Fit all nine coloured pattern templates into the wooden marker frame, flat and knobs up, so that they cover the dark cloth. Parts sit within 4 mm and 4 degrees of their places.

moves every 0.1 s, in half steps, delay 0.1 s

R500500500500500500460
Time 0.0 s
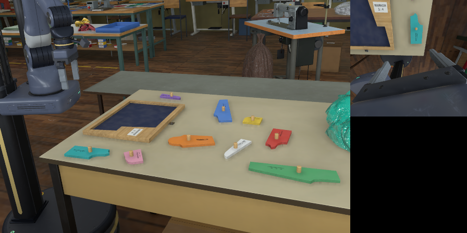C521 R402584566501600500494500400110e360486628

R504500498500506500460
R512500494500514500460
R525500486500528500460
R541500478500544500460
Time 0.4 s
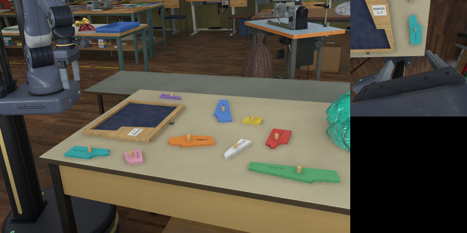C521 R404584565501600500486500401086e361486627

R555498471500560500460
R567500465500572500463
R572500461498578499500
R574500459498582499500
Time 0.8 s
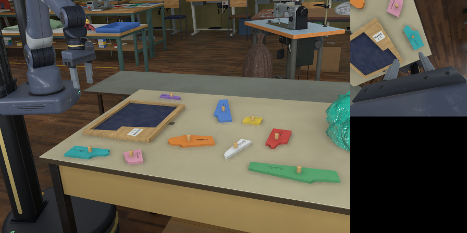C521 R417584558500600500442500419050e368490620

R574500459500582500500
R574500459500582500500
R572504461498582499500
R572508461498582499500
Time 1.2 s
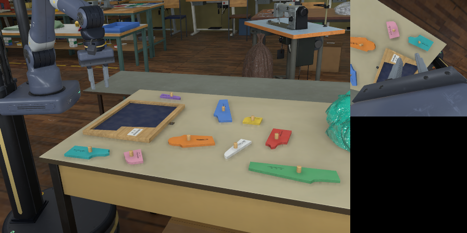C521 R433584549500600500405500468036e379498611

R564530465498574499500
R555562471498562499500
R544586477498550499500
R533600482498538499500
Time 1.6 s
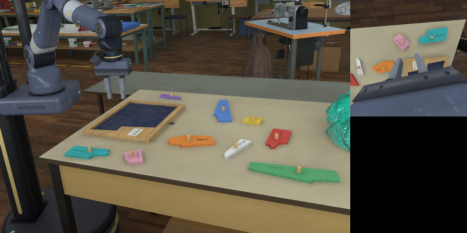C521 R447594542500600500402500520036e390510602

R524610487498528499500
R516614492498520499500
R511608495498514499500
R507598497498510499500
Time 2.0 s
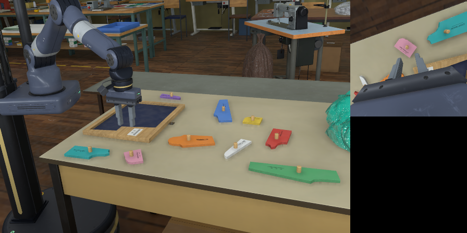C521 R452618539500600500408500540036e398524595

R503578500501506498500
R500558500
R498538499
R499524502498500499500
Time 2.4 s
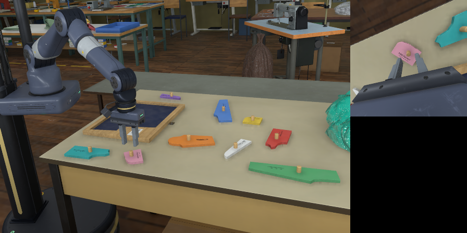C521 R453634538500600500410500543036e402534591

R499512502
hold
hold
hold
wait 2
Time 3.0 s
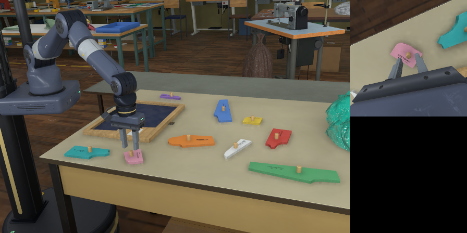C521 R453637538500600500410500543036e402535591

R496496502
hold
hold
hold
R500506500
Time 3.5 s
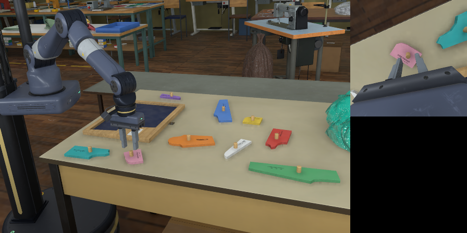C521 R453637538500600500410500543036e402535591

R500516500
R499524502
R499528502
R499520502
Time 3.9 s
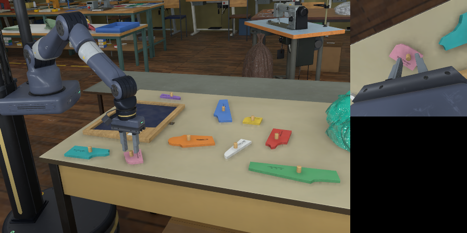C521 R453641538500600500410500543036e403537590

R499510502
hold
hold
R497498500500500497464
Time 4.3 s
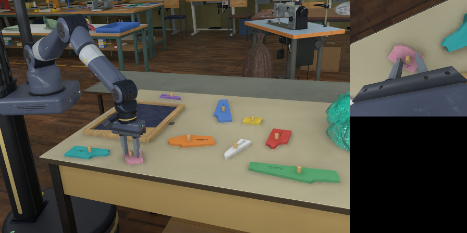C521 R453643538500600500410500543036e403539589

hold
R499498502500500500500
hold
hold
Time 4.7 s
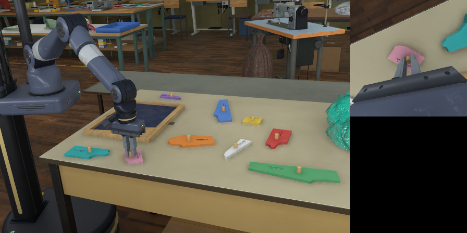C521 R453643538501600500410501543013e403539589

hold
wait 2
R497486500
R497472500500498500500
R494448508500490500500
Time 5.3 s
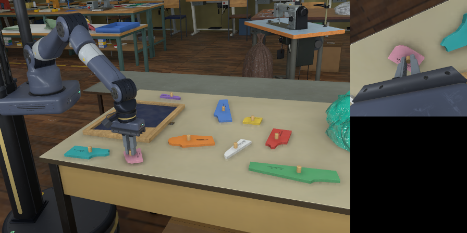C521 R453641538501600500410501543013e403538590

R490434520500480500500
R477442542500456500500
R465460563502432501500
R459476574502420501500
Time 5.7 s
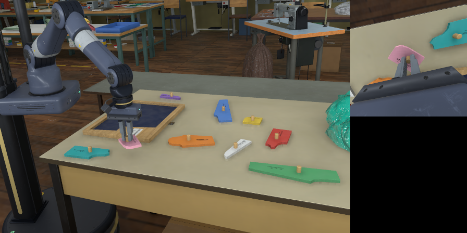C521 R449630545501600500402501518013e400527594

R458490576500418500500
R458496576500418500500
R457498577502418501500
R458498576502418501500
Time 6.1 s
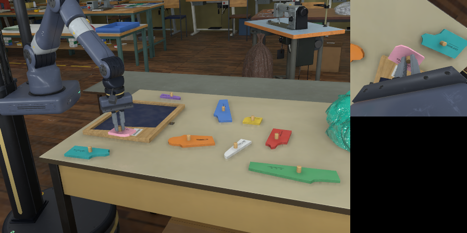C521 R440628561501600500409501458013e395514603

R458498578500416500500
R458498576500418500500
R458498576500416500500
R458498576500416500500
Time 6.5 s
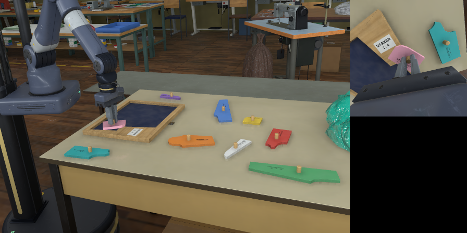C521 R431628578501600500452500412013e391505611

R458498576500418500500
R458500576500418500500
R459504574502418501500
R462512566502426501500
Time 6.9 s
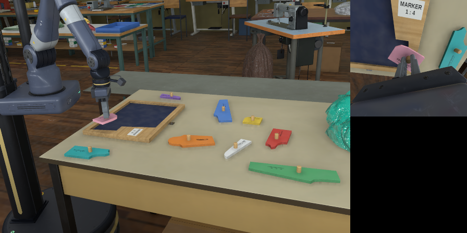C521 R422628595501600499514499401013e387498619

R469522557500436500500
R479530536500460500500
R489534519500480500500
R495530507
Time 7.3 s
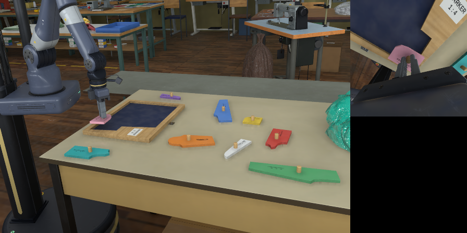C521 R416634605501600500551499414013e388497623

R499520502
hold
hold
hold
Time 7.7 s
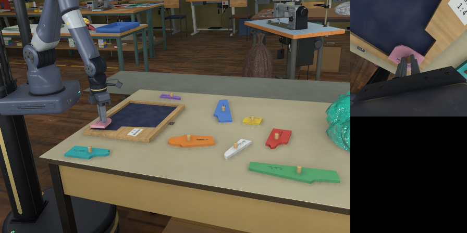C521 R416638606501600500553499415013e391500621

hold
R500500500
hold
R498500499
R498500499
hold
R500500500
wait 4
R498502499
R498506499
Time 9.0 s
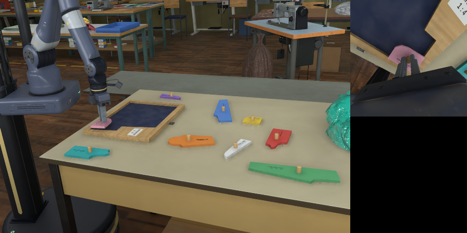C521 R416638606501600500553499415013e391500621

R498508499502498501500
R498510499
R498510499
R494508498
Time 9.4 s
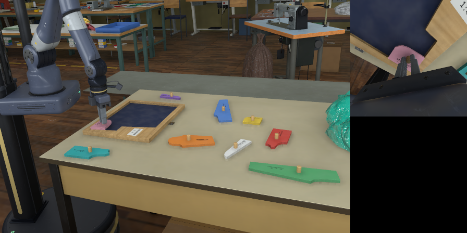C521 R416640605500600501553500415013e393502620

R492506497
R494504498
R497504500
hold
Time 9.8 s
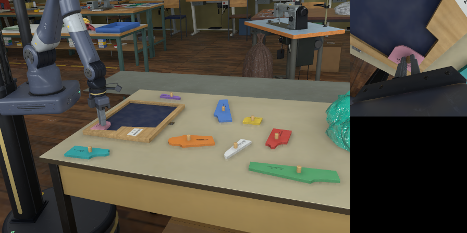C521 R415641605500600500553500415013e394503618

hold
R500502500500500500516
hold
hold
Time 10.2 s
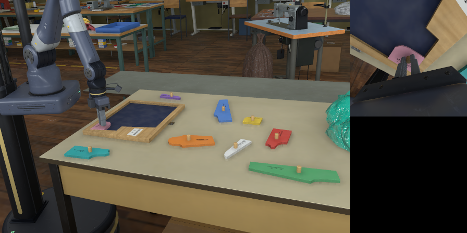C521 R415642605500600500553500415017e394503618

hold
hold
hold
R498486499500500500507
R500470503
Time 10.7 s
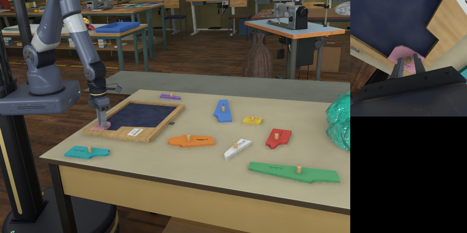C521 R415642605500600500553500415029e394503618

R510454514
R524446532500498500500
R546456560500496500500
R565474584500494500500
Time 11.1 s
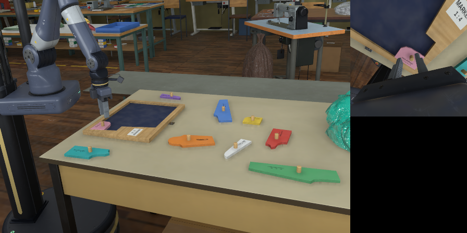C521 R419632610501600500554500416036e389497625

R576490594500492500500
R576498596501492498500
R574500595501492498500
R576500596501492498500
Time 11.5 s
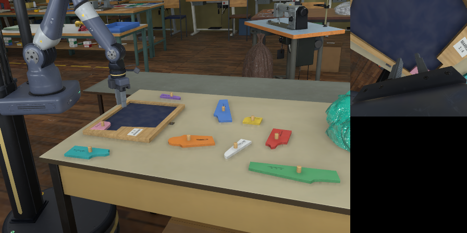C521 R435629630501600500559499419036e394497638

R577502599503492500500
R575502598502494501500
R576500596500494500500
R576500596501492498500
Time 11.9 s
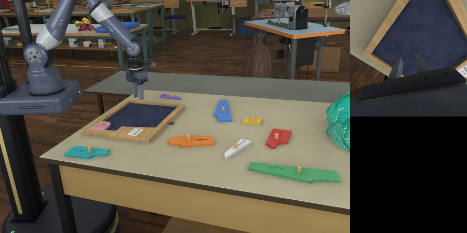C521 R452629652500600500563500422036e402502650

R574502595501492498500
R574502595501492498500
R574502595503492500500
R574504592503492500500
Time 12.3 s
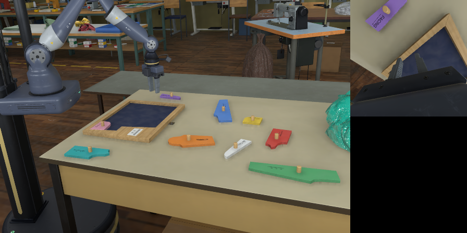C521 R469630674500600500568500427036e410509661

R569510586501494498500
R560516575501494498500
R544520556
R529524538500498500500
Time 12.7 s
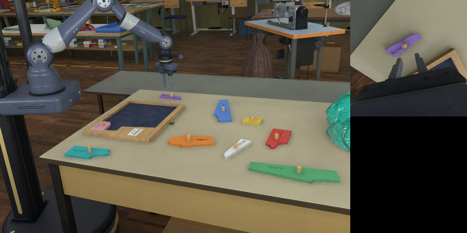C521 R483632692500600501571500430036e418521671

R515520520
R505514506501498498500
R500506500
hold
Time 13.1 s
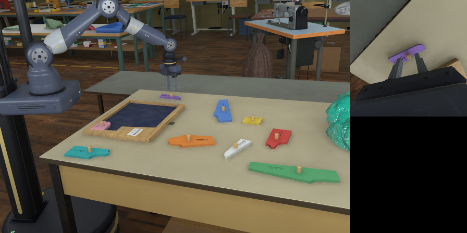C521 R487637696500600501572500431036e421528675

hold
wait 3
R498496496
hold
hold
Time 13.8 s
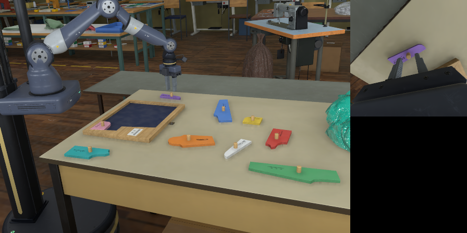C521 R487636696500600501572500431036e421528674

hold
R497508498
R495518497
R495524497
R497526498
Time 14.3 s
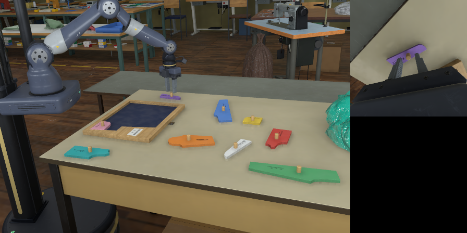C521 R486639695500600501572500431036e422529674

R497520500
R498510499
R498502499
hold
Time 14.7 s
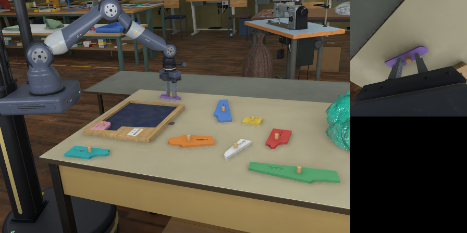C521 R486643695500600501572500431036e423532675

R498498499500500500464
R498498499
hold
hold
hold
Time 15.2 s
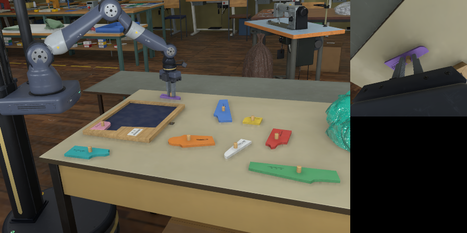C521 R486643695500600501572500431017e423532675

hold
hold
hold
R498484499
R498468496
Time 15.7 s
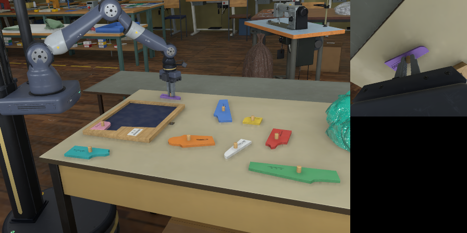C521 R486643695500600501572500431013e423532675

R496446482500492500500
R492434463500480500500
R486442426500460500500
R481462393499442502500
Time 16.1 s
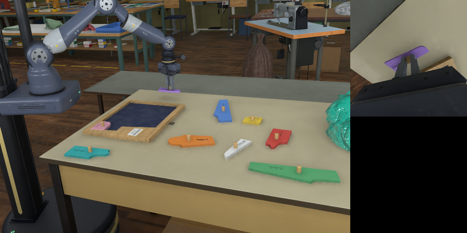C521 R485632690501600501580500439013e420525672

R480482377499434502500
R479492374500432500500
R478496376500432500500
R478498373499430502500
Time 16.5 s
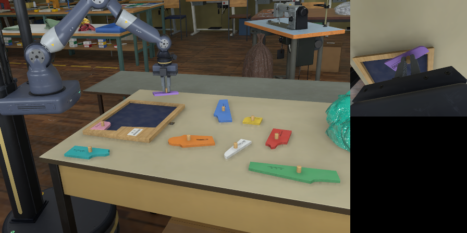C521 R481628663500600501599500485013e417517659

R478498376499430502500
R478498376500432500500
R478500376498432499500
R478504376498432499500
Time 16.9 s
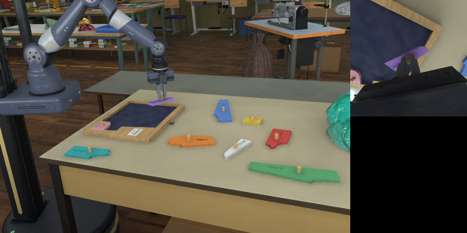C521 R477628636500600501593500536013e415514644

R480510387500436500500
R482520401500444500500
R487530432498462499500
R493536465498480499500
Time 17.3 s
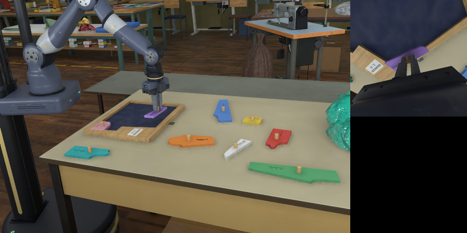C521 R473632612500600500569499573013e413516631

R497530488500490500500
R500520497
hold
hold
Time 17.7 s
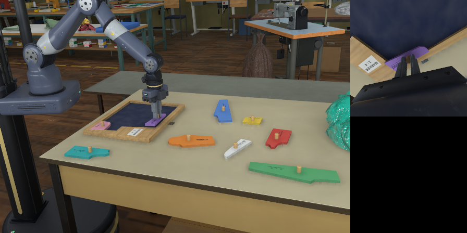C521 R473638609500600500564500577013e416520628

hold
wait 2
R498500503
hold
hold
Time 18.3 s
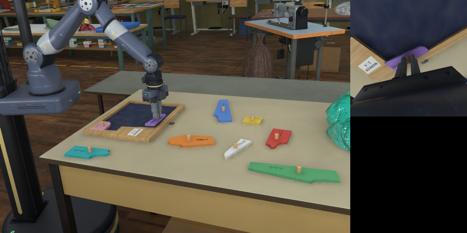C521 R473638610500600500564499577013e416520628

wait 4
R500500500
R501502498
R498506499
R498510499
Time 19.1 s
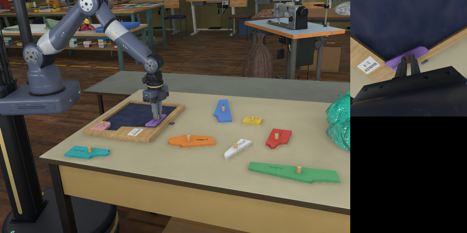C521 R473639610500600500564499577013e416520628

R498510499
R501508496
R501506496
R500504497
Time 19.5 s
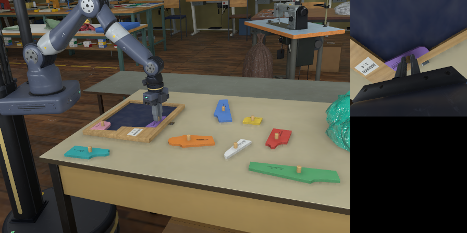C521 R473641609500600500564500577013e417522627

R500502497
hold
hold
R498500499498500499516
hold
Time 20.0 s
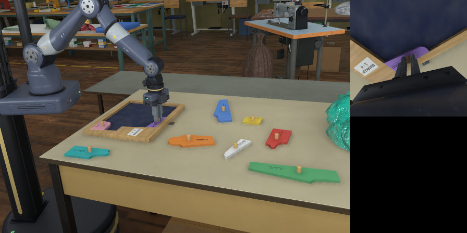C521 R474642609500600500564500577013e417523627

R498500499500500500500
hold
hold
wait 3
R499490502500500500507
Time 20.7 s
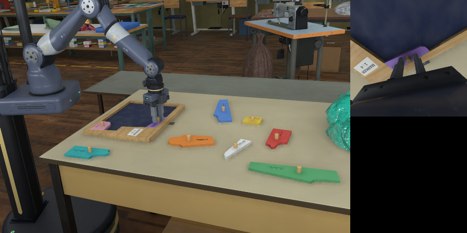C521 R474642609501600500564500577029e417523627

R499478502
R498462499
R498452499
R497454500
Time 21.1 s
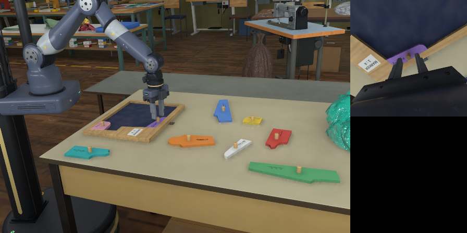C521 R474636609500600500564500577036e416520627

R497464500
R498472499
R498482499
hold
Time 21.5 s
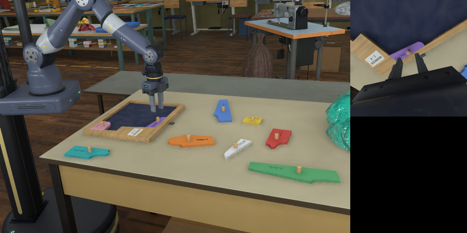C521 R474629609501600500564500577036e413516628

R499496502
hold
hold
hold
B497495497
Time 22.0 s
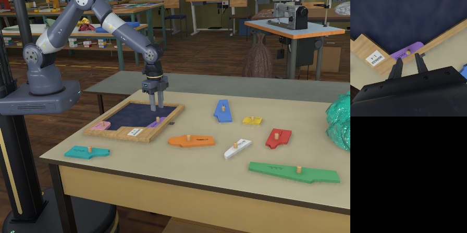C521 R474628609500600500564500577036e412515629

B493486492
B488477486
B483469481
B479461477
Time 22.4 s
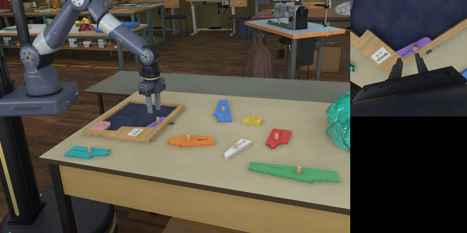C521 R469628600500600500566500575036e408515621

B475453473
B473449469
B470445467
B469443466
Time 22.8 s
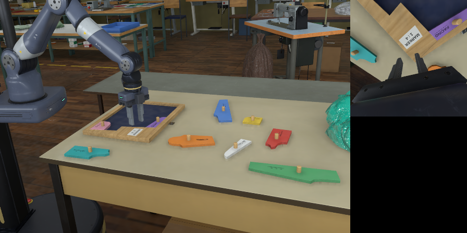C521 R452628570500600500572500570036e393515596

B468442465
B469443465
B471446468
B473451470
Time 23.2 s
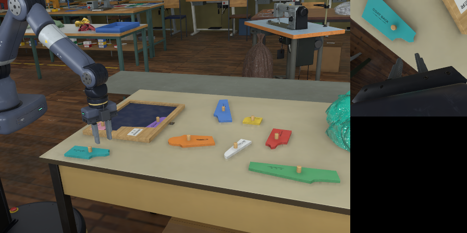C521 R427628533500600500579500562036e371515566

B475455473
B479462477
B484470482
B489479487
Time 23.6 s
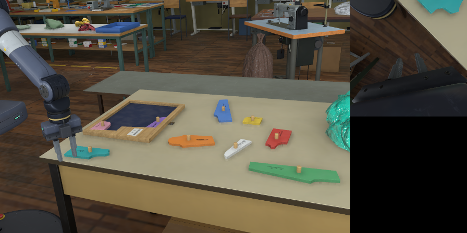C521 R404628507501600500584499555036e351515544

B494488493
B498495499
B500497506
B501493512
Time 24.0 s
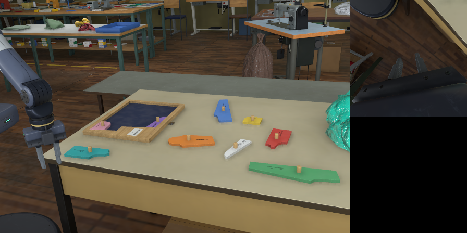C521 R397628499501600500585499553036e345515537

B501487519
B500482526
B500479532
B501475538
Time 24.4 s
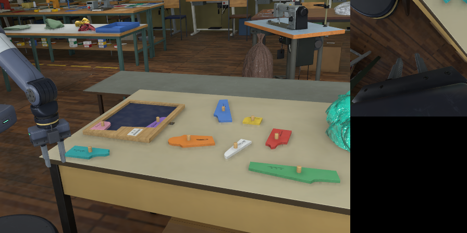C521 R400628502500600500582500558036e346515536

R498500499 B502471543
B502467550
B502464555
B502460559
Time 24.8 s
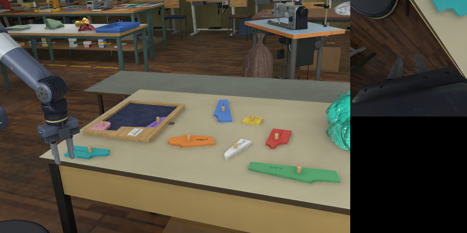C521 R406628507500600500573500568036e348515534

B502457563
B502454569
B503452573
B504450575
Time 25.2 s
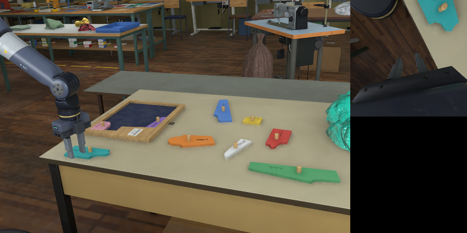C521 R414628516500600500559500581036e351515532

B504448578
B504447580
B504445582
B504445582
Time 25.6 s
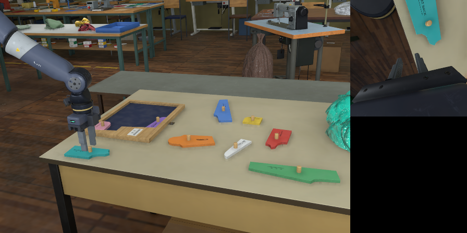C521 R420628529500600500538500593036e356515529

B504444584
B504444584
B504444583
B504446582
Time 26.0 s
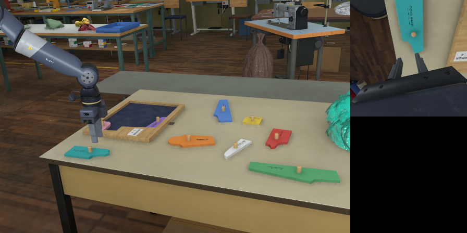C521 R424628544500600500513500599036e361515528

B504446581
B504448578
B504450574
B503452573
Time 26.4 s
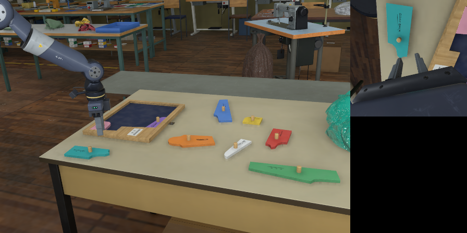C521 R424628558500600500489500599036e367515528

B503455568
B503457564
B502460560
B502464554
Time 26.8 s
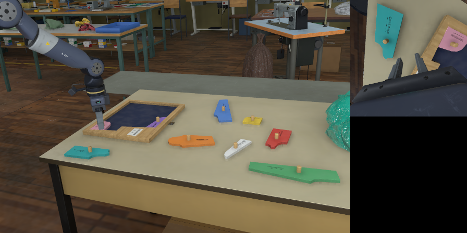C521 R420628571500600500468500595036e371515529

B502467549
B501471544
B500475538
B500479532
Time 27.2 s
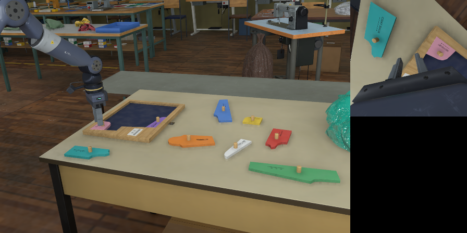C521 R417628580500600500454500589036e375515531

B501483526
B501487519
B500492512
B500496505
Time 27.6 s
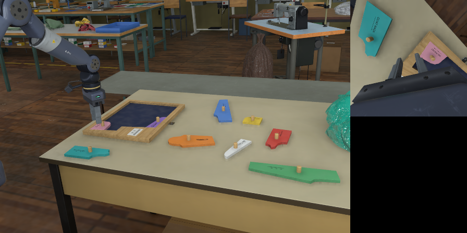C521 R414628584500600500447500585036e376515532

hold
hold
hold
B501499500
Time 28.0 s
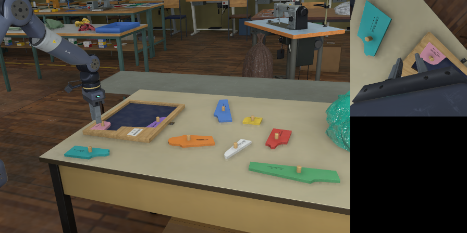C521 R413628584500600500446500584036e376515532

B503494500
B506486500
B509477499
B513469499
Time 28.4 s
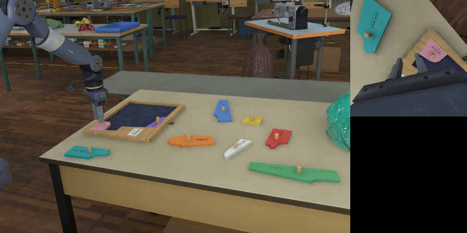C521 R418628585500600500446500584036e379515532

B516462499
B519455499
B522450499
B524445499
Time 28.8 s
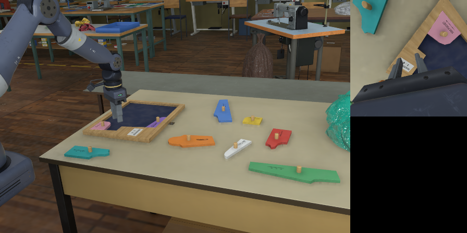C521 R437628585500600500446500584036e397515532

B525441498
B526438498
B526438499
B527437499
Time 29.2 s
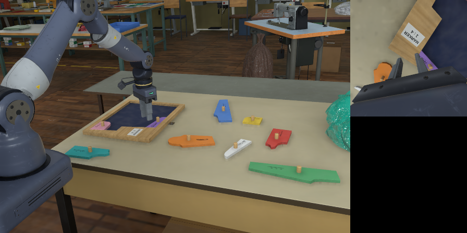C521 R467628585500600500447500584036e426515533

B527438498
B526440498
B524443499
B522447499
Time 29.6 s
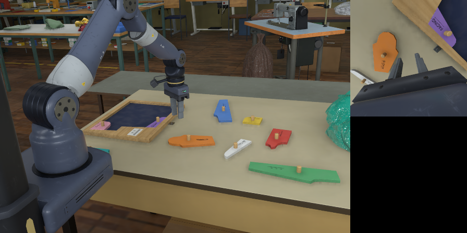C521 R497628586500600500447500585036e456515534

B520452499
B518459499
B515466499
B511474499
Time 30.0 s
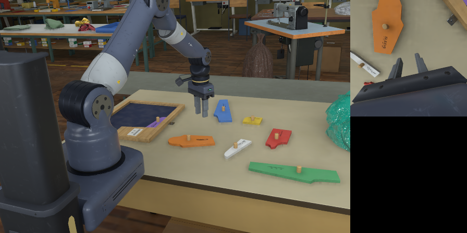C521 R519628586500600500447500585036e479515534

B508481500
B504489500
hold
hold
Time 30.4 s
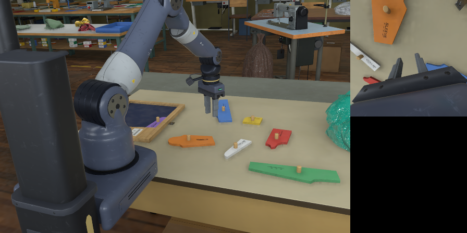C521 R527628586500600500447500585036e488515534

hold
hold
hold
hold
R503498510502504497500
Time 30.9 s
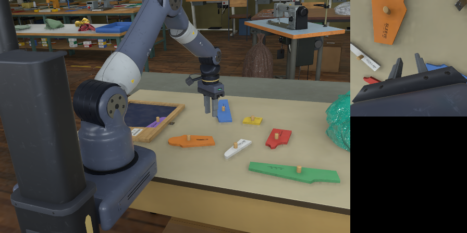C521 R527628586500600500447500585036e489515534

R510498524506508492500
R518500547510514483500
R525500567513520475500
R534500586514526466500
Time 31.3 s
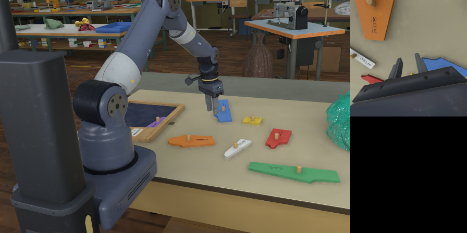C521 R530628594510599505455500589036e488516536

R541498601516530460500
R541500608516530457500
R541502608513530455500
R537508596510530458500
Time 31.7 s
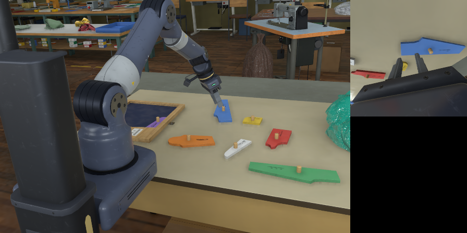C521 R538629616540591510475500597036e484526546

R534514583507526463500
R526518563505518472500
R517520542504512481500
R510516520501508488500
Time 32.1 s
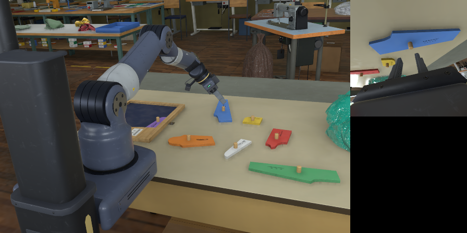C521 R545632633561579505492499600036e480548558

R504514508
hold
R501502498501500498500
hold
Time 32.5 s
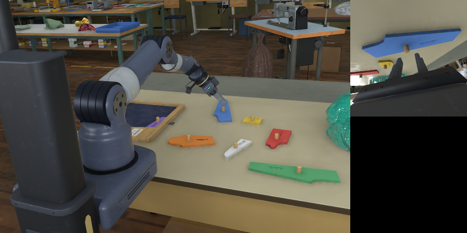C521 R546635635564577503495500600036e480557560

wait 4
R501498498
hold
R501498498
hold
hold
R500508497
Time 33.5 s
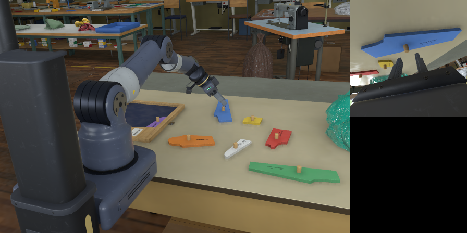C521 R546635635564577504495499600036e480557561

R500518497
R500526497
R500528497
R500520500
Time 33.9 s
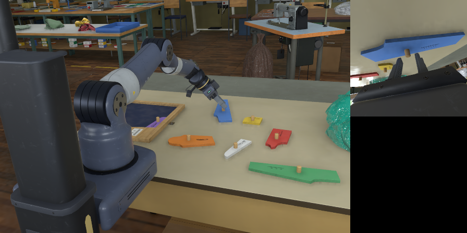C521 R546640635564577503495500600036e480559561

R500510500
R500504497
R500500497
hold
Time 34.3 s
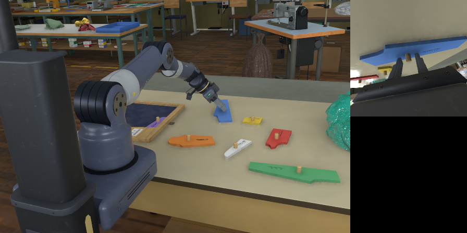C521 R546642635564576504495499600036e480562561

R500498497500500500464
hold
hold
hold
hold
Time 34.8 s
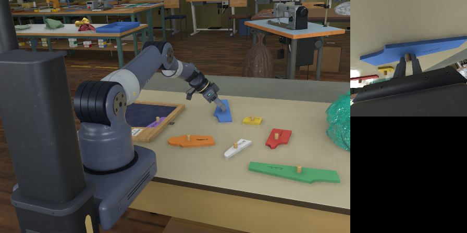C521 R546642635564576504495500600014e480562561

hold
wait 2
R501486498
R497470498
R485448490500508500500
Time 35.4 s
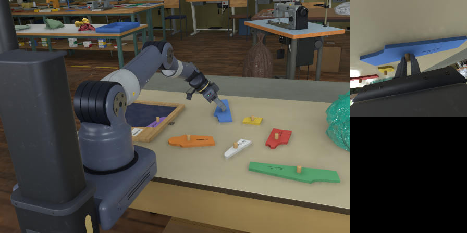C521 R546641635564576503495500600013e480561561

R465432477500520500500
R419438449500542500500
R375456420500566500500
R358474406500580497500
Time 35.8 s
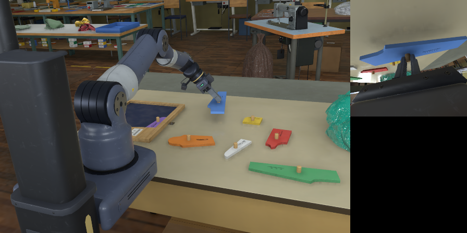C521 R537629629564577493512499599013e475549560

R361488403498584499500
R369496408500584500500
R379498415500584500500
R390498426499586502500
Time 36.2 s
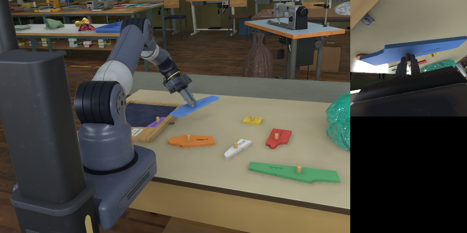C521 R507626610549576458566498575013e463541561

R399498438499584502500
R409500455499584502500
R418500471500584500500
R425500488500586500500
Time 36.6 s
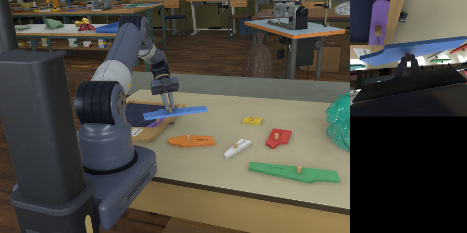C521 R484626597515577437598499522013e462540561

R430498504500584500500
R435500525500584500500
R436500545502586501500
R437500563502586501500
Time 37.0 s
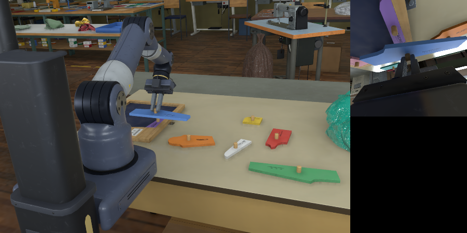C521 R469626598475576440592498460013e466541560

R437500578502584501500
R431500596502584501500
R427500612502584501500
R421504623502584501500
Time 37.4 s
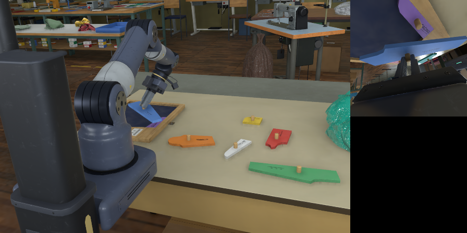C521 R454626615445576467550499414013e468544561

R418508628502584501500
R420512622503576500500
R427522605503566500500
R454530568503542500500
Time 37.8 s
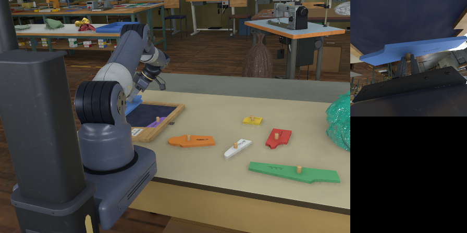C521 R437628642435576504493499400013e462548564

R479534532502520501500
R495528511502508501500
R499518502
R500508497
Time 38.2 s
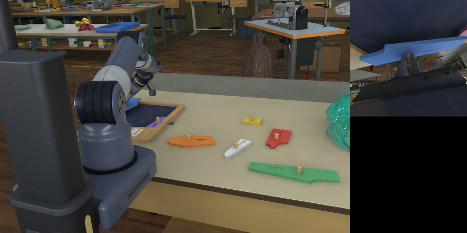C521 R430635651437576517473499404013e458553566

hold
R501496498
hold
hold
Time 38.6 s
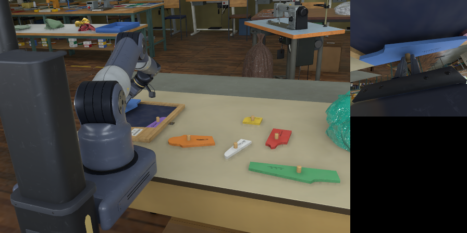C521 R430636651437576517473500404013e457554566

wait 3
R498498499
R496498499499500502500
R494498498
R498500499
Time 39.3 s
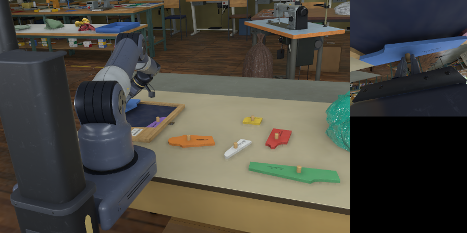C521 R429636652437576517473499404013e457555566

R501502498
R502502497
R501502498
R502502501
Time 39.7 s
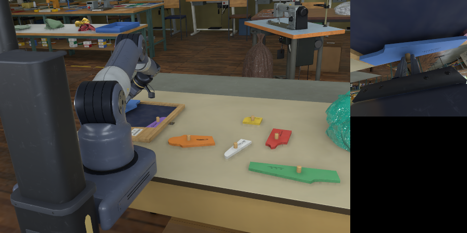C521 R429637652437576517473499404013e457555566

R502504501
R500506500
R500506500501502498500
R499506502
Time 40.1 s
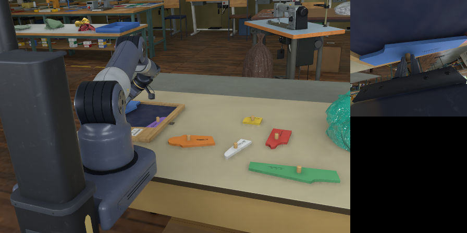C521 R429638652437576517473499404013e457557566

R500504500503500500500
R500502500
hold
hold
R501498498
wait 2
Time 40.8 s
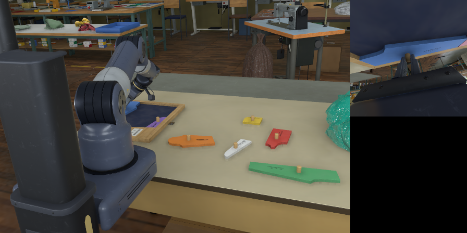C521 R428640652437576518473500404013e457557566

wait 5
R501498498500500500516
hold
hold
hold
hold
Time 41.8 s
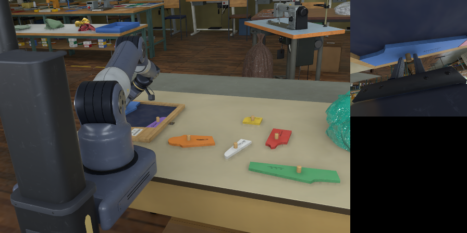C521 R429640652437576518473500404029e457557567

hold
R501486498500500500507
R502470497
R512452487500498497500
R527444473500492497500
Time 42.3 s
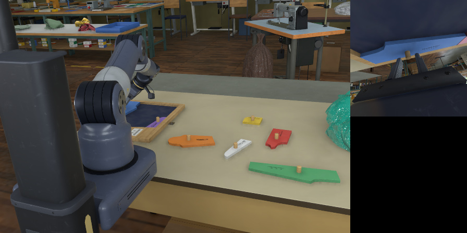C521 R429637652437576518473500404036e457555566

R555454448499484494500
R576474424497476490500
R587486413498474489500
R589494411498474489500
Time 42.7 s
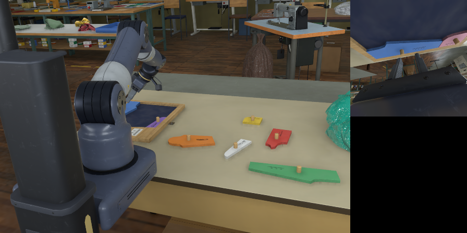C521 R439628642440579510483500401036e462542562

R589496411498472489500
R589498411498472489500
R589498411498472489500
R589498411501472488500
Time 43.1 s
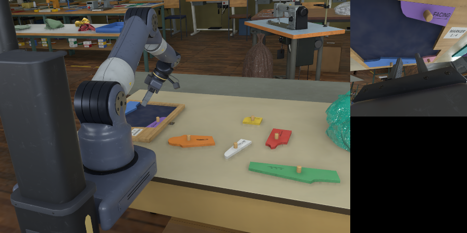C521 R459627623446584499503500400036e470532555

R589500411501474488500
R587500413501474488500
R589498414501472488500
R590498412502472487500
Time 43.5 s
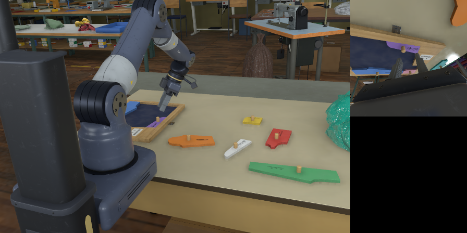C521 R478627604454588490522501403036e478525548

R589500411504472488500
R587500413503474490500
R590500412503474490500
R589498414505472489500
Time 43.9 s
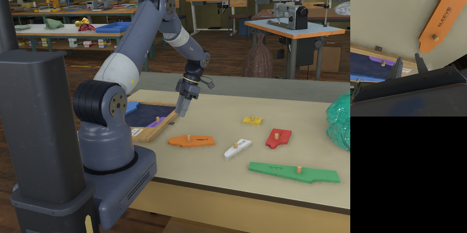C521 R497627585464592484541500409036e485519539

R587498413505472489500
R589500411505472489500
R590500412507474490500
R590500412507474490500
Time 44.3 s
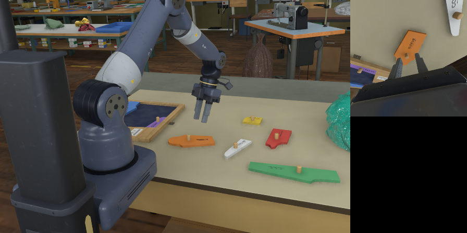C521 R517627566475595482559500419036e492514530

R587498413507474490500
R586498414507472490500
R589500414509472491500
R587500413509474491500
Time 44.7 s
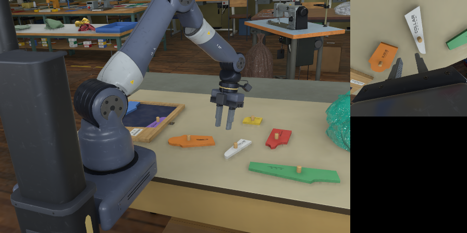C521 R536627547485598484574500433036e499511519

R586500414509474491500
R586498414509474494500
R586500414509474494500
R589500414510474493500
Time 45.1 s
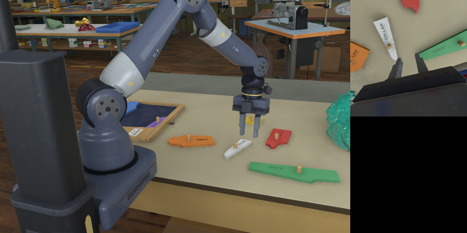C521 R556627528492599489586501449036e506511507

R586502414509474494500
R584506417509476494500
R575516426509478494500
R564526435508480496500
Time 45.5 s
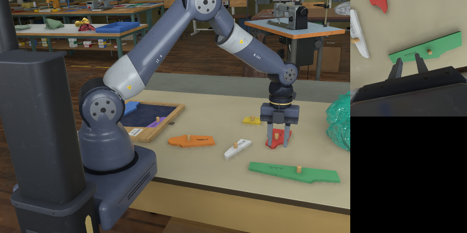C521 R575628509498600496594500466036e514515495

R544530455506486499500
R527528473504492498500
R514522488
R503516495
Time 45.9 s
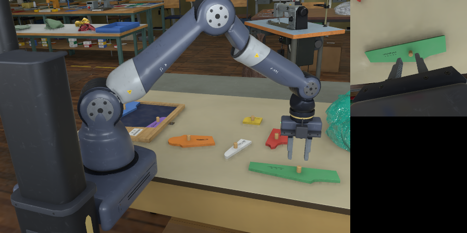C521 R586634499500600500597500477036e521522488

R498508499500498500500
hold
hold
hold
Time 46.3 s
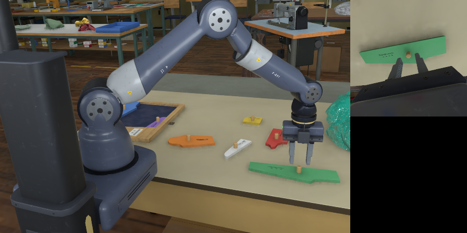C521 R587636498500600501598500478036e522524488

hold
R499498502
R498498503
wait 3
R497508500
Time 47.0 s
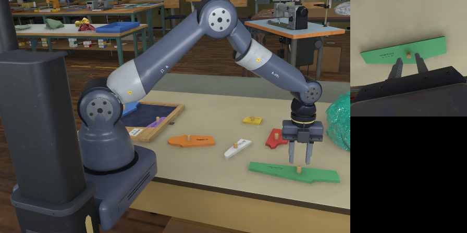C521 R586636498500600501598500478036e522524488

R498520503
R498528503
R499528502
R498520499
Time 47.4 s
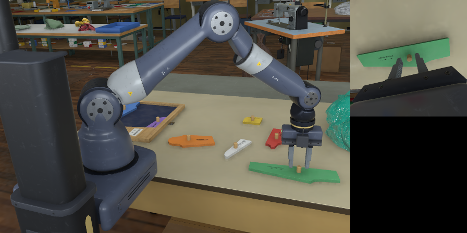C521 R586641499500600501598500478036e524526489

R500512500
hold
hold
R498498499498500499464
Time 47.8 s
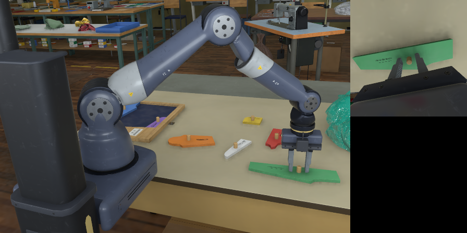C521 R587644499500600501598500478036e525528489

hold
R497498500500500500500
hold
hold
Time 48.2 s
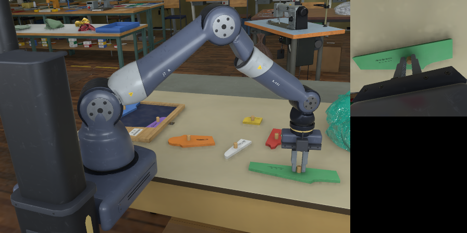C521 R586644499500600500598500478014e525528489

hold
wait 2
R498486499
R497468500
R490444507500504500500
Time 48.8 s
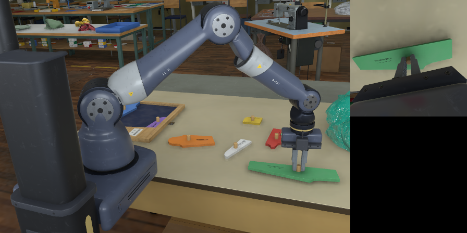C521 R586642499500600500598500478013e524528489

R474428519500508500500
R444436544500516500500
R416456565501524498500
R404478576501528498500
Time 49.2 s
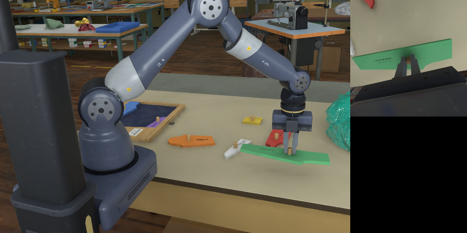C521 R578629506501600500595499469013e517517491

R401490577502530501500
R401496577502530501500
R401498577502530501500
R401498577502530501500
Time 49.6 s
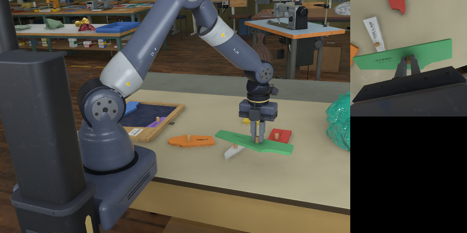C521 R556627523502600501586499448013e505507500

R400498578503530500500
R400498578503530500500
R400498578503530500500
R401498577500530500500
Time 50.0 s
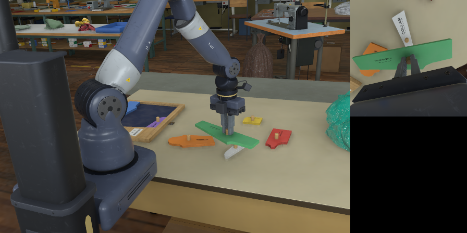C521 R534627540502600501571499430013e494501509

R401498577500530500500
R400500578503530500500
R402498578503530500500
R402498578503530500500
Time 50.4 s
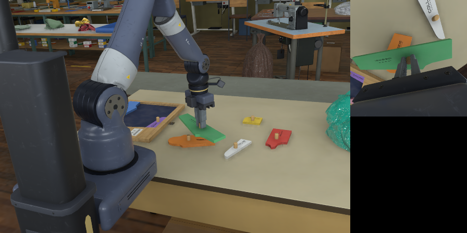C521 R512627557504600501553499415013e482499518

R402498578503530500500
R402500578500530500500
R401500579500530500500
R401498579503530500500
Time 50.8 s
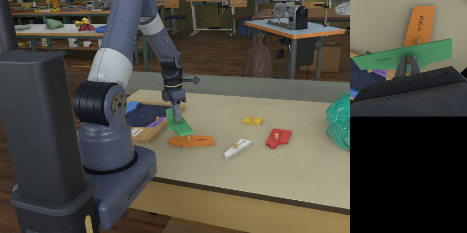C521 R491627574505600500532499405013e470500527

R401498579503530500500
R402498578501530498500
R403500580501530498500
R404500579503528500500
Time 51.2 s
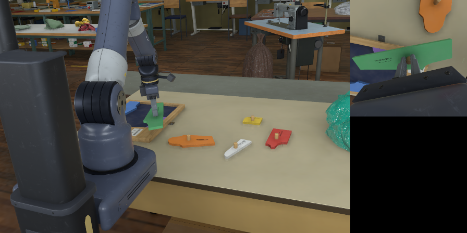C521 R469627591506600500510499400013e458504536

R402500578502530501500
R401500577500530500500
R404504576501530498500
R414512569503526500500
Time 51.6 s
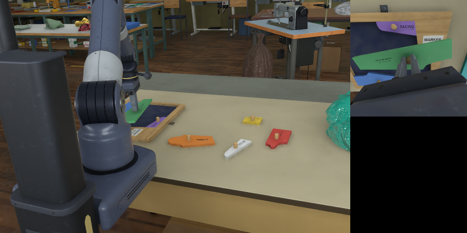C521 R447628609506600498487499401013e446512545

R426520558503522500500
R452530537500516500500
R478536516500508500500
R495528504
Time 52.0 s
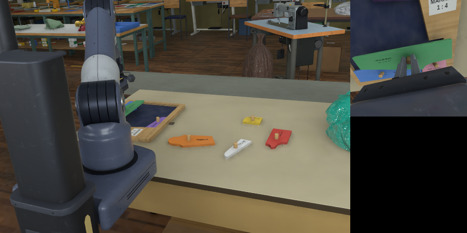C521 R433633620507600497472499404013e437523554

R500516500
R501506498
hold
hold
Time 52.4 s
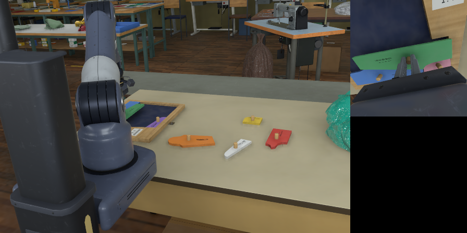C521 R432637620507600497472499404013e437527556

hold
hold
R503498495
R505498493
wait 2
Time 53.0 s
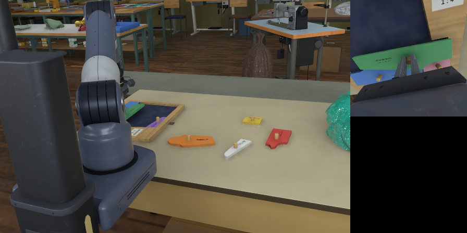C521 R433637620507600497472499404013e437526555

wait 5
R502500497502500501500
R502504497
R502506497
R500508497
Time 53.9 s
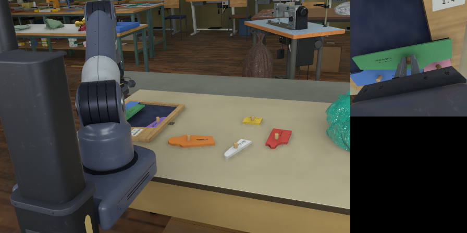C521 R433638620506600498472500404013e437526555

R498504499
R497502498502500504500
R499504494504500508500
R499506494505500511500
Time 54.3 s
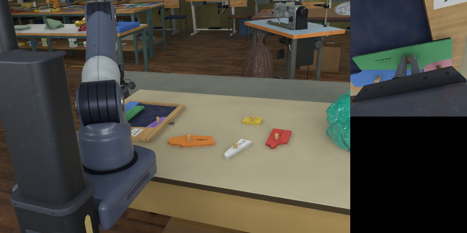C521 R432640619504600499472500404013e437527556

R501506496504500508500
R501506496503500507500
hold
hold
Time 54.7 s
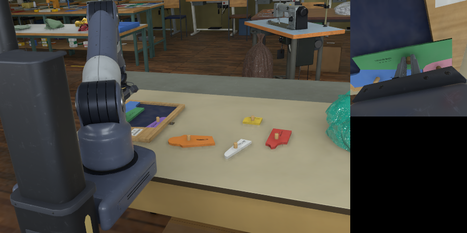C521 R432641619499600501472501404013e439527556

hold
R500498497500500500516
hold
hold
hold
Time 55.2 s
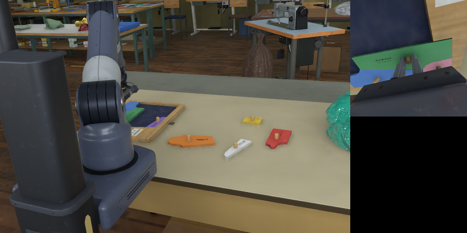C521 R432642619499600501472500404023e439527556

hold
hold
R501486498500500500507
R504472498
R518454496
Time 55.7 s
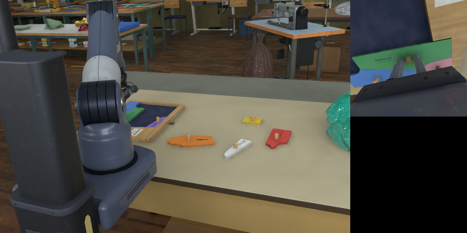C521 R432641619499600501472500404035e439526556

R539444494500498497500
R574452489499496494500
R605472487497494493500
R621486486497492490500
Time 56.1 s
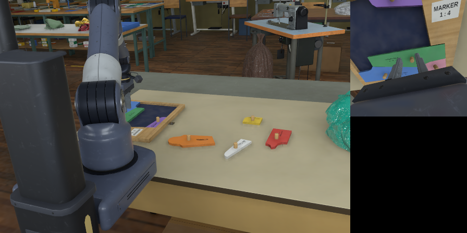C521 R441631618501600501474501404036e444520552

R620494483497492490500
R620498483497492490500
R622500484500492490500
R619500485500492490500
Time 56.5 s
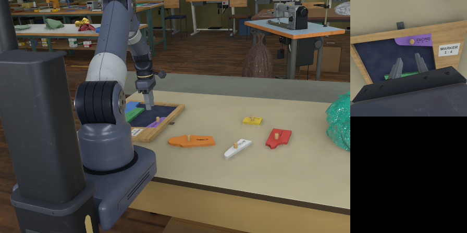C521 R468629615507600499480500402036e455519550

R622498484498494489500
R621498486498494489500
R621498486500492490500
R622498484500492490500
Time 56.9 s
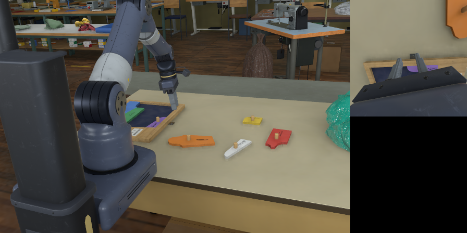C521 R494629612515599498485501401036e467520549

R619498485500492490500
R619498485500492490500
R619498485500494490500
R619500485500494490500
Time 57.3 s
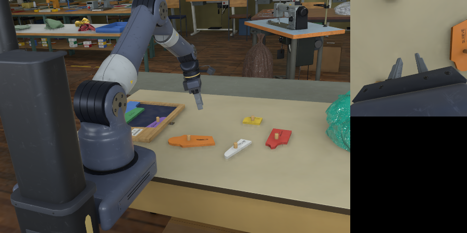C521 R521629609522598499491501400036e479524547

R619498485500492490500
R619498485500492490500
R618502486500494490500
R608508487500494490500
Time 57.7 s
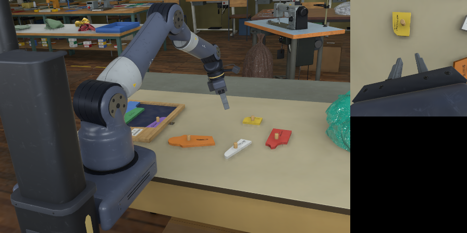C521 R548629606528596500497501400036e491531545

R593514488500494490500
R569518490500496493500
R546520494501496496500
R527518497502498497500
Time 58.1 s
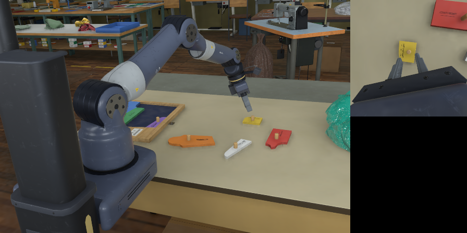C521 R568632604534594501501500400036e500542544

R511512498
R501506498
hold
hold
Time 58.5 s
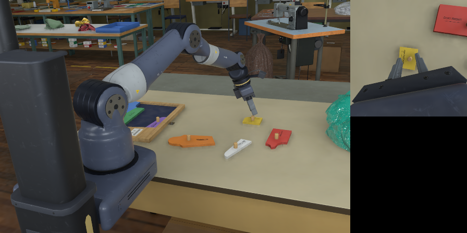C521 R572635604535594502502501400036e502545544

hold
hold
hold
R497498500
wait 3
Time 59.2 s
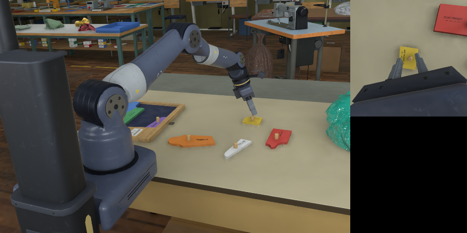C521 R572635604535594502502501400036e502545544

R498508499
R497518500
R497526500
R498528499
R498522499
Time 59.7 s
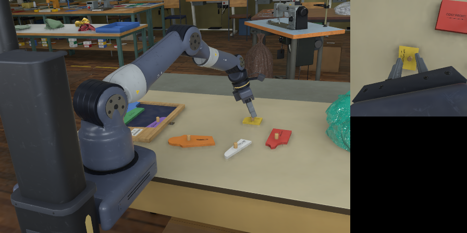C521 R572639604535594502501501400036e502548544

R500510500
hold
R500500497
R500498497500500500464
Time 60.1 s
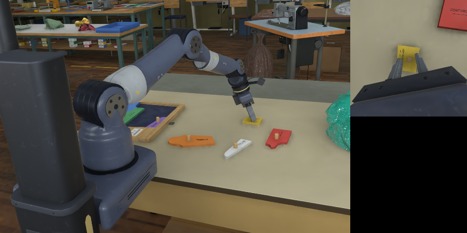C521 R572642604535594502502501400036e503550545

hold
R498498499
hold
hold
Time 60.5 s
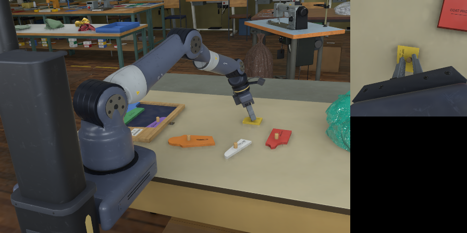C521 R572642604535594502502501400016e503550545

hold
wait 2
R500486497
R498470499
R490448503500496500500
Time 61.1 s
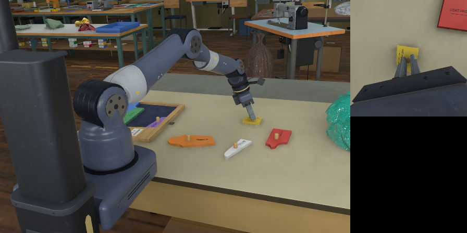C521 R572642604535594502502501400013e503549545

R475434511500490500500
R443440528500478500500
R412456543500468500500
R395474550499462502500
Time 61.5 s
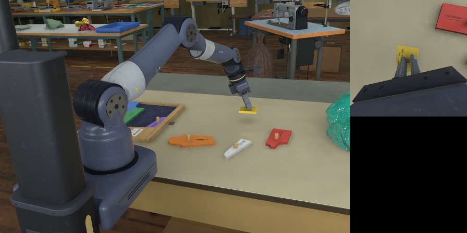C521 R565630607535594505511501401013e498539544

R392488551500458503500
R391496552500458503500
R391498552500458503500
R391500552500458503500
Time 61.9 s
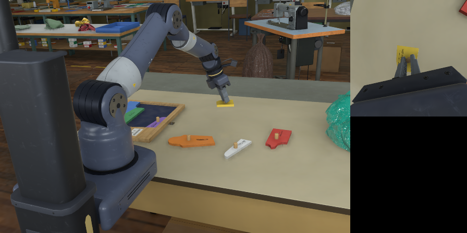C521 R542626619531594515540501408013e487530547

R392498551500458503500
R395498550500460503500
R394498552500460503500
R391498552499458502500
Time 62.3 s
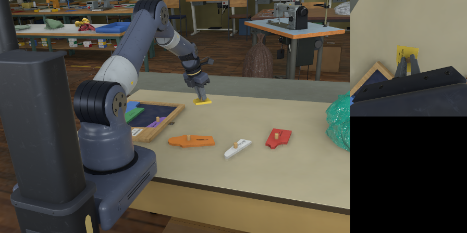C521 R518627631524594524567502425013e477527550

R391498552499458502500
R394498552500458503500
R394500552500458503500
R392498551499460502500
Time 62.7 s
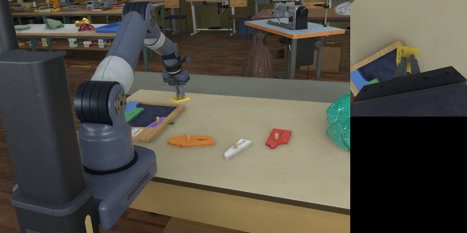C521 R494626643514595529587502450013e467529555

R392498551499460502500
R395502550499458502500
R397506551500460503500
R406512546500464503500
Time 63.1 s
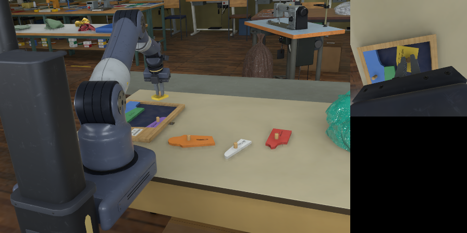C521 R471627654504595531598502480013e458536560

R420520536500468500500
R449530523500480500500
R477534511502492501500
R496528502502498501500
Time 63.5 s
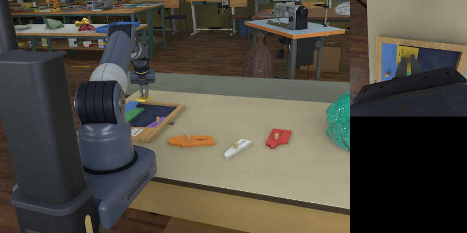C521 R453632663497595530600503502013e451548565

R500516497
R500506497
hold
hold
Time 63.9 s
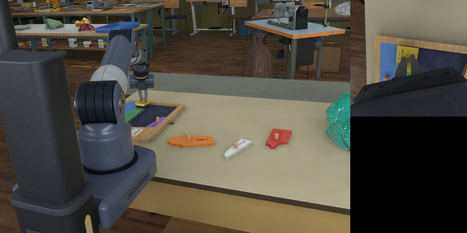C521 R452636663496595531600503503013e451551566

hold
hold
R502498497
R505498496
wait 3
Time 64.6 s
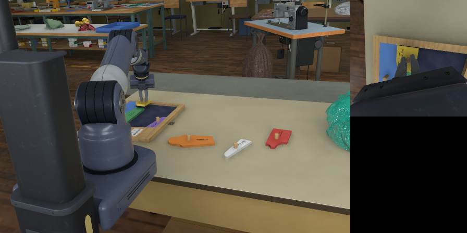C521 R453636663496595531600503503013e451551566

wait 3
R501498498500498500500
R502502497
R502504497
R501504496
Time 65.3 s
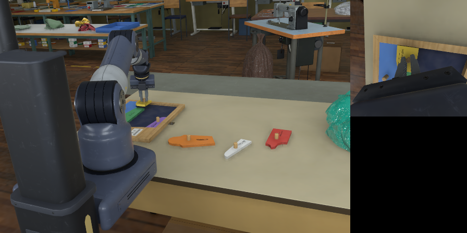C521 R453637663496595531600503504013e451552566

R501504498
R503504500
R503504502503500500500
R500504500506500499500
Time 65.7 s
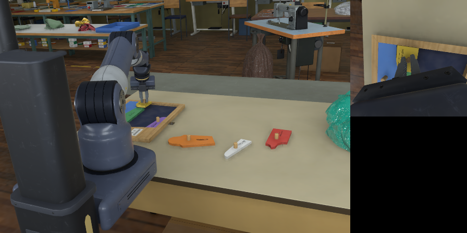C521 R453638663496595531600503504013e451553566

R496506499507500497500
R496506499507500497500
R497506500506500499500
R498502499
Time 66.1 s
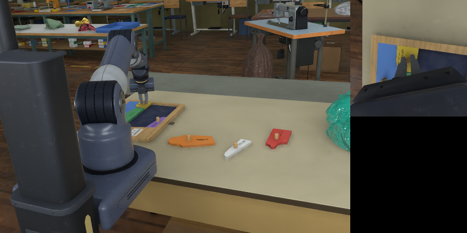C521 R452640664497594535600501504013e451551566

R501498498501500498500
R501498498
hold
R501498498500500500516
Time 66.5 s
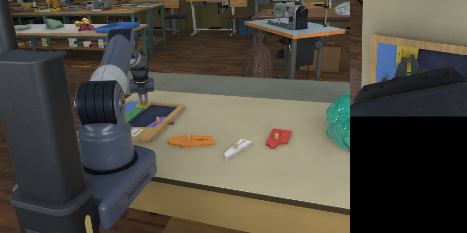C521 R452640664498593536600501504013e450551566

hold
hold
R500498497
hold
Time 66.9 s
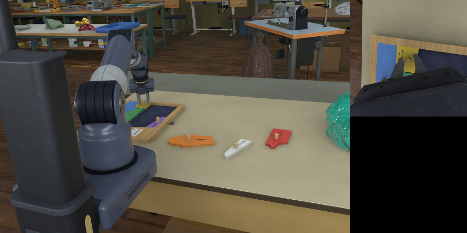C521 R452640664498593535600501504029e450551566

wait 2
R501484498502500501507
R501468496
R494450478498500499500
R485442455496502499500
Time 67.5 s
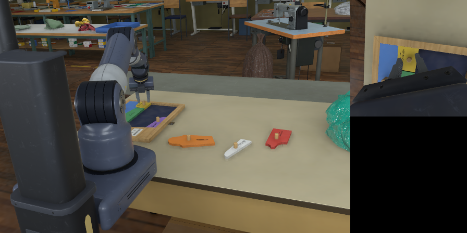C521 R452637664498593536600501504036e450548565

R473452421493504500500
R462474392490504500500
R459488379488504499500
R460494378487504501500
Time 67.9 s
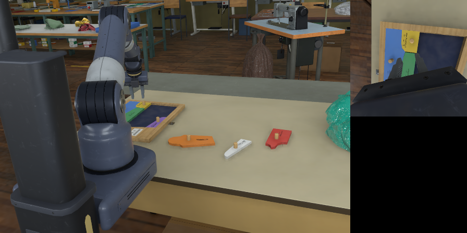C521 R446628648499595532600501502036e447529557

R458498376487506501500
R457500378487506501500
R457498378487504501500
R457498378487504501500
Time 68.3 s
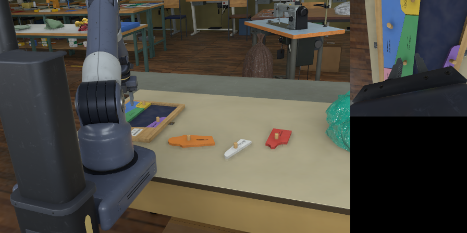C521 R437628621500597523600501498036e442513546

R458498376487504501500
R458500376487506501500
R457500378487506501500
R457498378489504502500
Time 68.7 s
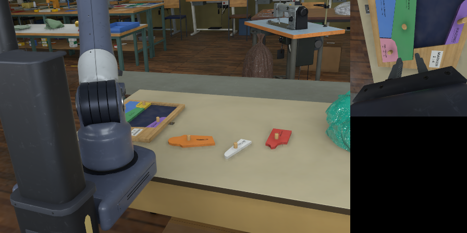C521 R428628595500599515600501494036e436503536

R460500378489504502500
R460504380487506501500
R462512389487504501500
R467520402489504502500
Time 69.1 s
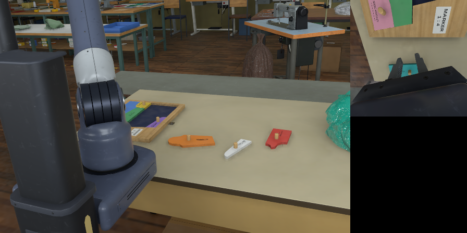C521 R418628568500600506600500490036e431496525

R474528427
R482530453496502502500
R491526474
R498520489497500500500
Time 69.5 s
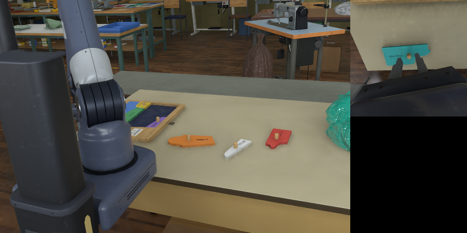C521 R412634552500600501599500488036e425497523

hold
hold
hold
R501500498
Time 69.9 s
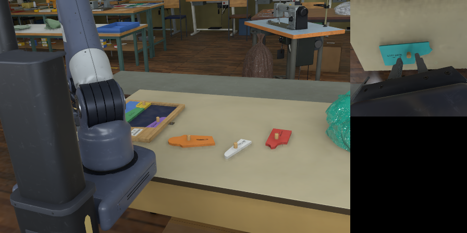C521 R412637551500600500599500488036e424498526

hold
R501504498
R501514498
R501522498
R501528498
R501526498
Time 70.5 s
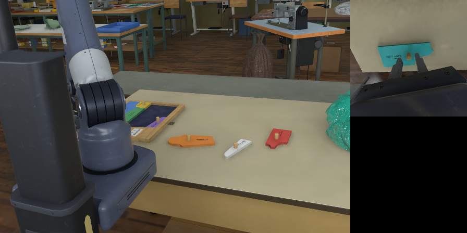C521 R412640551500600500599500488036e423501528

R501516498
R501506498
R501502498
hold
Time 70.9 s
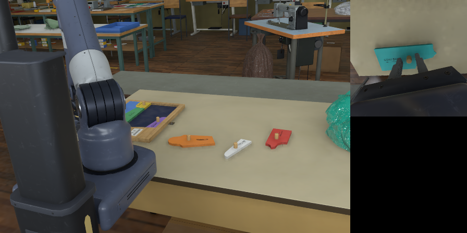C521 R412644551500600500599500488036e421504531

hold
R501498498499500502464
hold
hold
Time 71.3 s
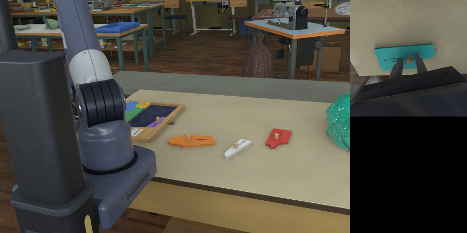C521 R411644550499600500599501488029e421504532

hold
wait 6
R503500500
hold
hold
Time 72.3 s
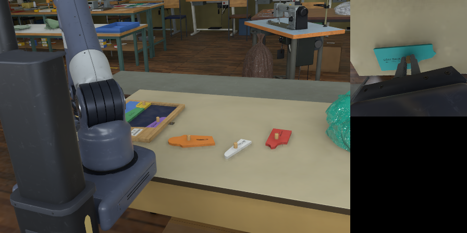C521 R412644551499600499599501488013e421504532

hold
R501488498
R503472500
R507446507502504501500
R518430520500512500500
R539438548498528499500
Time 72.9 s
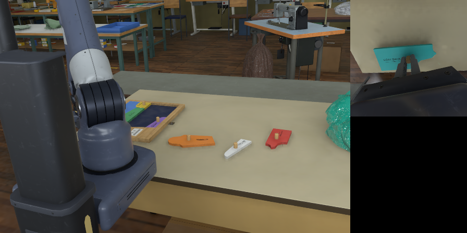C521 R412638551499600500599501487013e424499527

R561458580500542497500
R573478594501550498500
R576490596501552498500
R576498596500552500500
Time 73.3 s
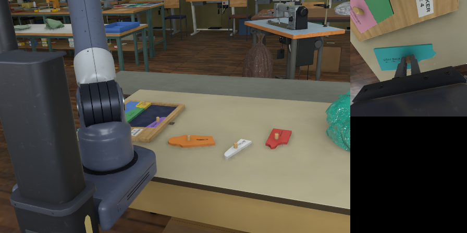C521 R424628567499600500591501459013e434496526

R577500599498552499500
R575500598500552497500
R575500598501552498500
R576500596501552498500
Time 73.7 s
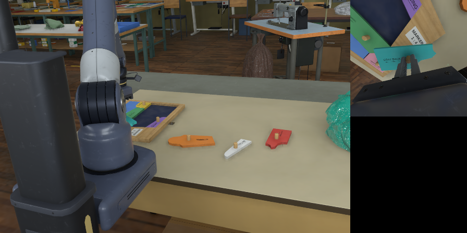C521 R440627588499600498569499427013e443503536

R576500596501552498500
R573500597500552500500
R573500597500552500500
R574502595501552498500
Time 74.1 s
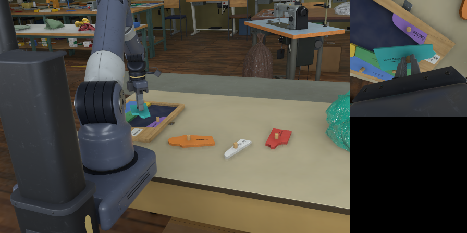C521 R457627610499600498535499406013e452514547

R573506594501552498500
R567514588503548500500
R560522575503540500500
R538530547503526500500
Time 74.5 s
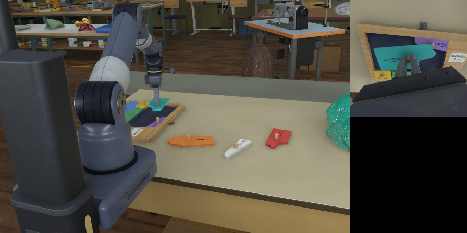C521 R472629631498600498496498400013e461532558

R518534523500512500500
R504528508500504500500
R502518501
R501508498503500500500
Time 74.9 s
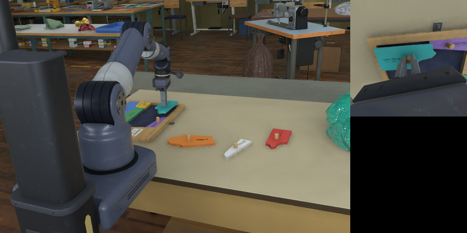C521 R478636638498600498483498401013e464545562

hold
hold
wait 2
R498496499
hold
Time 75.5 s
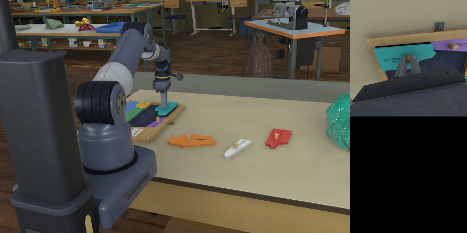C521 R478637638498600499483499401013e464545562

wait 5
R500498497
R500502497
R500504497
R500504497
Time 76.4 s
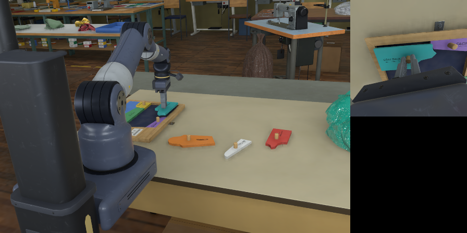C521 R478637638498600499483499401013e464545562

R501502498
R502502501
R503504502
R504508498503500500500
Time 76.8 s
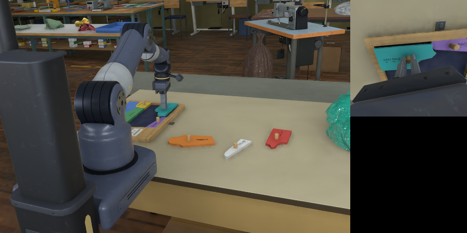C521 R478639638498600499483499401013e464546563

R505508496
R505506496503500500500
R505506496503500500500
R504502498
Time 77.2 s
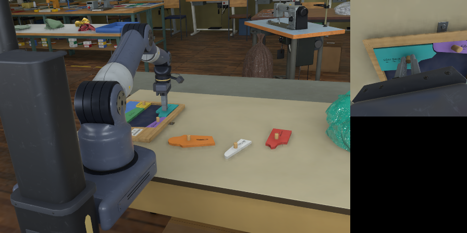C521 R478641638498600500483500401013e464547563

hold
hold
R501500498500500500516
hold
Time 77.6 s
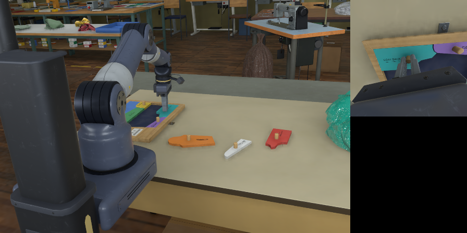C521 R479641638498600501483501401013e464546563

hold
hold
R500498497
hold
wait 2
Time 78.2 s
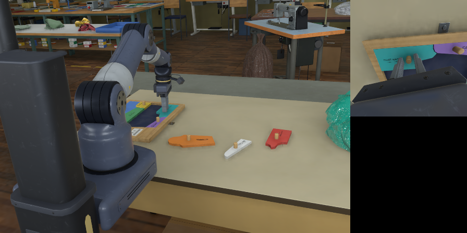C521 R479641638498600501483501401029e464547563

R501486498500500500507
R502470497
R510452483
R523442465
R544454438
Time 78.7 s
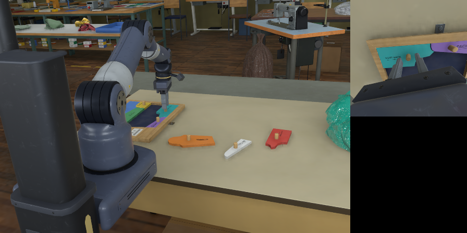C521 R480636637498600501483501401036e465542561

R560474413500502500500
R571486398
R569492397500502500500
R570498395
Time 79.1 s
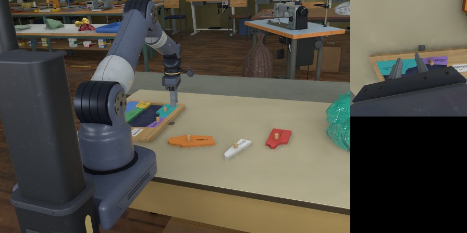C521 R492629620499600502482501402036e471525551

R569498397498502499500
R571498398498504499500
R569498400
R569498397
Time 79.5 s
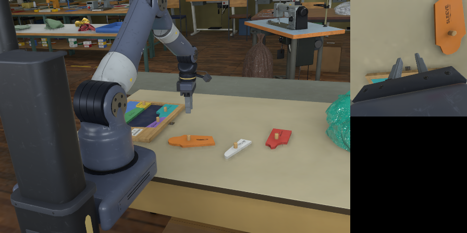C521 R507629598499600501480501402036e479515540

R569498397498502499500
R571498398
R568498399500504500500
R569500397
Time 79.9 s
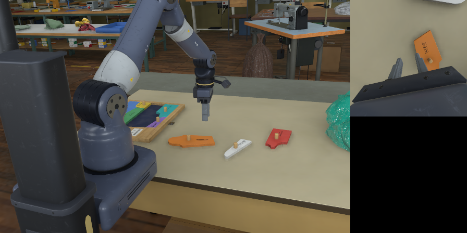C521 R523629575499600501479501402036e487510529

R567502400498502499500
R562510407498502499500
R554518421
R540524440
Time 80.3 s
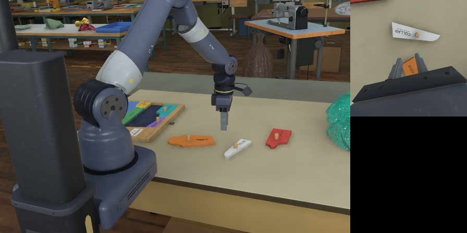C521 R538630554499600501477501403036e496508518

R525524461
R512520479
R505516489
R501508496
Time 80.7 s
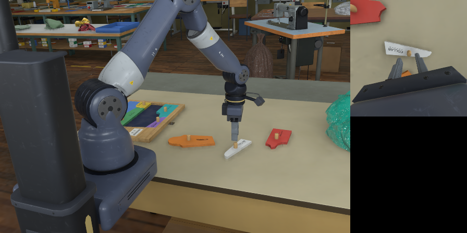C521 R544635544500600501477501403036e501511514

hold
hold
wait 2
R499500502
hold
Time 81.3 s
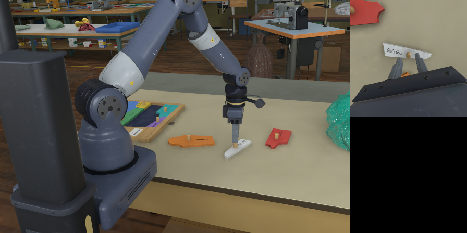C521 R545636544500600501477501403036e502511514

hold
hold
R498508499
R497520500
R499528502
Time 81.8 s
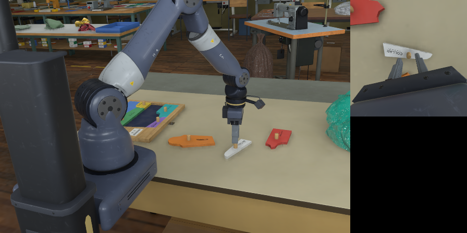C521 R544638544500600501477501403036e502512515

R500528500
R498520499
R498512499
hold
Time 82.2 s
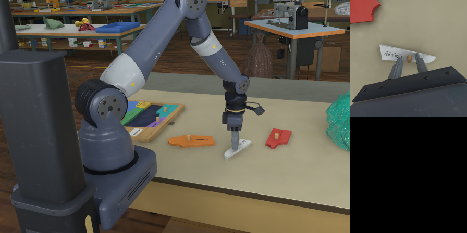C521 R544643545500600501477501403036e505515517

hold
R498500499500502500464
hold
hold
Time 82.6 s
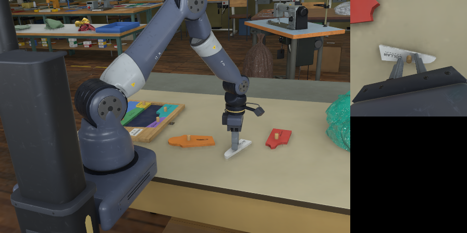C521 R544644545500600501476501403027e505516517

hold
hold
hold
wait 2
R500486500
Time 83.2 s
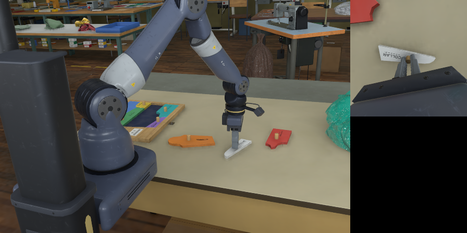C521 R544644545500600501476501403013e505516517

R500470500500498500500
R492448504500492500500
R479434512500480500500
R455440532500456500500
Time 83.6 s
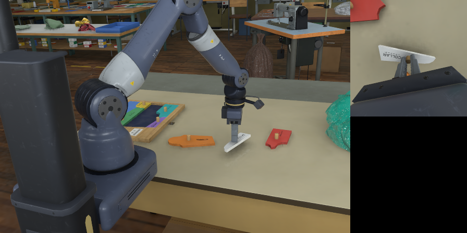C521 R543636546500600501481501402013e502512516

R433460548500432500500
R422480557500420500500
R418490559499418502500
R418496559499418502500
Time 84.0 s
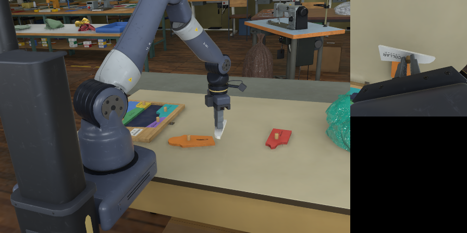C521 R528628556500600500532500405013e491505518

R420498561502418501500
R419500558502418501500
R419500558502418501500
R418500559500418500500
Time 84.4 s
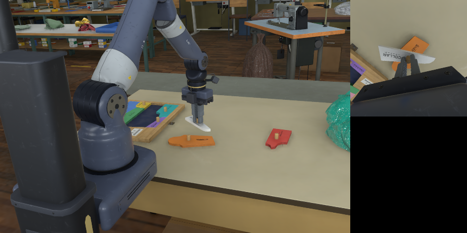C521 R510628570500600500582500443013e482504525

R420498561500418500500
R421498559499418502500
R419498558500416503500
R419500558502418501500
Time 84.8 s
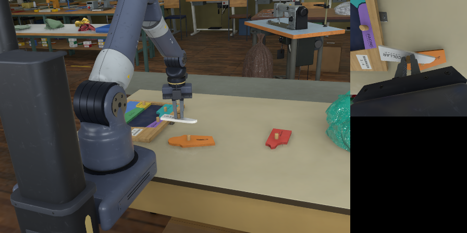C521 R492628583500600499600500503013e472505533

R421500559502418501500
R419500558500416500500
R418498559502416501500
R421498559502418501500
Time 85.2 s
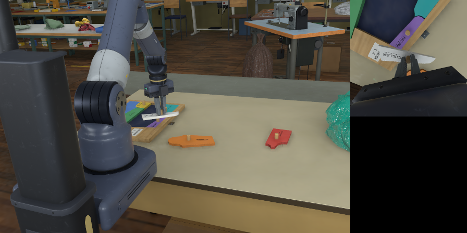C521 R474628596501600500579500562013e462508539

R421498559502418501500
R419502558500418500500
R422506557502420501500
R428514552502426501500
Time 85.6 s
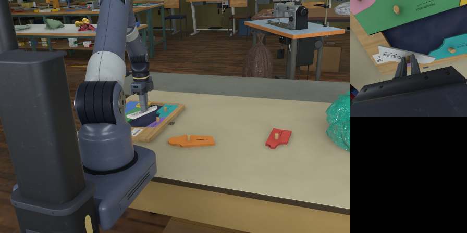C521 R456629610501600500527500596013e453513546

R440520543502438501500
R463528528502460501500
R485534511500480500500
R494528501
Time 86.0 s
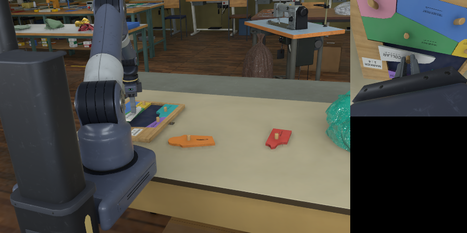C521 R445634618500600500488500599013e446521552

R498518499
hold
R502500497
hold
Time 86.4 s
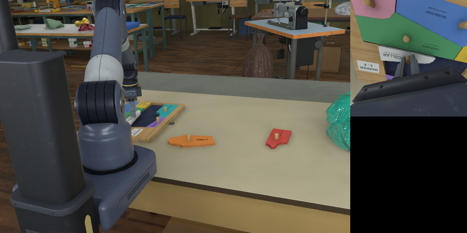C521 R445638618500600500486500599013e446524555

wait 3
R502498497
R503498495
hold
hold
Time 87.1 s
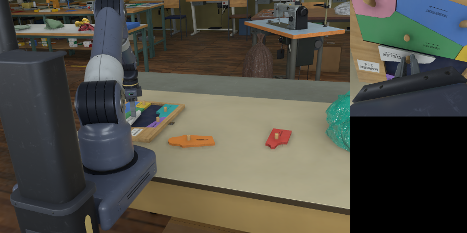C521 R445638618500600500487500599013e446524554

hold
hold
R501498498
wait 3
R501502498
R503506500
R503508500
R501508498
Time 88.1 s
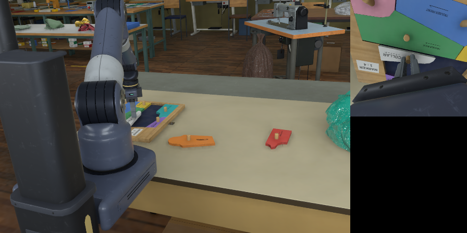C521 R445639618500600500487500599013e446525555

R498508496
R496506492
R497506493
R500504497
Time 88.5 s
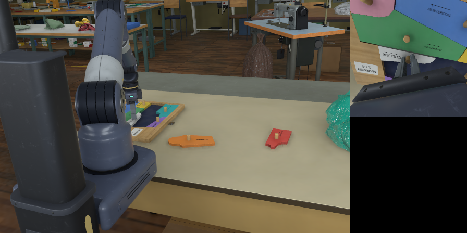C521 R445641618500600500487500599013e446526555

hold
hold
R500500497500498500500
hold
R501500496500500500516
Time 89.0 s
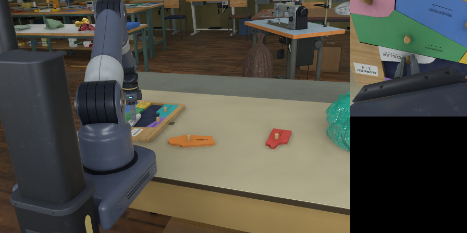C521 R445642618500600501486500599013e446526556

hold
hold
hold
hold
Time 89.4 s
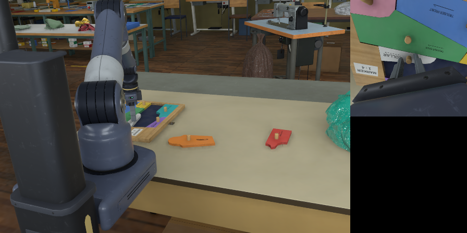C521 R445642618500600500486500599029e446526556

hold
R501484498500500500507
R504470498
R515452493
R530442485
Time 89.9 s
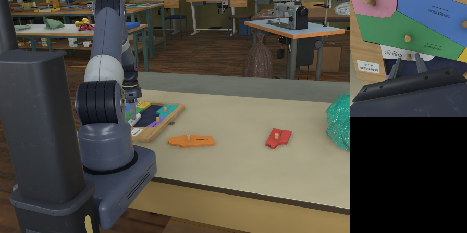C521 R445638617501600500486500599036e446524555

R564452469500502500500
R595470457500504500500
R611486452
R612494450500504500500
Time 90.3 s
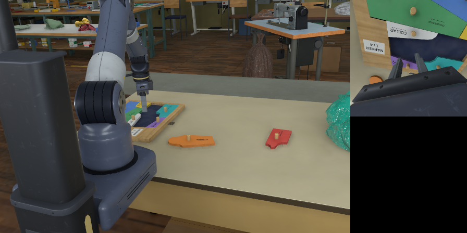C521 R461629611500600501488499599036e453516548

R612498450500504500500
R609498450500504500500
R611498452
R611498452500504500500
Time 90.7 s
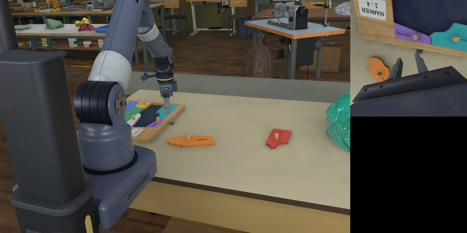C521 R486629600500600501491499600036e466512543

R609500450
R609498450498504499500
R611498452498504499500
R611500452501504498500
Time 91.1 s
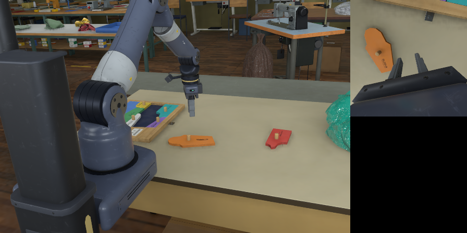C521 R510629590500600500493500600036e479512537

R609500450501504498500
R609498450500504500500
R609498450
R609500450498504499500
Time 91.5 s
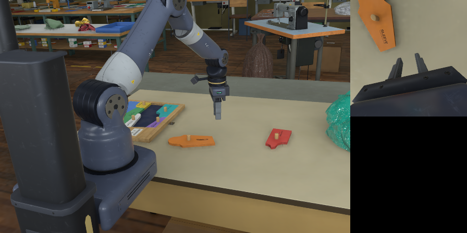C521 R535629579500600501496499600036e492515531

R611500452500504497500
R611498452501504498500
R608500452500504500500
R605504453
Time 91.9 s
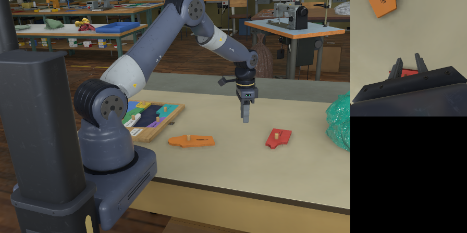C521 R560629569500600501499499600036e504522525

R598510457498504499500
R584516462
R560522472501502498500
R541522480
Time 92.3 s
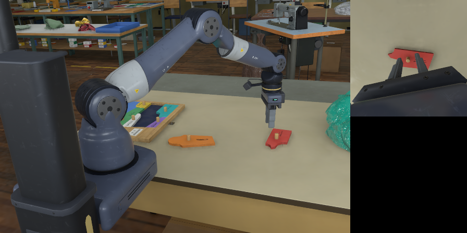C521 R580632560500600500501500600036e516533521

R521518491
R508514496
hold
hold
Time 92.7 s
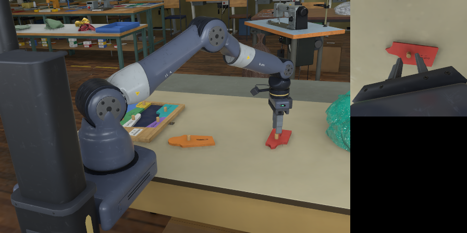C521 R585636558500600501501499600036e520539520

hold
R498498499
hold
R496498499
hold
R497498500
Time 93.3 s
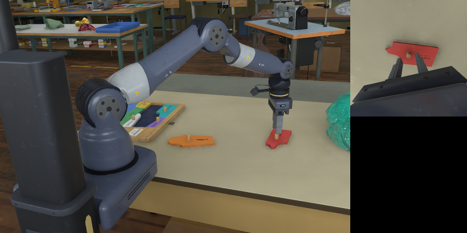C521 R584636558500600501501499600036e519539520

hold
hold
R498508499
R498520499
R498526499
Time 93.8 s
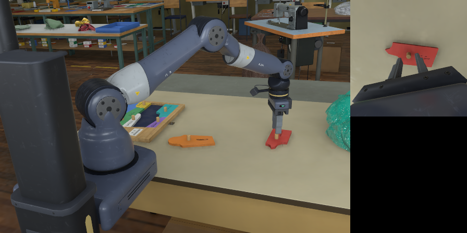C521 R584637558500600501501499600036e519540520

R498526499
R498520499
R498512499
hold
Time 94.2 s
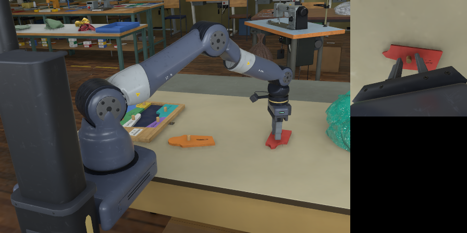C521 R584643558500600500501500600036e521543520

R498500499
R498498499500502500464
hold
hold
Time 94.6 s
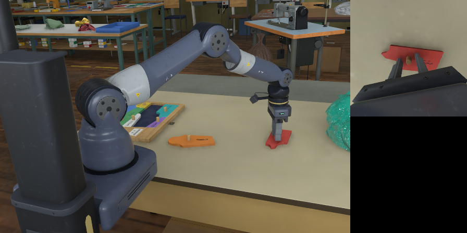C521 R584644558500600501502499600036e521544521

hold
hold
hold
hold
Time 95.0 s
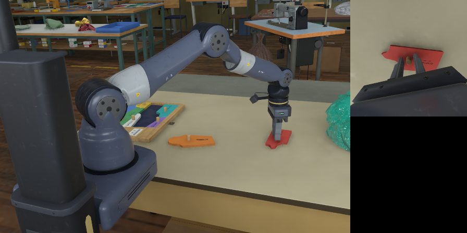C521 R584643558500600500502500600024e521544521

hold
hold
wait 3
R498486499
R497468500
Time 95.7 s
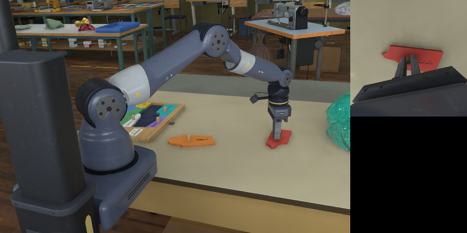C521 R584643558500600500502500600013e521544521

R490444507
R474430516
R442438537500498500500
R415458557
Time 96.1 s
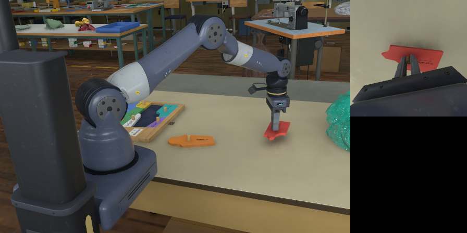C521 R582633560500600501502499600013e517536520

R401476567
R398488567499498502500
R398496570
R398498570
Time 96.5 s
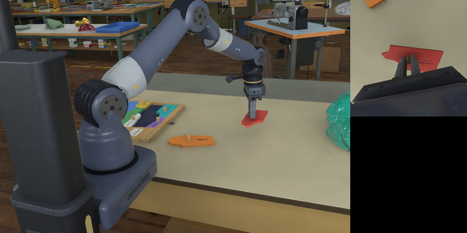C521 R561627574500600500501500600013e506526527

R397498569
R398498567499498502500
R398498570
R398498570
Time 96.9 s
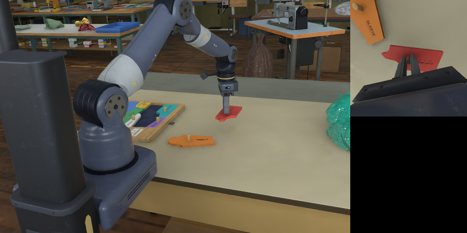C521 R539627590500600499500501600013e495522536

R399498568
R399498568502498501500
R399498568
R397498569
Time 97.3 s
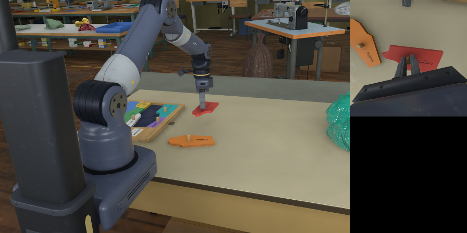C521 R516627605499600499499501600013e483523544

R397498569499498502500
R398498570
R398498570
R398500570
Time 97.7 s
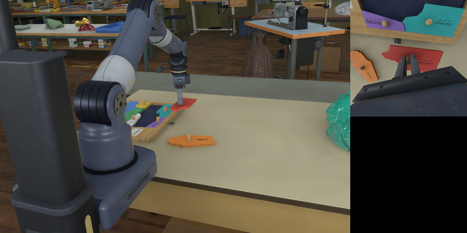C521 R494627621499600498498502600013e471527552

R399502568
R401504567499498502500
R410512561
R423522553
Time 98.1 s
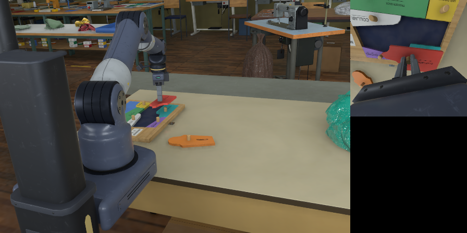C521 R471628637498600497497502600013e460538560

R449530533
R477534515
R494528505
R500518500
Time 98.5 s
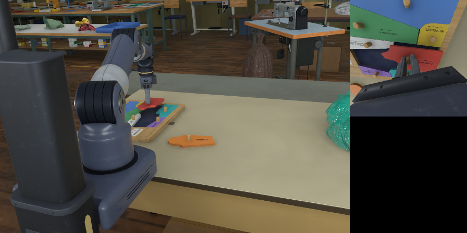C521 R459634645498600497497503600013e454552566

R502508497
hold
hold
hold
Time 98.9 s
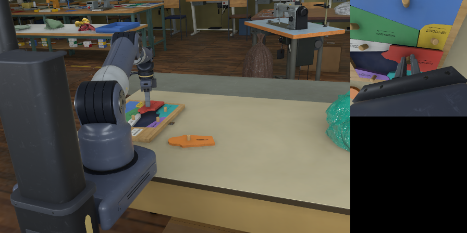C521 R459637645498600497497502600013e454553566

hold
hold
R502496497
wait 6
R502500497
R501502498
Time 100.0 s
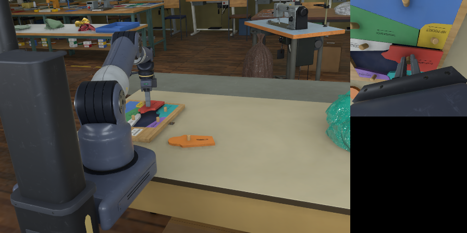C521 R459637645498600497497502600013e454553566

R501504498
R501504498
R501504498
R502502501
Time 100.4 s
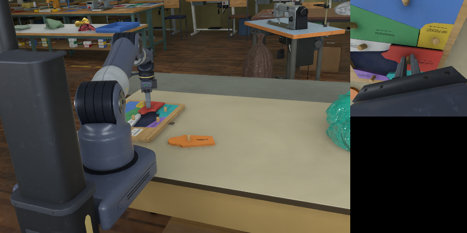C521 R459638645498600497497503600013e454554566

R502504501501500498500
R501508498502500497500
R498508499504500498500
R498506499
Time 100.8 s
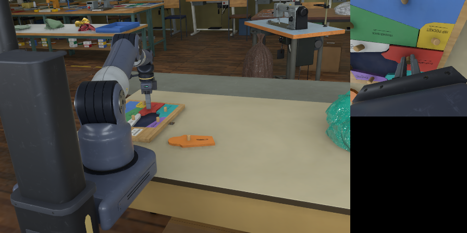C521 R459640645499600498497502600013e454555566

R501506498503500500500
R501502498
hold
hold
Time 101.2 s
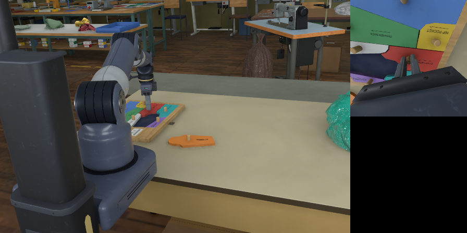C521 R459641646500600500497500600013e454554566

R501500498500500500516
hold
R500498497
hold
hold
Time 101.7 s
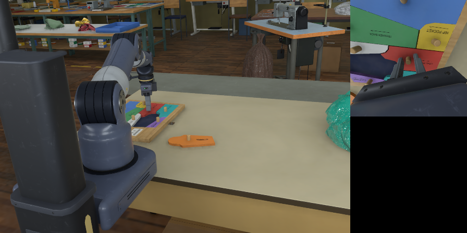C521 R459642646500600500497500600029e453554566

hold
R501484498500500500507
R503470495
R511450481500508500500
R522442459500520500500
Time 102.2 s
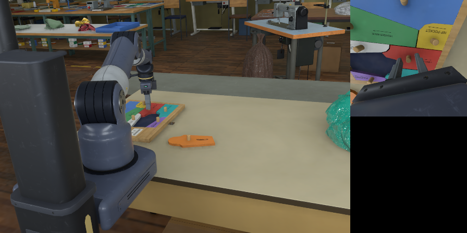C521 R459638646500600500497500600036e453552566

R540452428500538500500
R554472401500552500500
R559488390500556500500
R560494386500558500500
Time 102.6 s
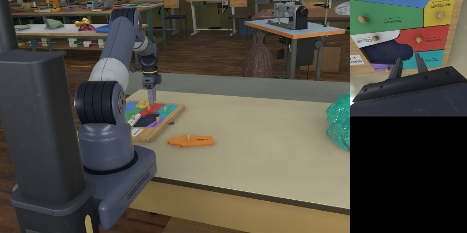C521 R467629631500600500523500597036e458531557

R561498384500560500500
R561498384500560500500
R559498387498558499500
R559498387498556499500
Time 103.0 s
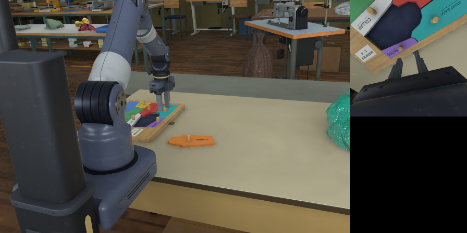C521 R481629606500600501564499577036e465514545

R560498386499556502500
R559502387499558502500
R555510396498554499500
R549516407498548499500
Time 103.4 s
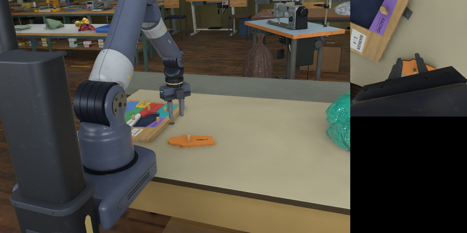C521 R494629582499600501591500542036e472505533

R539522429498536499500
R525526451498524499500
R513524472500514500500
R505518489500506500500
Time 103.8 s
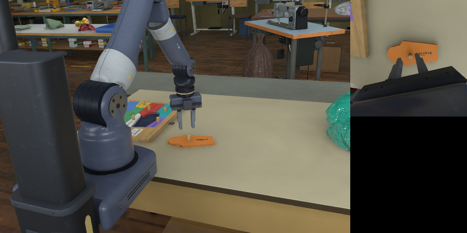C521 R502634566500600500599500515036e479504528

R501508496
hold
hold
hold
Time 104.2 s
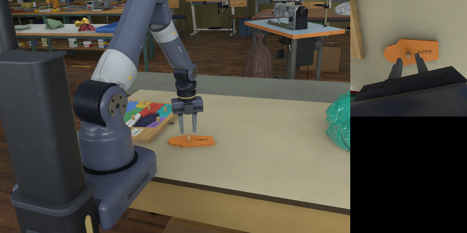C521 R503636565500600500599500512036e480505529

hold
R500500500
hold
R498500499
R498500499
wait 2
R498508499
R498520499
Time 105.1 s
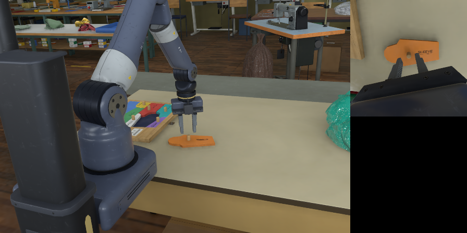C521 R503637565500600500599500512036e480506529

R498528499
R500528500
R500522500
R501512498
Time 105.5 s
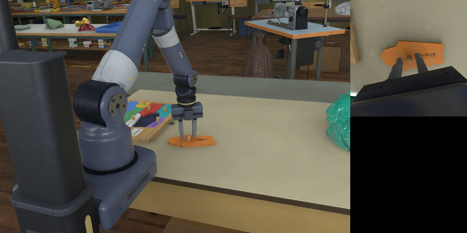C521 R503643565500600500599500512036e482509532

R500504497
hold
R498498499500500500464
hold
hold
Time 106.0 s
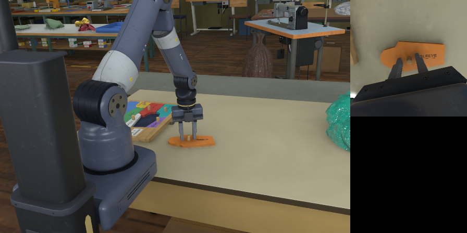C521 R503644565500600500599500512035e482510533

hold
hold
hold
hold
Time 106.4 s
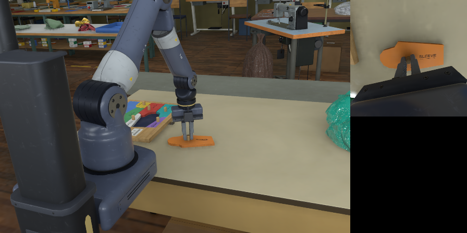C521 R503644565500600500599500512013e482510533

hold
R501488498
R500472500
R495448504500506500500
R488432513500516500500
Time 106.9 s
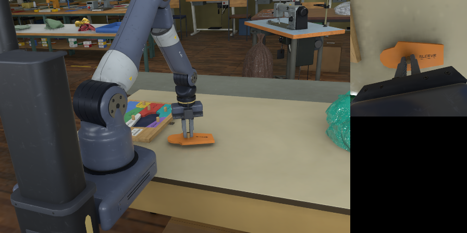C521 R503640565500600500599500511013e481508531

R469438539500538500500
R451454565500564500500
R440474577499576502500
R437488581500580503500
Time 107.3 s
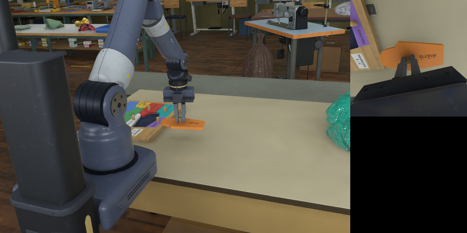C521 R494628576500600500597500476013e473503529

R437496581503582502500
R437498581503582502500
R437500581503582502500
R434500581502582501500
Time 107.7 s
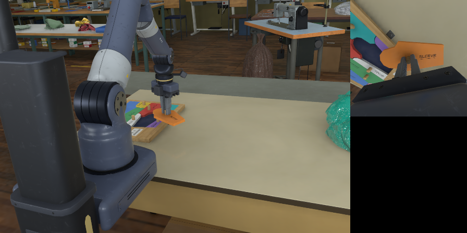C521 R480627594498600501565502424013e466506537

R436502579503582500500
R438506579504580501500
R446512572504572501500
R454520561504562501500
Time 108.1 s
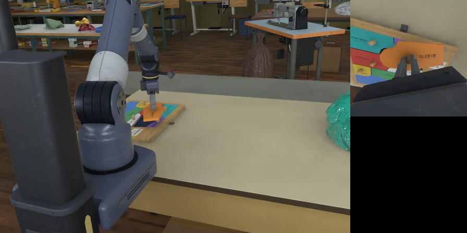C521 R466629612499600503510503401013e458514546

R470530538503540500500
R486534517502520501500
R495528504502508501500
R498516499
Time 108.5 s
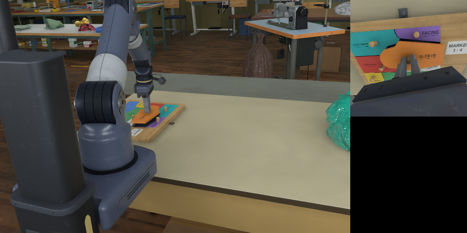C521 R461635619500600504484504401013e454522552

R501506498
hold
hold
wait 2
R501498496
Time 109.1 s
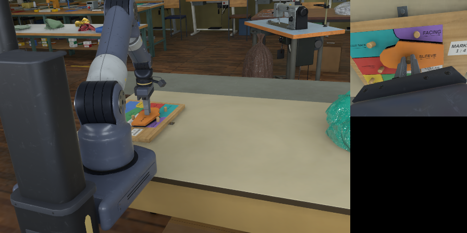C521 R460637620500600505483505402013e454523553

hold
hold
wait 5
R501502496
R501504496
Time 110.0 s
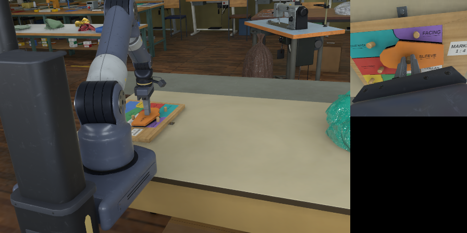C521 R460637619500600505483505402013e454523553

R501504496
R501502496
R499504494
R501504496499500502500
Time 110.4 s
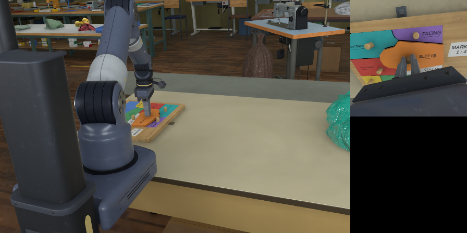C521 R460639619500600505483505402013e454524554

R500506497496500502500
R501508498494500501500
R501510498
R501508498497500500500
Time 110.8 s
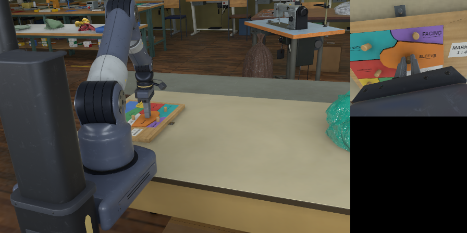C521 R460641619499600502483502401013e455526555

hold
hold
hold
R501498498500500500516
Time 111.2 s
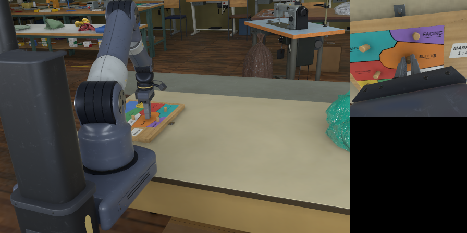C521 R460642619499600501483500401013e455527556

hold
hold
hold
hold
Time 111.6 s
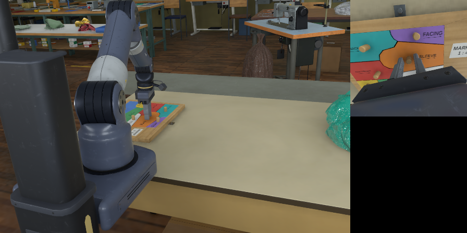C521 R461642619499600500483500401029e455527556

hold
R500484497502500501540
R500468497500500500540
R502440497500500500540
R500414493500500500540
R499394477500500500533
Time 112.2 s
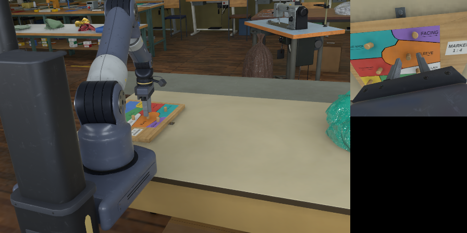C521 R460635619499600501483500401047e455523553

R495392455
R494406427
R491432403
R489462391498500499500
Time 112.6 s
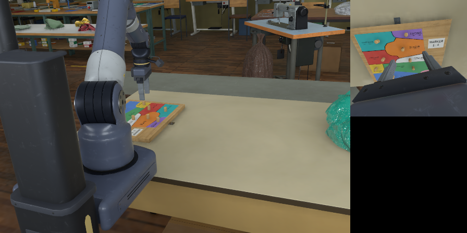C521 R459613609499600501483501401078e453507540

R490488394
R492498415
R494500437
R496500458
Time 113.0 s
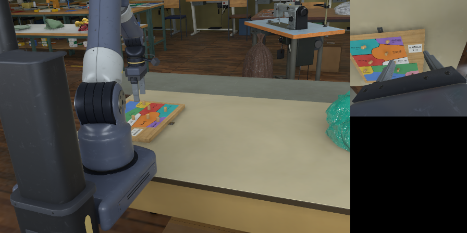C521 R457608588499600501483501401080e451495524

R499500474
hold
R501498496
hold
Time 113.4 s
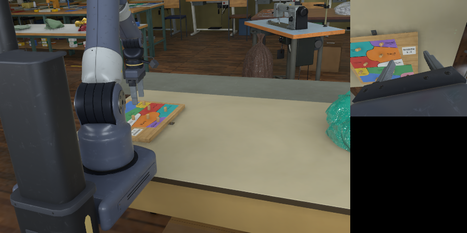C521 R457608582499600500483500401080e451492520

hold
hold
hold
hold
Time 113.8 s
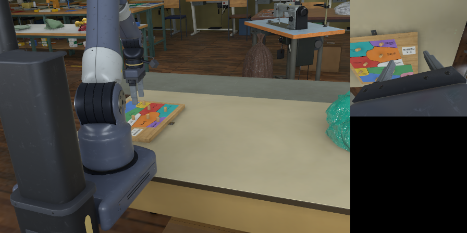C521 R457608582499600500483500401080e451492520

hold
hold
hold
hold
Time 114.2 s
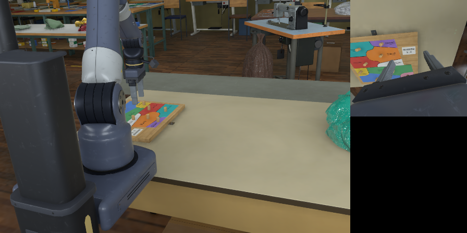C521 R457608582499600500483500401080e451492520

done
